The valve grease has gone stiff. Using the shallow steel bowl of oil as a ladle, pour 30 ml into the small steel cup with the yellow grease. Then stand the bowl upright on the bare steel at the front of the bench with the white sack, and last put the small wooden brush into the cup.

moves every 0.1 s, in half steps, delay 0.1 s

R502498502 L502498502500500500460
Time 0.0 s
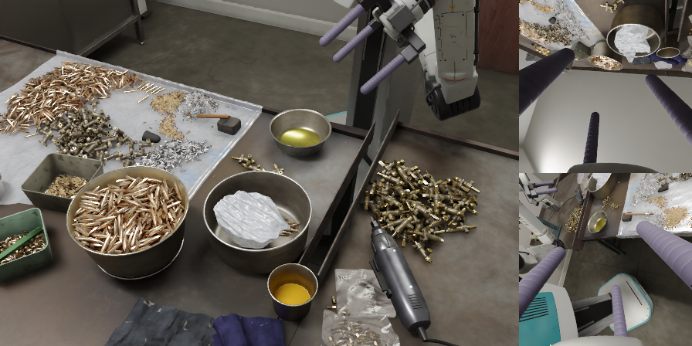C543 R479615582520555419405492471116e478576731 L533618449425561476557541429116e612666495

L502502510497506492460
L502510522493512481460
L501518530490518473460
L502520534489520469465
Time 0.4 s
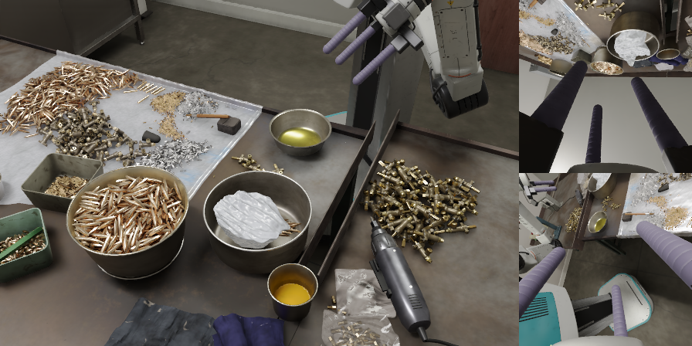C543 R479615581520555419405492471116e478576731 L533619451428566477556535425075e615664494

L500522536489520469500
L498524539489520471500
L498526539489520471500
L496528539489520471500
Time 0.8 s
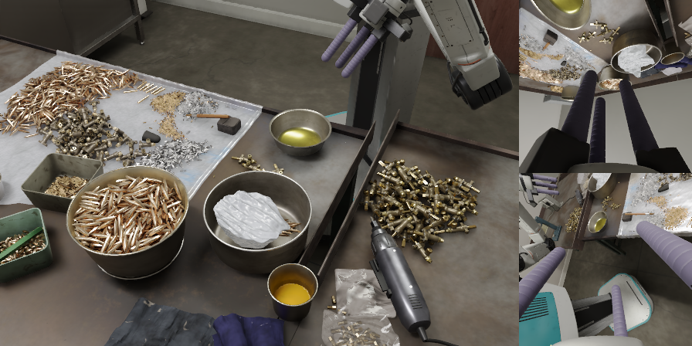C543 R479615582520555419405492471116e478576731 L533626460444580481549514414041e624654490

L494530539489520471500
L495530541489520471500
L492530540492520473500
L490532540492522473500
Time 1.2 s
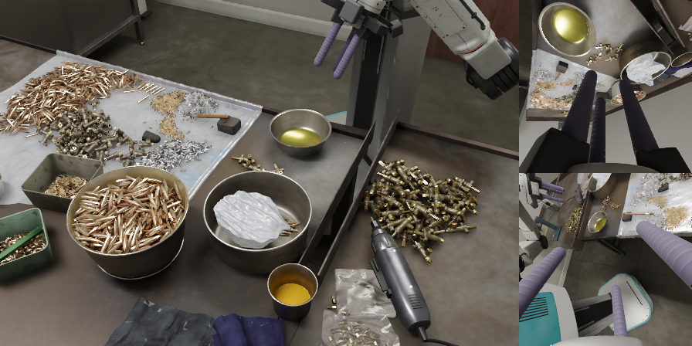C543 R479615582520555419405492471116e478576731 L531633468460590481536496407041e628644485

L486534539491522471500
L484536539491522471500
L482538539492522473500
L480538542494522473500e471428458
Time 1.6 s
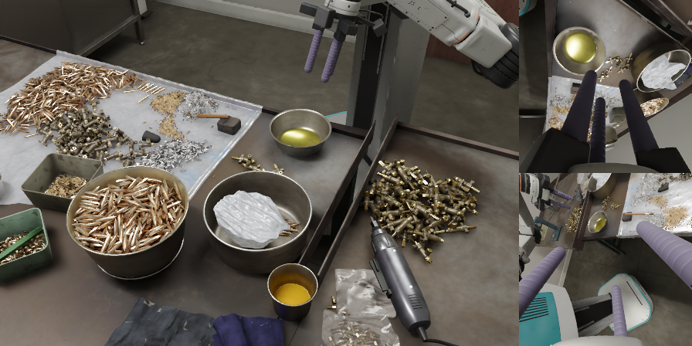C543 R479615581520555419405492471116e478576731 L528640475475595480520485403041e627631478

L476538542494522473500e460410454
L473540543492524475500e448406456
L473542545492524477500
L475540543494522479500
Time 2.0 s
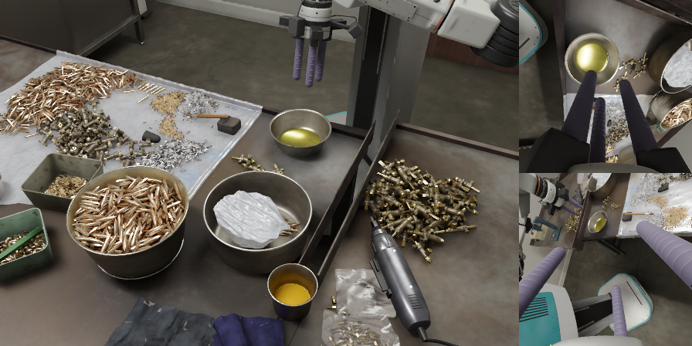C543 R479615581520555419405492471116e478575731 L523649484492597477499477403041e618613468

L476540540494522479500
L476542540495524481500e411426478
L476542540497526480500
R502498502 L475546543498530478500
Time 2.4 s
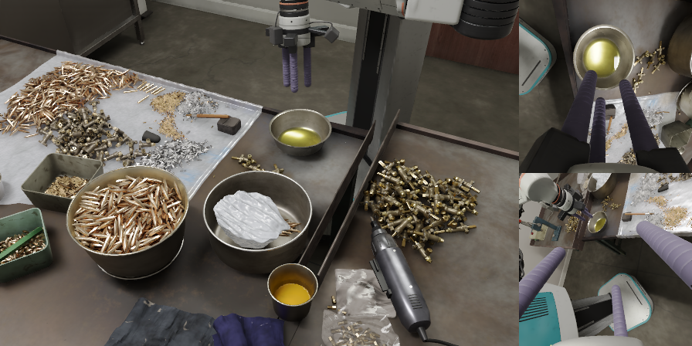C543 R479615582520555419405492471116e478576731 L518659493504596472478473406041e601595462

L476544538496530478500
L481540531497526482500e406460505
L484536527497524484500e414468510
L489530522498522486500
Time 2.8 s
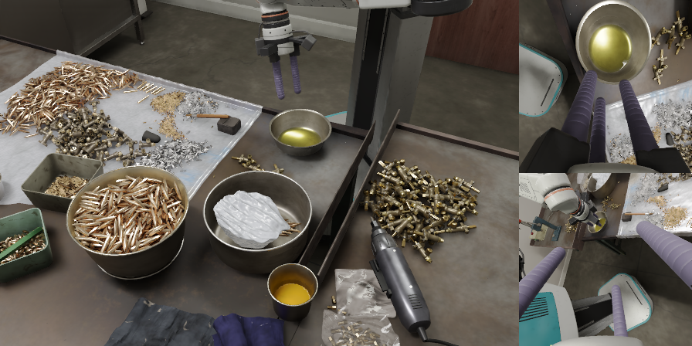C543 R479615582520555419405492471116e478576731 L512670502515593466452477415041e577583462

L493524517500516488500
L495512509501508494500
hold
hold
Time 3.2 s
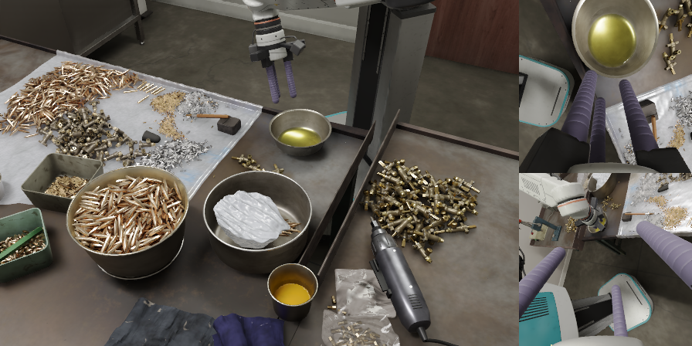C543 R479615582520555419405492471116e479576731 L510675505518591464442480421041e565581464

hold
hold
hold
L502496500
hold
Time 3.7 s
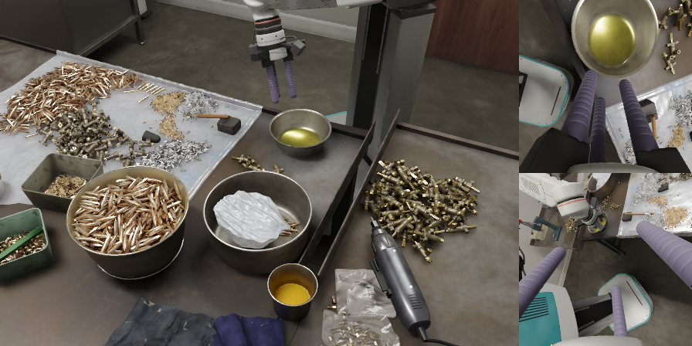C543 R479615582520555419405492471116e479576731 L510674505518592464442480421041e565581464

hold
hold
L505516495
L510536486
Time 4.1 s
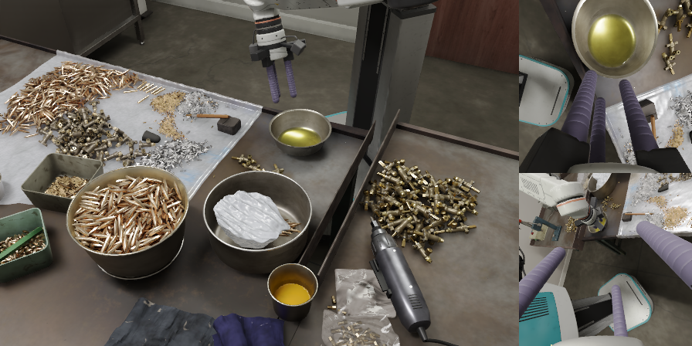C543 R479615582520555419405492471116e478576731 L510675504518592464442480421041e566581464

L513548482
L511550480
L511546482
L510538484
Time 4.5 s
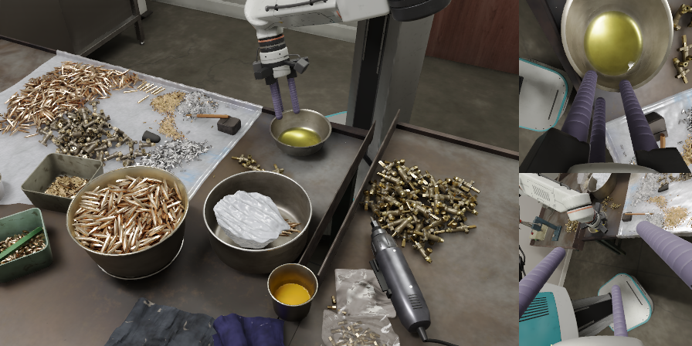C543 R479615582520555419405492471116e478576731 L513685500518592464442480421041e567585463

L507522491
hold
hold
hold
hold
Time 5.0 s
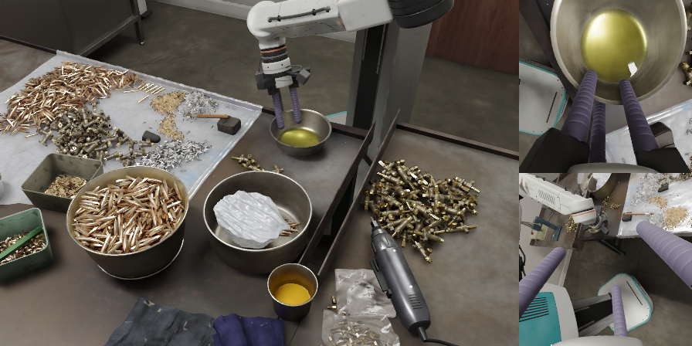C543 R479615582520555419405492471116e479576731 L514690498518592464442480421041e568588462

L500498502500500500460
hold
hold
hold
hold
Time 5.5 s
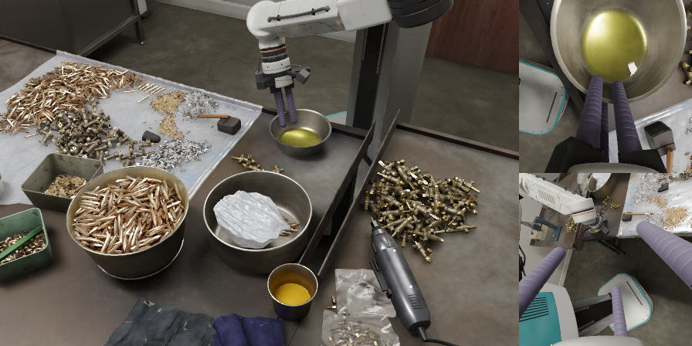C543 R479615582520555419405492471116e478576731 L513690498518592464442480421013e567588462

hold
hold
hold
hold
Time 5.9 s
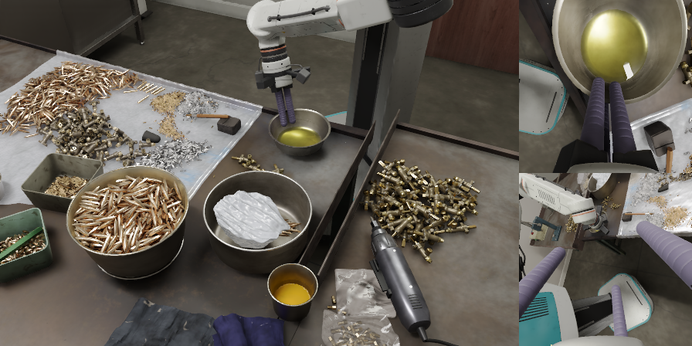C543 R479615582520555419405492471116e478576731 L513689498518592464442480421011e567588462

hold
L502496500
L502486500
L502470500
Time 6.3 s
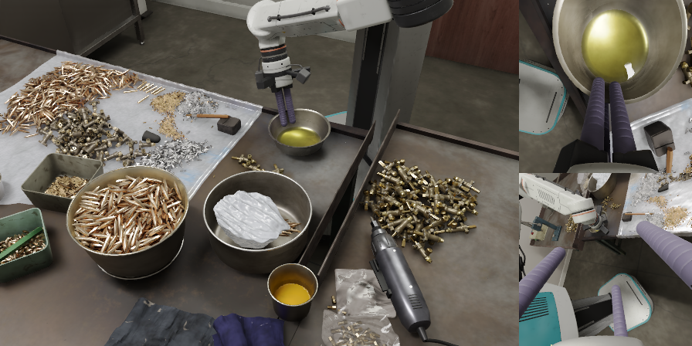C543 R479615582520555419405492471116e478576731 L513689498518592464442480421011e568588462

L501444496
L500422490
L501416480
L501424469
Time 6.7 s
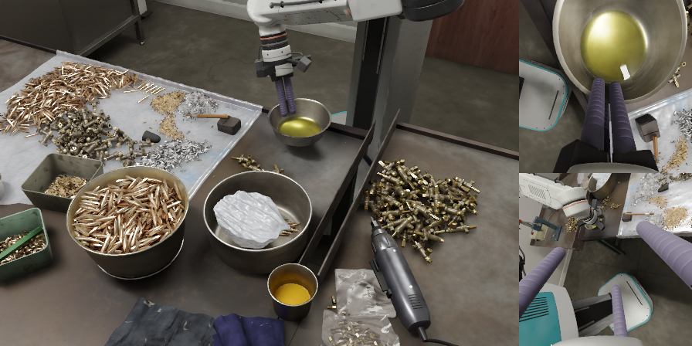C543 R479615582520555419405492471116e478576731 L513678497517592465442481421011e574584462

L501446471
L503466479
L500482490
hold
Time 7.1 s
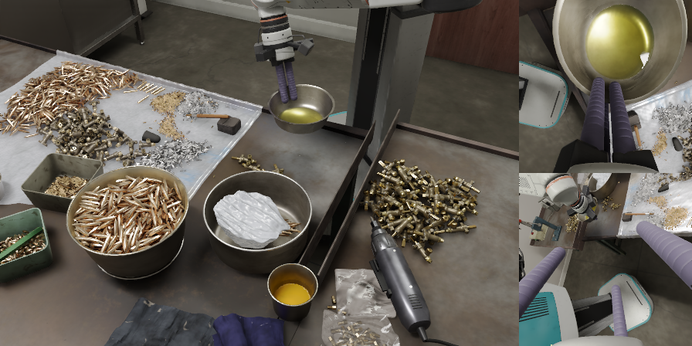C543 R479615582520555419405492471116e478576731 L513666491518592465442481421011e582582462

L500498502498500500500
L502498502
L504498499
L504494489498502500500
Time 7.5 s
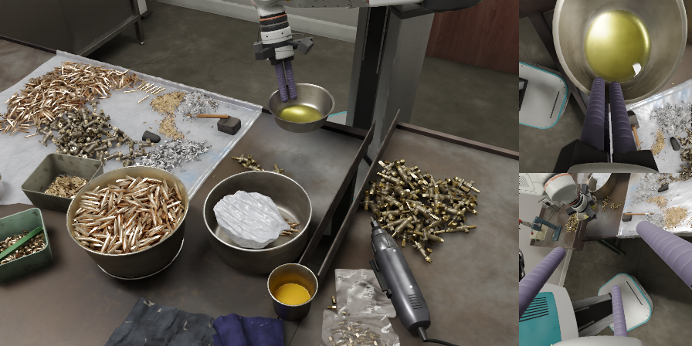C543 R479615582520555419405492471116e478576731 L513666491518592465442480421011e582582462

L506488477498506500500
L513482455498510500500e552536496
L518478434498514500500e574560496
L523476415500518500500
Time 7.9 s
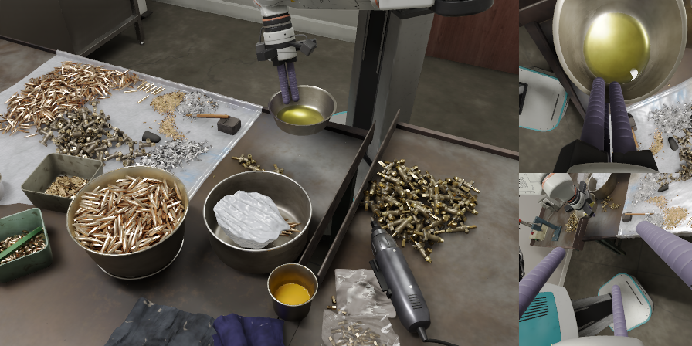C543 R479615582520555419405492471116e478576731 L514664485515592463439480424011e589586462

L525474405498520498500
L526476400497520496500
L526480397497522494500
L525484393497522492500e545540515
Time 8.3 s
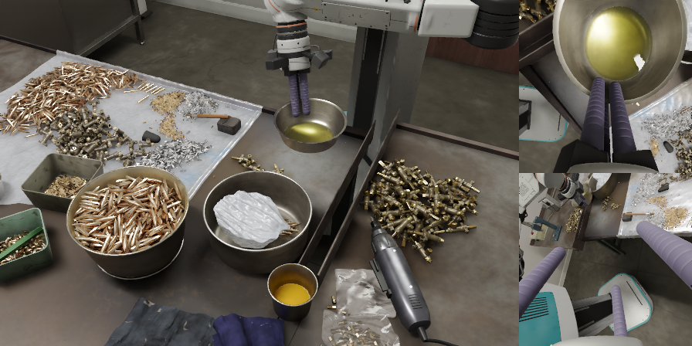C543 R479615581520555419405492471116e478576731 L518660468510592462430480432011e608602464

L525484393497522492500
L526486384496522490500
L526490388496520490500
L523492393496522490500
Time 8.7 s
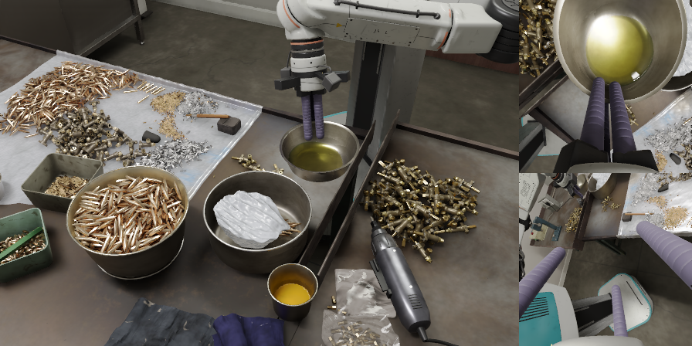C543 R479615581520555419405492471116e478576731 L524657441509592461417485446011e616610467

L521490391496522490500
L521492391496520488500
L519494394496520488500
L518496398496520487500
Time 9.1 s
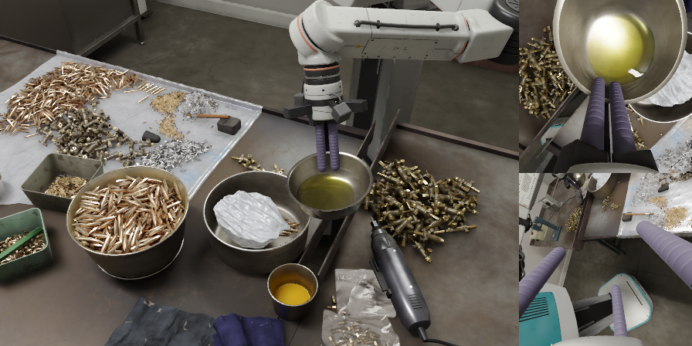C543 R479615581520555419405492471116e478576731 L529656417509591459409491460011e617611468

L516500400495518483500
L515506406492514477500
L512510413490512473500
L508516426489510471500
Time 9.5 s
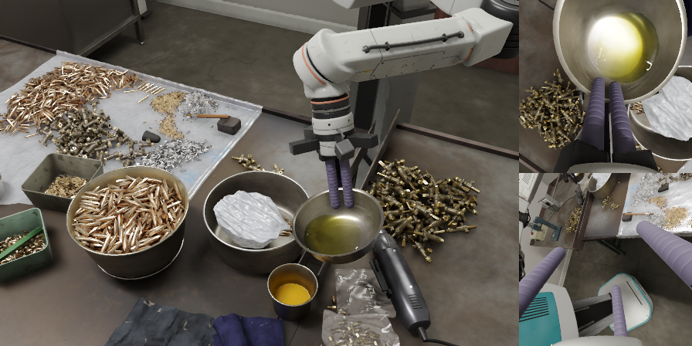C543 R479615581520555419405492471116e479576731 L533658394516588456404504472011e611605465

L506516438489506471500
L503512455492504477500
L500506474493504485500
L500500488495502493500
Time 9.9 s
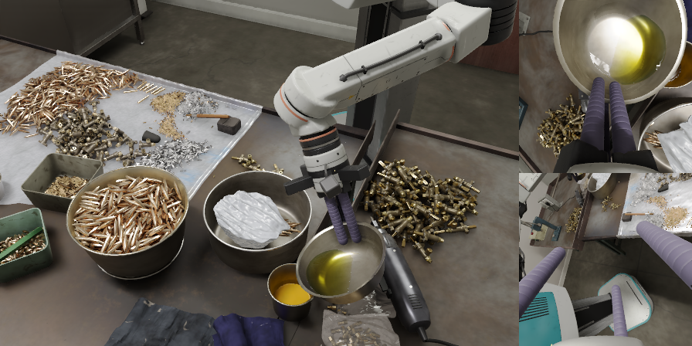C543 R479615581520555419405492471116e479576731 L534662380532581450405522476011e598596462

hold
hold
hold
hold
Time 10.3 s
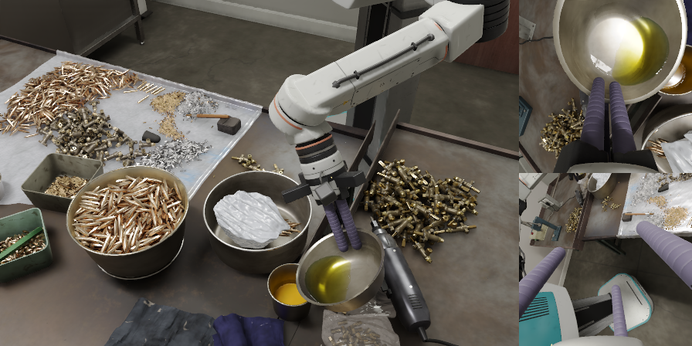C543 R479615581520555419405492471116e479576731 L534663378534579449406525477011e596595461

hold
hold
L501494506
hold
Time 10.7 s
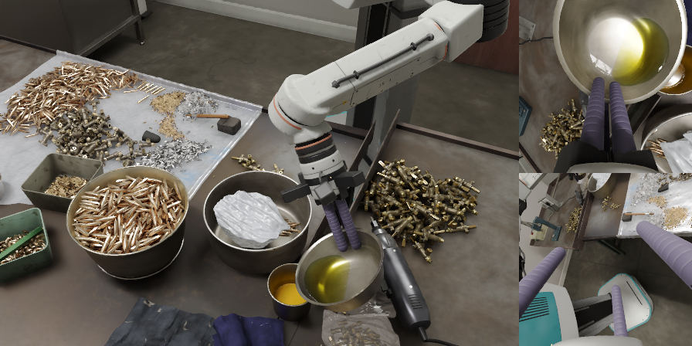C543 R479615581520555419405492471116e479576731 L534663378534579449406525477011e596595461

hold
L502496502
hold
hold
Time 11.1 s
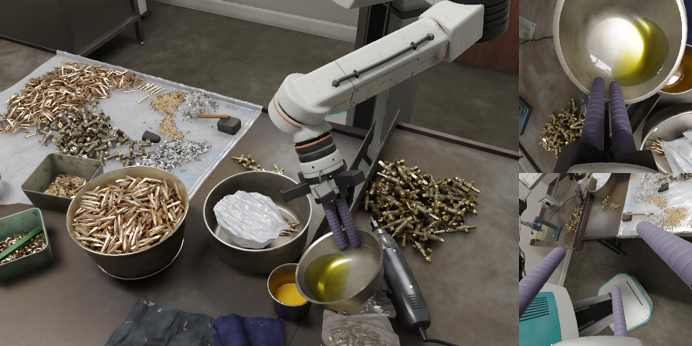C543 R479615581520555419405492471116e479576731 L534663379534579449406525477011e596595461

hold
hold
hold
hold
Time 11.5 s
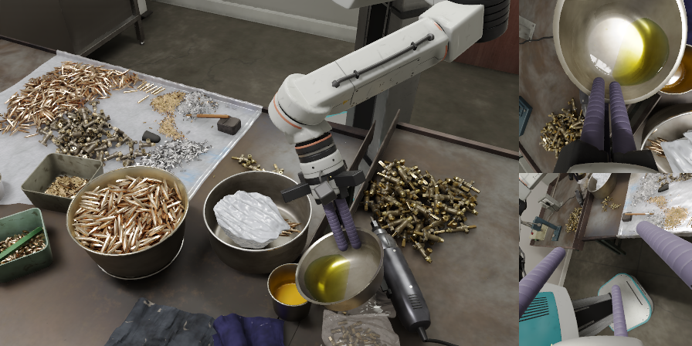C543 R479615581520555419405492471116e479576731 L534663379534579449406525477011e596595461

hold
hold
hold
L501494504497500496500
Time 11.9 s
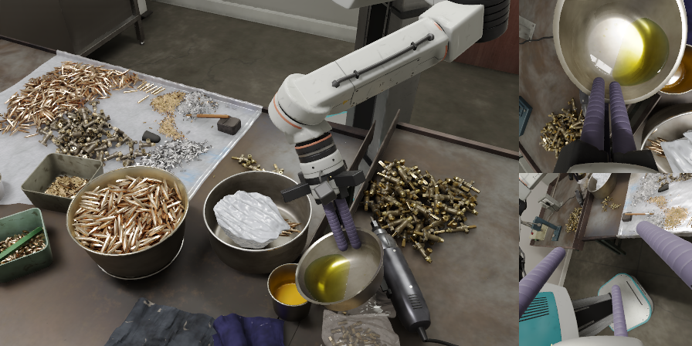C543 R479615581520555419405492471116e479576731 L534663379534579449406525477011e596595461

L501492504497500492500
L499490504496500488500
L499490504494500487500
L499490504493500485500
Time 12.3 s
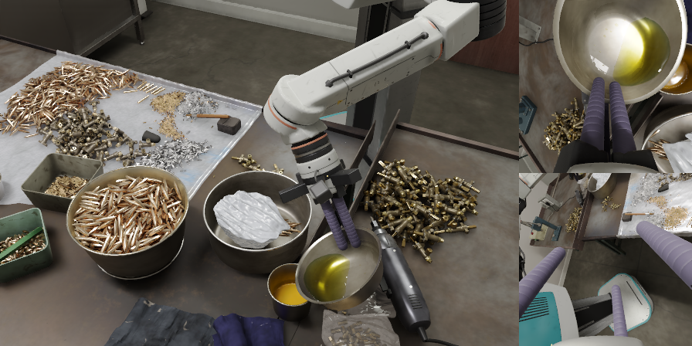C543 R479615581520555419405492471116e479576731 L534662379537577448407528476011e593594461

L499490504495500483500
L499490504495500485500
L499490504494498487500
L499490504494500489500
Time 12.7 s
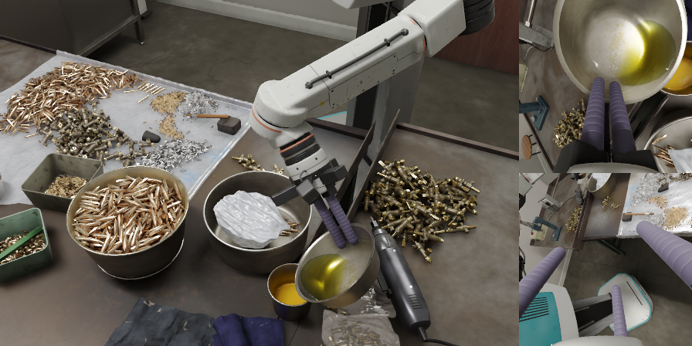C543 R479615581520555419405492471116e479576731 L533661379547569445412540475011e587591461

L499492504496500490500
L501492504497500492500
L499492504497500492500
L499494504497500492500
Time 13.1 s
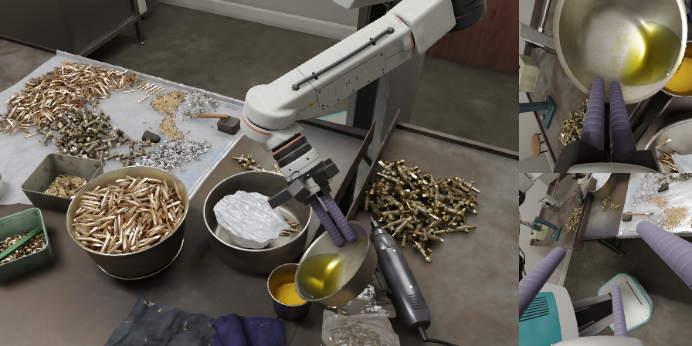C543 R479615581520555419405492471116e479576731 L533660379552564443415545474011e582589461

L500494502497500494500
L500492502497500496500
L499492504497500496500
L499494504497500496500
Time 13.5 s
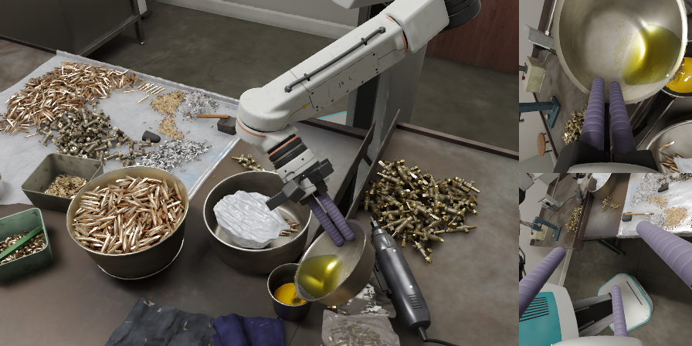C543 R479615581520555419405492471116e479576731 L533660379555560442417549473011e579589461

L501494504497500496500
L501494504497500494500
hold
L500494502500500498500
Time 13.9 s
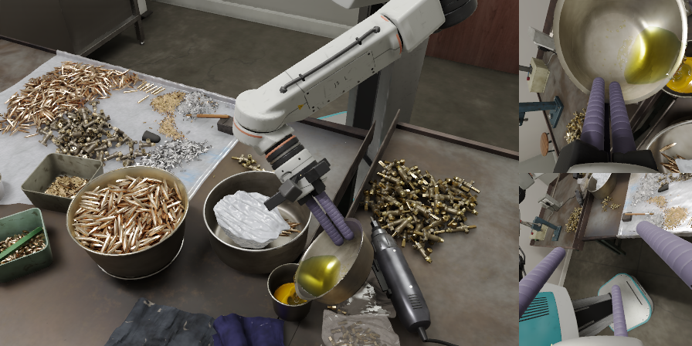C543 R479615581520555419405492471116e479576731 L532659380557557442419552472011e577588461

hold
hold
hold
hold
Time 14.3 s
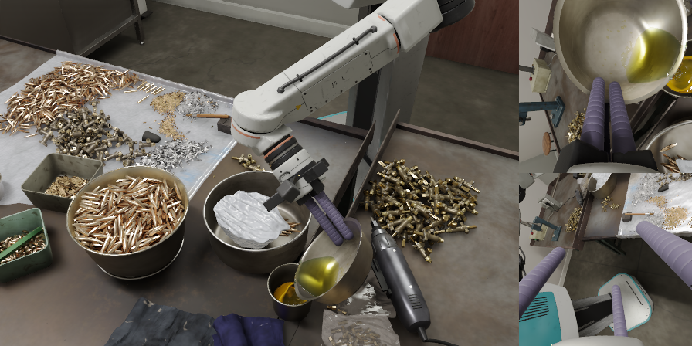C543 R479615581520555419405492471116e479576731 L532659380558557442420553472011e576588461

hold
hold
hold
hold
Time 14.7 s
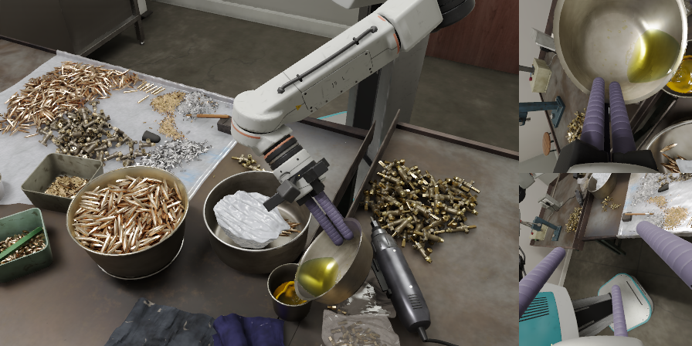C543 R479615581520555419405492471116e479576731 L532659380558557442420553472011e576588461

hold
hold
hold
hold
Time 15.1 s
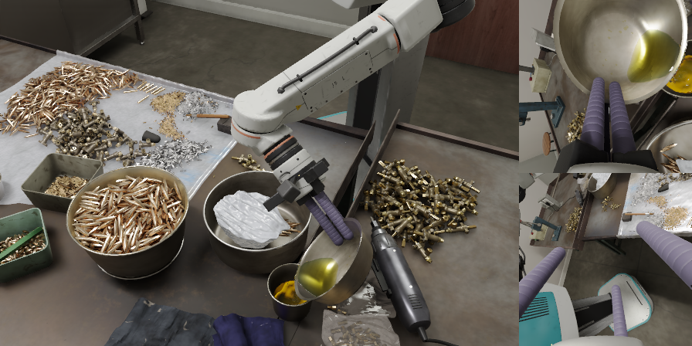C543 R479615581520555419405492471116e479576731 L532659380558557442420553472011e576588461

L504498501501500508500
L506502501503500516500
L509504503506500525500
L509506503509500533500
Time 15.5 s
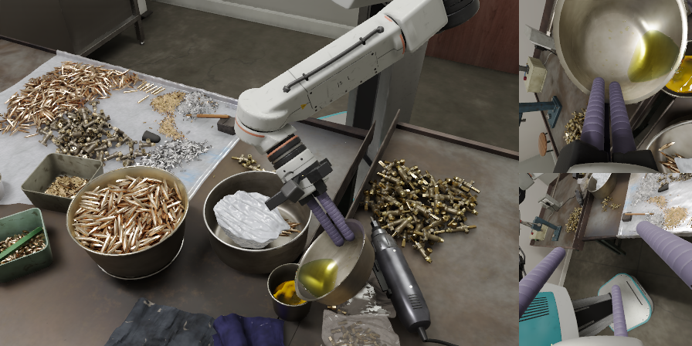C543 R479615581520555419405492471116e479576731 L532660379556560442418550473011e580589461

L509504507510500535500
L506496513508498537500
L503484528508496537500
L499472545508496535500
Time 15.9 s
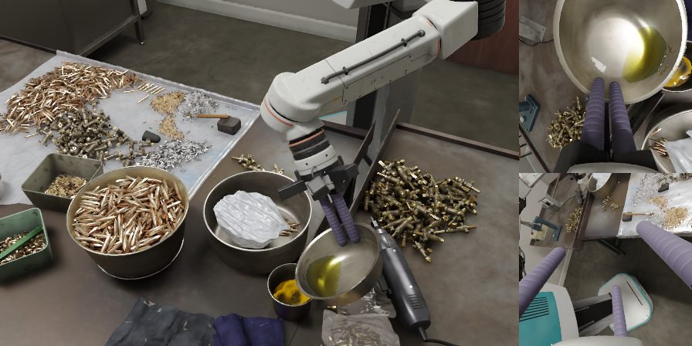C543 R479615581520555419405492471116e479576731 L534661380536577448407527476011e596595461

L495470559508492535500
L493474572508488535500
L490480587507484531500
L486488602504480526500
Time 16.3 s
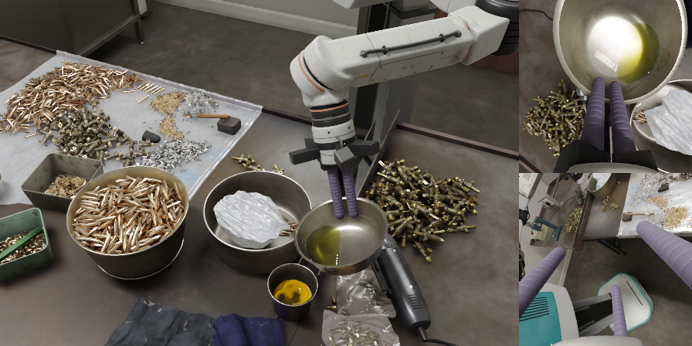C543 R479615581520555419405492471116e479576731 L533656392516588455404503471011e611605465

L481496608503476520500
L480502613503474516500
L480506613500474512500
L480508613500474510500
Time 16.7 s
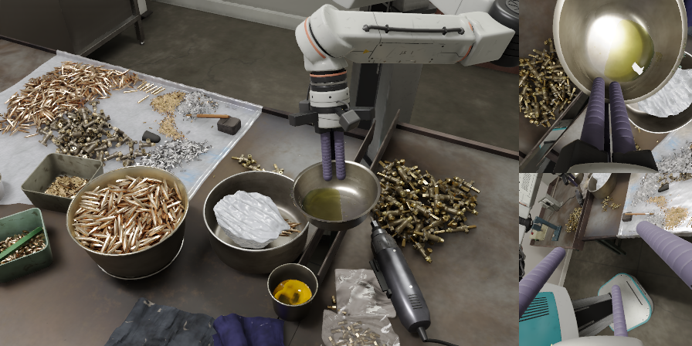C543 R479615581520555419405492471116e479576731 L529655415508591459412487455011e618612468

L478510613502474510500
L478510611501474508500
L475514609501472506500e469460483
L475516609501470506500e460450480
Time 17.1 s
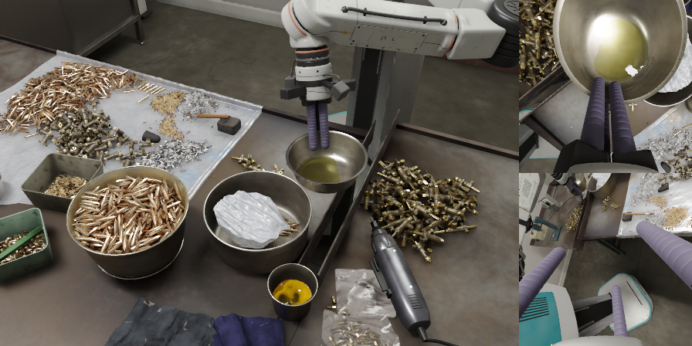C543 R479615581520555419405492471116e478576731 L525657436508591460422481441011e616612468

L476518611501472504500
L473520610500472502500
L475522607500470502500
L476526603500472500500
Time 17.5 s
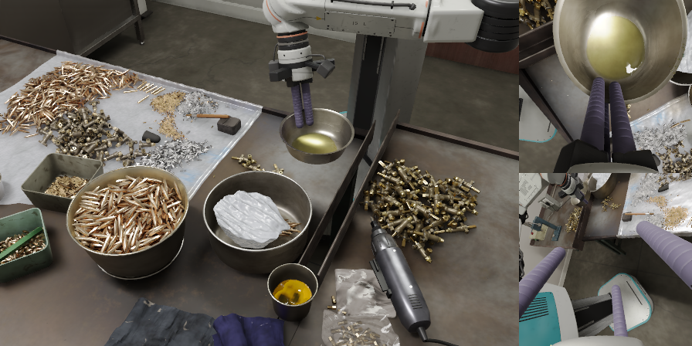C543 R479615581520555419405492471116e478576731 L519661463514592463439478424011e605600463

L475536597502474500500
L477546593502474500500
L483558580500478500500
L487566567500484500500
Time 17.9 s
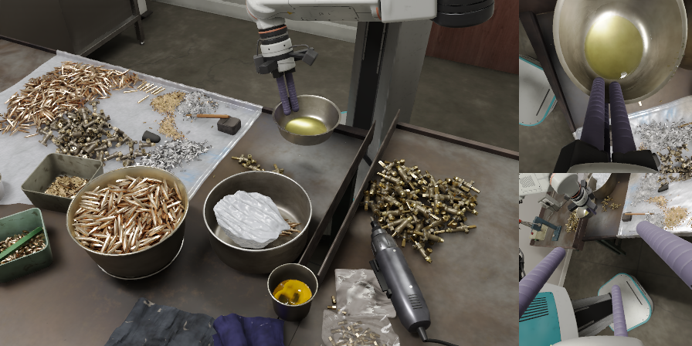C543 R479615582520555419405492471116e478576731 L513669484521592467457478413011e585587461

L492568548502490500500e434504503
L497566531502494500500e446500505
L500554514e462496504
L501538506e470496505
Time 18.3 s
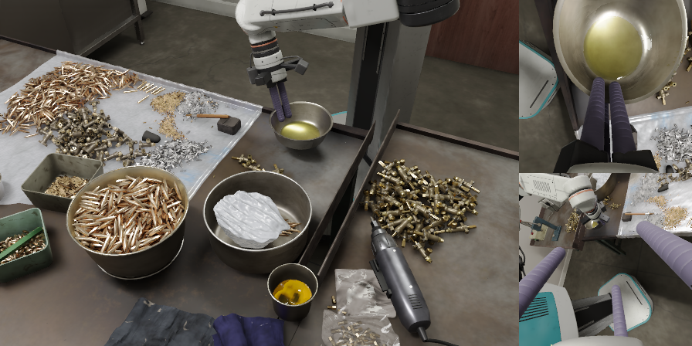C543 R479615582520555419405492471116e479576731 L511684494524592469465478409011e570587462

L502518502e484496503
hold
hold
hold
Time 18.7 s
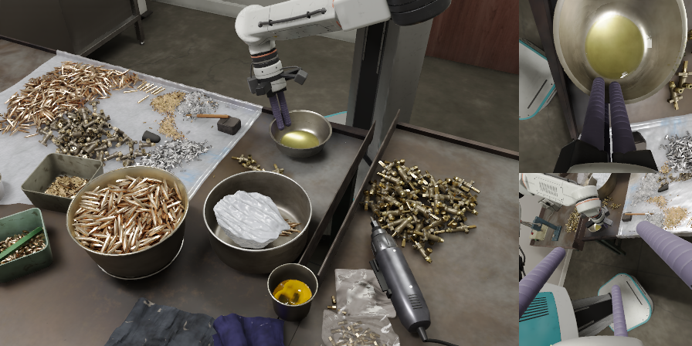C543 R479615582520555419405492471116e479576731 L511689495524592469465479409011e567587463

hold
hold
L502500500
hold
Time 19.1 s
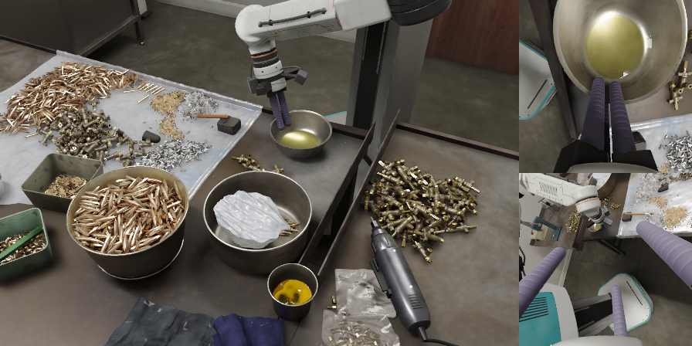C543 R479615582520555419405492471116e479576731 L511689495524592469465479409011e567587463

hold
hold
L502498502500500500523
hold
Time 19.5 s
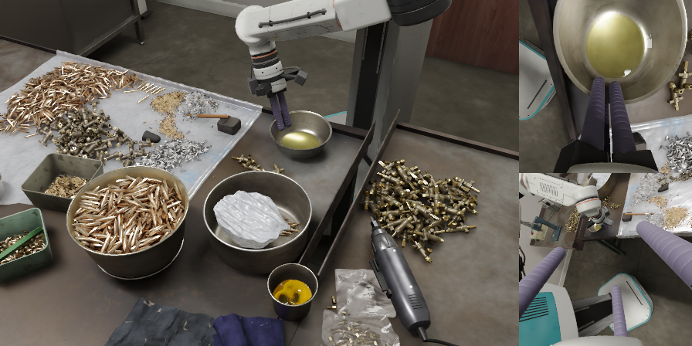C543 R479615582520555419405492471116e478576731 L511689495524592469465479409011e567587463

hold
L500498500
hold
hold
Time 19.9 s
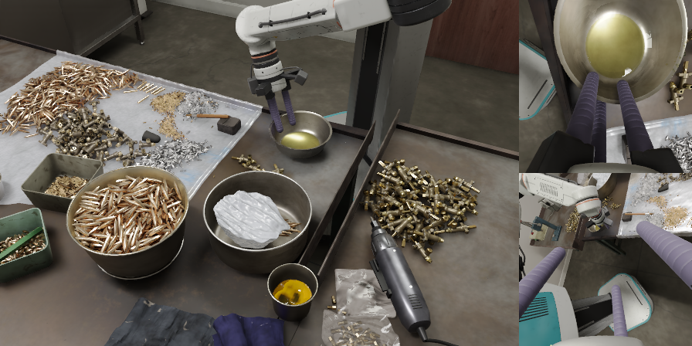C543 R479615582520555419405492471116e478576731 L511689495524592469465479409034e567587463

hold
hold
L501492504
L497480507
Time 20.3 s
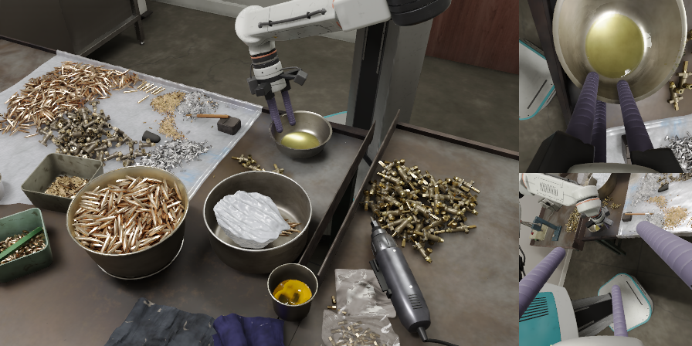C543 R479615582520555419405492471116e478576731 L511689495524592469465479409034e567587463

L492462513
L485438521
L468426527501502504500
L442432528504508512500
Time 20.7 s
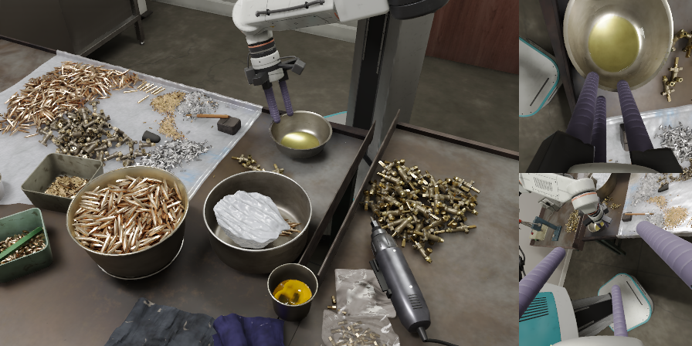C543 R479615582520555419405492471116e478576731 L509681497524592469465479409034e566583463

L419448525507512517500
L402466522508516523500
L394484521508518527500e464482514
L390494524508520527500e460482515
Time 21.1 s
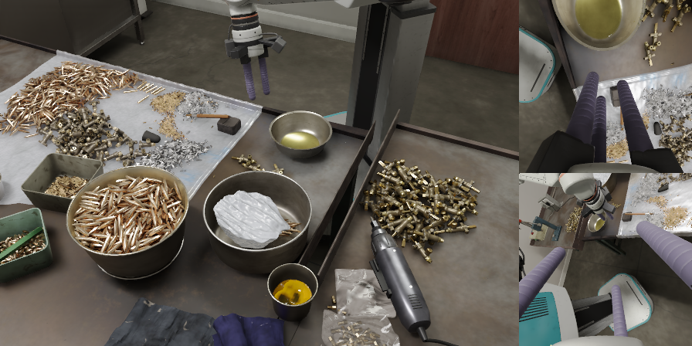C543 R479615582520555419405492471116e478576731 L492670503510595472460478411034e561579465

L397508525508520527500e463490512
L414530518510518527500e478508504
L437542508508516525500e488512500
L467538499505512519500e500508498
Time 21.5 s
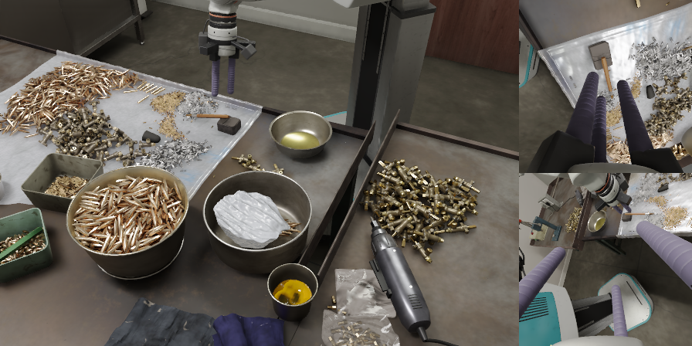C543 R479615582520555419405492471116e478576731 L469672508488597478452475416034e553577468

L488526498504508512500
hold
L502502500
hold
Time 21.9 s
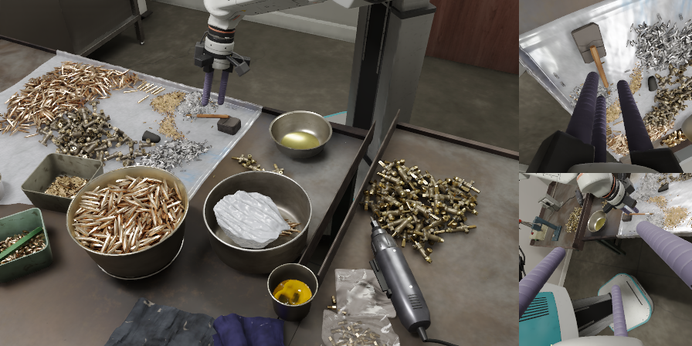C543 R479615582520555419405492471116e479576731 L464678508478596482449473418034e553578468

hold
hold
L498512498
L495528495
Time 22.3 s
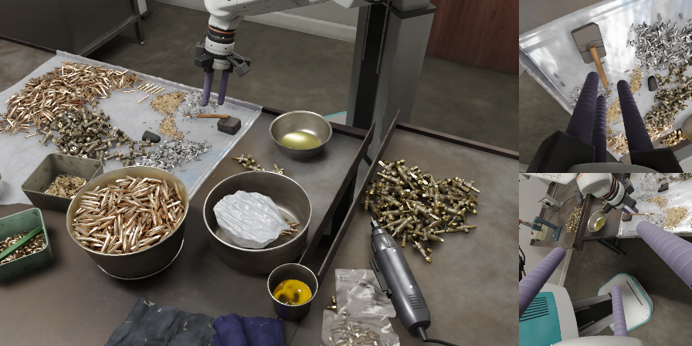C543 R479615582520555419405492471116e479576731 L464678508478596482449473418034e553578468

L493538493e480512503
L490542491e475504508
L493538493e475496510
L495530495e477496510
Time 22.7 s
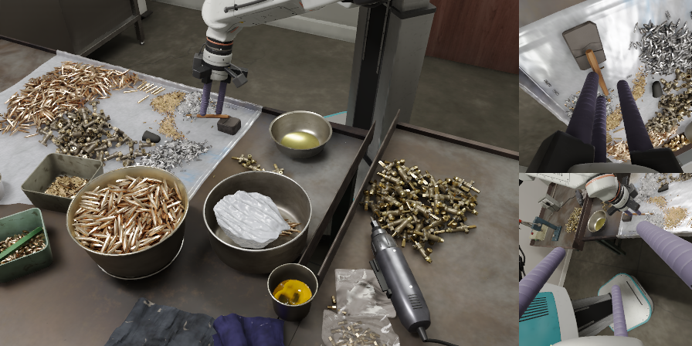C543 R479615582520555419405492471116e479576731 L462686506478596482449473418034e549580469

L497516496e485498507
L502504500500498500500
hold
hold
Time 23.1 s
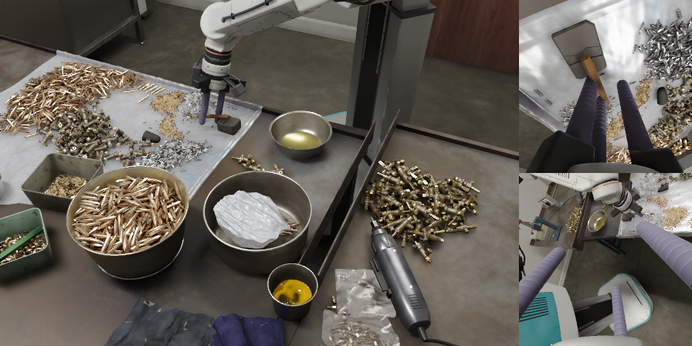C543 R479615582520555419405492471116e479576731 L462691505478596482449473418034e546579470

L502498502500500500466
hold
hold
hold
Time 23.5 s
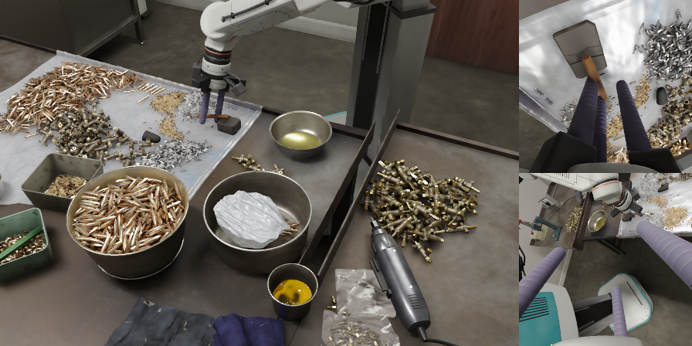C543 R479615582520555419405492471116e479576731 L462690506478596482450473418023e546579470

hold
hold
hold
hold
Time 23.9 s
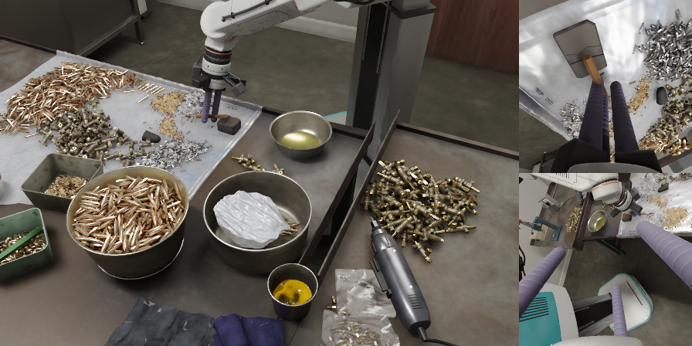C543 R479615582520555419405492471116e479576731 L462690506478596482450473418014e546579470

hold
hold
L502496500
L502480498
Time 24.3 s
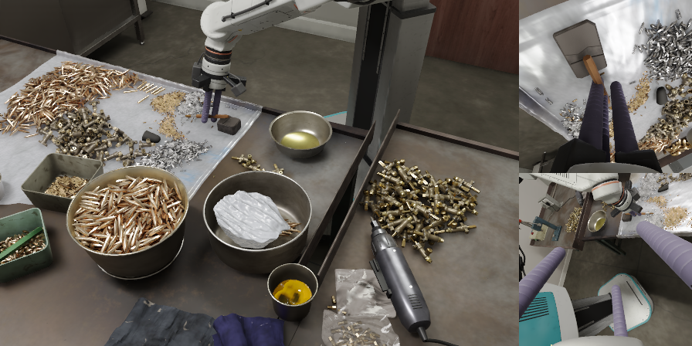C543 R479615582520555419405492471116e479576731 L462690506478596482450473418014e546579470

L503460495
L506440489
L509430478
L510438474500500500500
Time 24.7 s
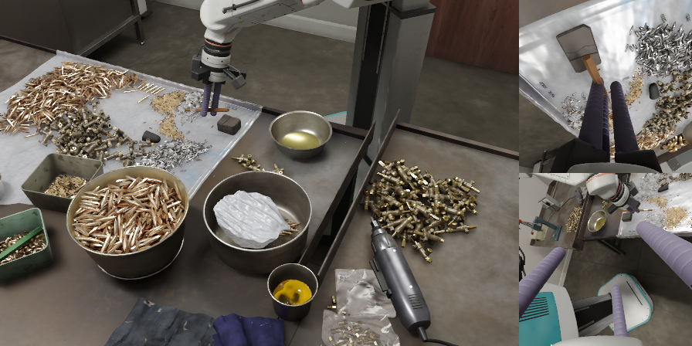C543 R479615582520555419405492471116e479576731 L462683504478596482450473418014e550576469

L509456478
L506478489
hold
L502500500
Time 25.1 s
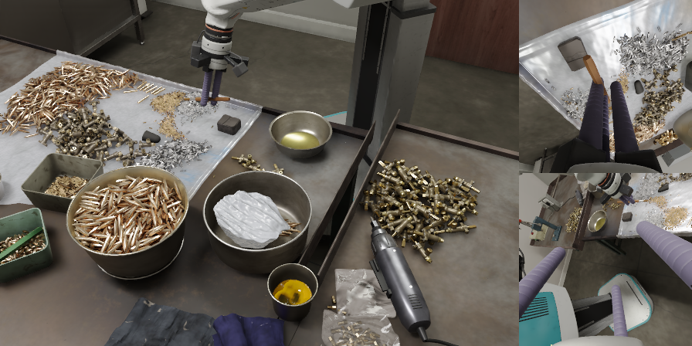C543 R479615582520555419405492471116e479576731 L464673500478596483449473418014e557573468

hold
hold
hold
L506492489498504500500
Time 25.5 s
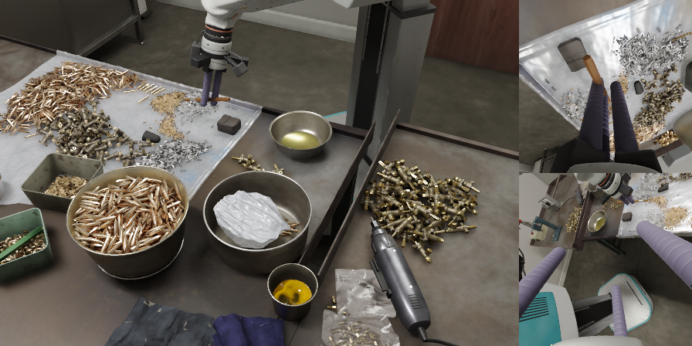C543 R479615582520555419405492471116e479576731 L464673500478596482449473418014e557573468

L510484472496508499500
L518470446493512495500
L524460423491516493500
L530454412489520492500e561512486
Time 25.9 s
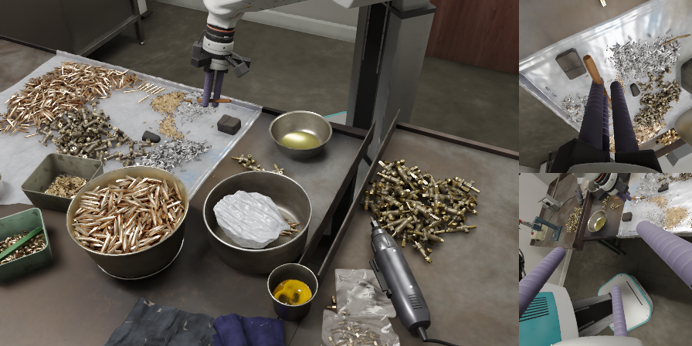C543 R479615582520555419405492471116e479576731 L465671495478596481446472421014e562573467

L531452406487522492500e560528484
L531450402484524490500e557530487
L531450402484524490500e551524492
L531454402484524490500e545528493
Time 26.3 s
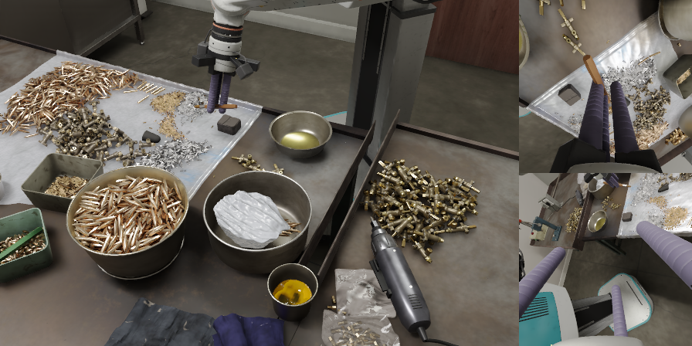C543 R479615582520555419405492471116e479576731 L472660472480595476430469435014e577578463

L528456400484524490500e541530493
L530462398484524490500e536528496
L532464398484524490500e534524498
L532466396482526491500
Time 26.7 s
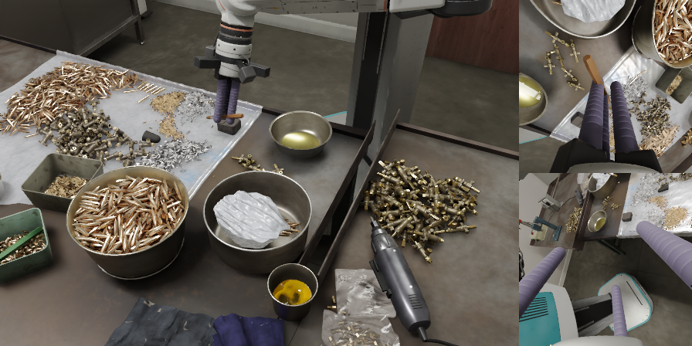C543 R479615582520555419405492471116e478576731 L477652453481594470419468451014e588585462

L532472396482526491500
L532478396484526490500
L532482396484526490500
L532486396482526491500e520522501
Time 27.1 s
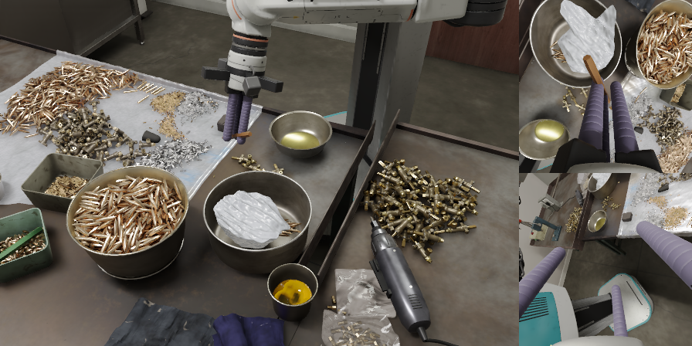C543 R479615581520555419405492471116e478576731 L485645427481591463408470474014e595589462

L534488395482526491500
L534488395482528491500
L534486395483528493500
L534488397482528491500
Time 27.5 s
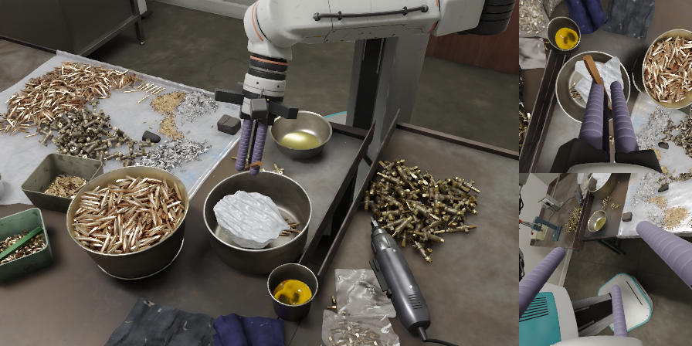C543 R479615581520555419405492471116e478576731 L491643403479587456403475497014e598593462

L534488397482528491500
L534492399482528491500
L533498403482528491500
L525514417482530491500
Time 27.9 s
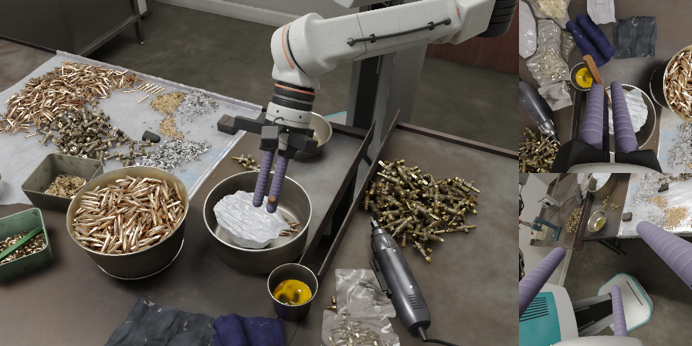C543 R479615581520555419405492471116e479576731 L498642382475584452403482518014e599593462

L518534434480530491500
L509556456480530491500
L504572477482528491500
L501572496489520494500
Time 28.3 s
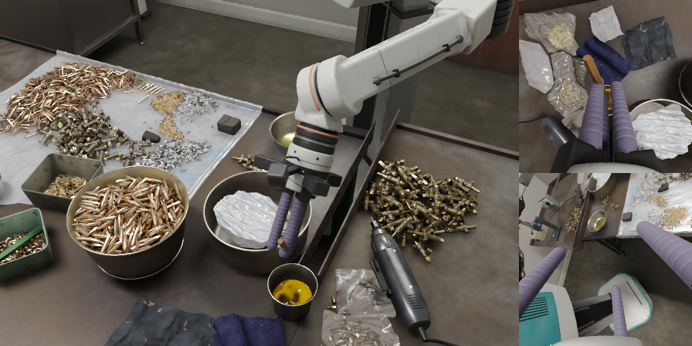C543 R479615581520555419405492471116e479576731 L503650364469579447410495544014e597594462

L501566508494510499500
L504556513498504500500
L507550515500502500500
L508550515
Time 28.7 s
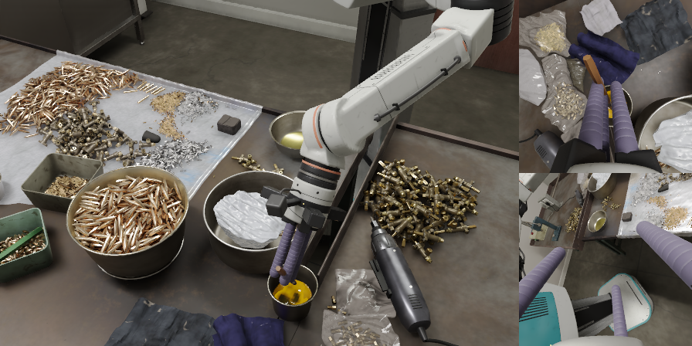C543 R479615581520555419405492471116e479576731 L504665363466577445415500552014e598597462

L508548513
L506540511
L504530510
L503514508
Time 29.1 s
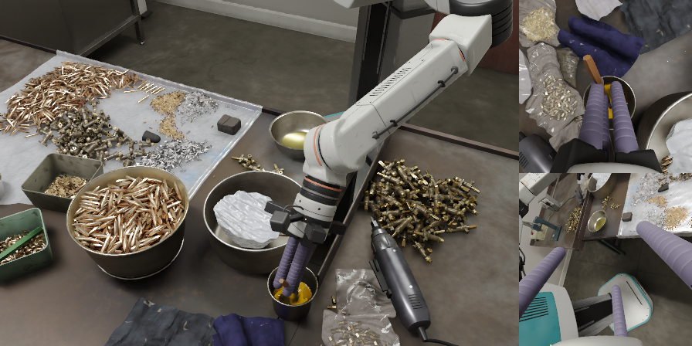C543 R479615581520555419405492471116e479576731 L505676365466577446415500552014e598599462

hold
hold
hold
hold
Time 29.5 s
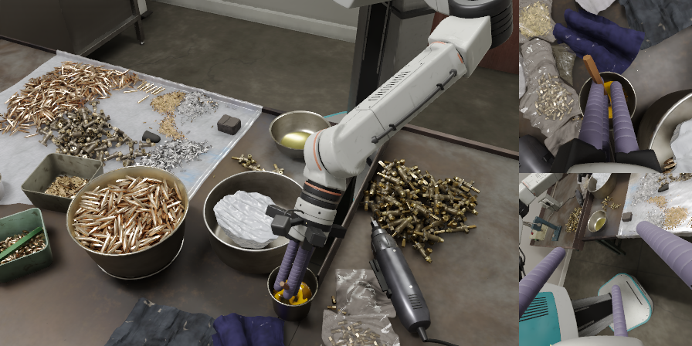C543 R479615581520555419405492471116e479576731 L505678366466577446415500553014e598599462

hold
hold
L501494504
hold
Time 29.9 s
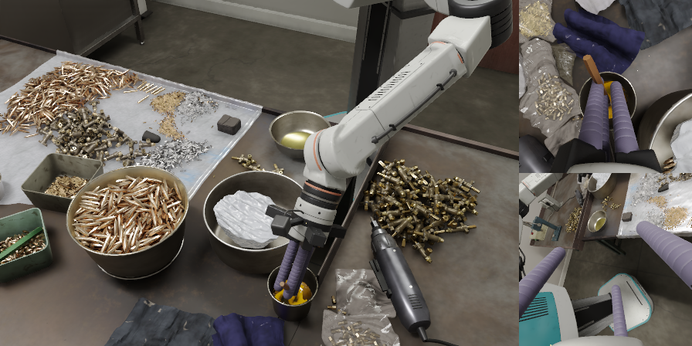C543 R479615581520555419405492471116e479576731 L505678366466577446415500553014e598599462

hold
hold
L502496502500500500513
hold
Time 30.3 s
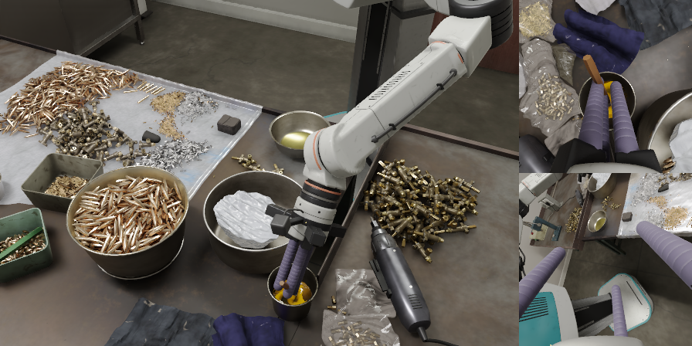C543 R479615581520555419405492471116e479576731 L505678366466577446415500553014e598599462

hold
hold
hold
hold
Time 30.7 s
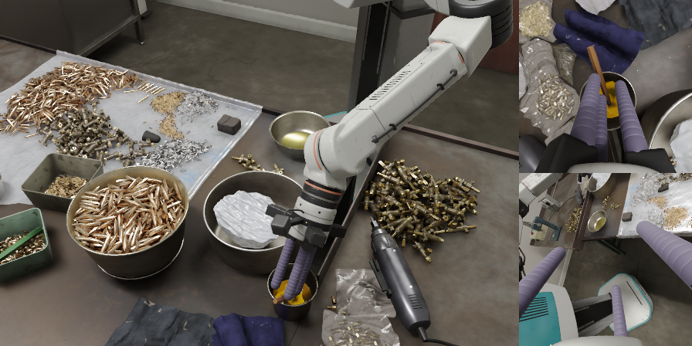C543 R479615581520555419405492471116e479576731 L505678366466577446415500553027e598599462

hold
hold
L504488510
L511472520
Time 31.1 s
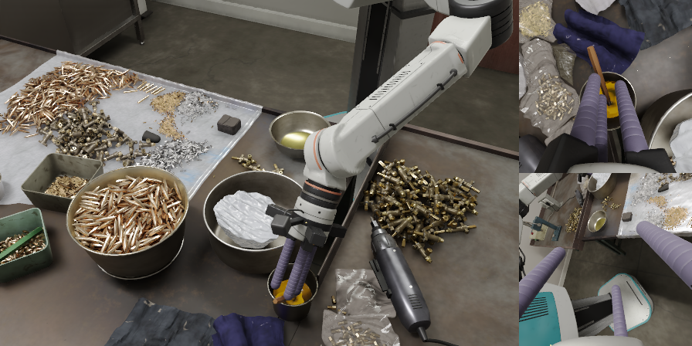C543 R479615581520555419405492471116e479576731 L505678366466577446415500553027e598599462

L522448533
L525422543
L525408544
L523402541
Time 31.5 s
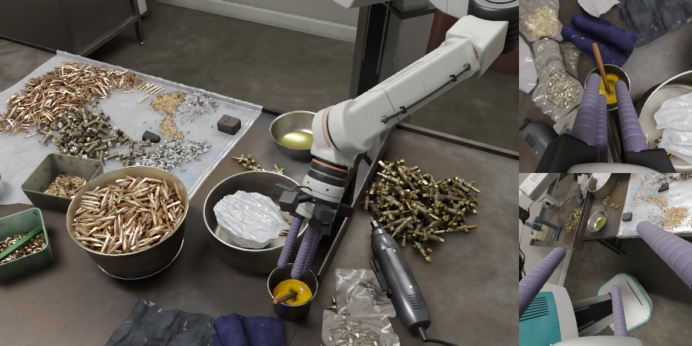C543 R479615581520555419405492471116e479576731 L508670371466577446415500553027e609604464

L519412531
L514430524
L508456515
L503480508
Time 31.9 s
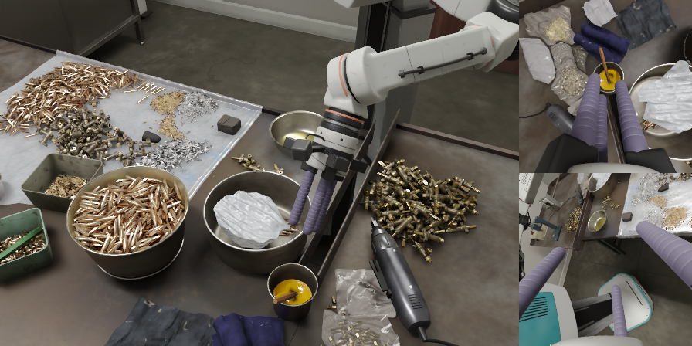C543 R479615582520555419405492471116e478576731 L513649379466577446415500553027e617608468

hold
hold
hold
hold
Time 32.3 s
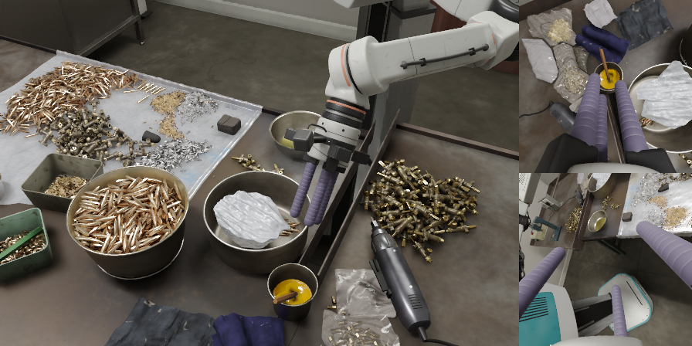C543 R479615581520555419405492471116e478576731 L514647380466577446415500553027e617609468

hold
hold
hold
hold
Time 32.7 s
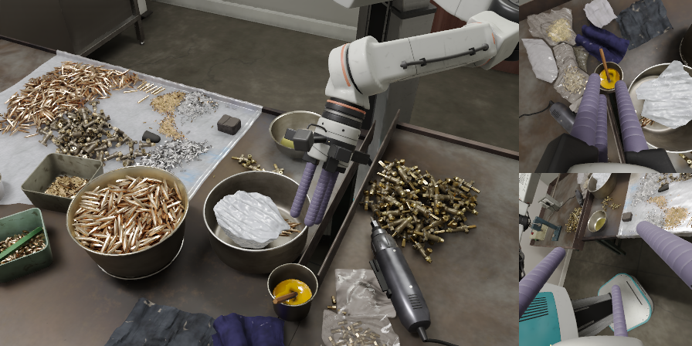C543 R479615581520555419405492471116e478576731 L514647380466577446415500553027e617609468

hold
hold
hold
hold
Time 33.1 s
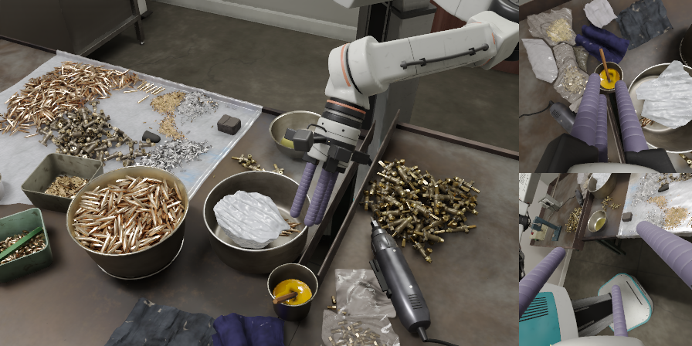C543 R479615581520555419405492471116e478576731 L514647380466577446415500553027e617609468

hold
hold
hold
hold
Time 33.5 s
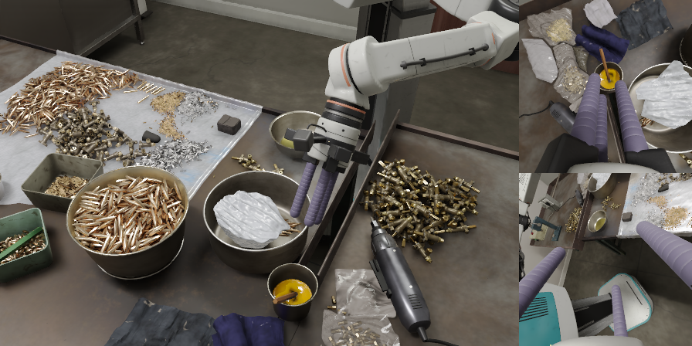C543 R479615581520555419405492471116e478576731 L514647380466577446415500553027e617609468

done
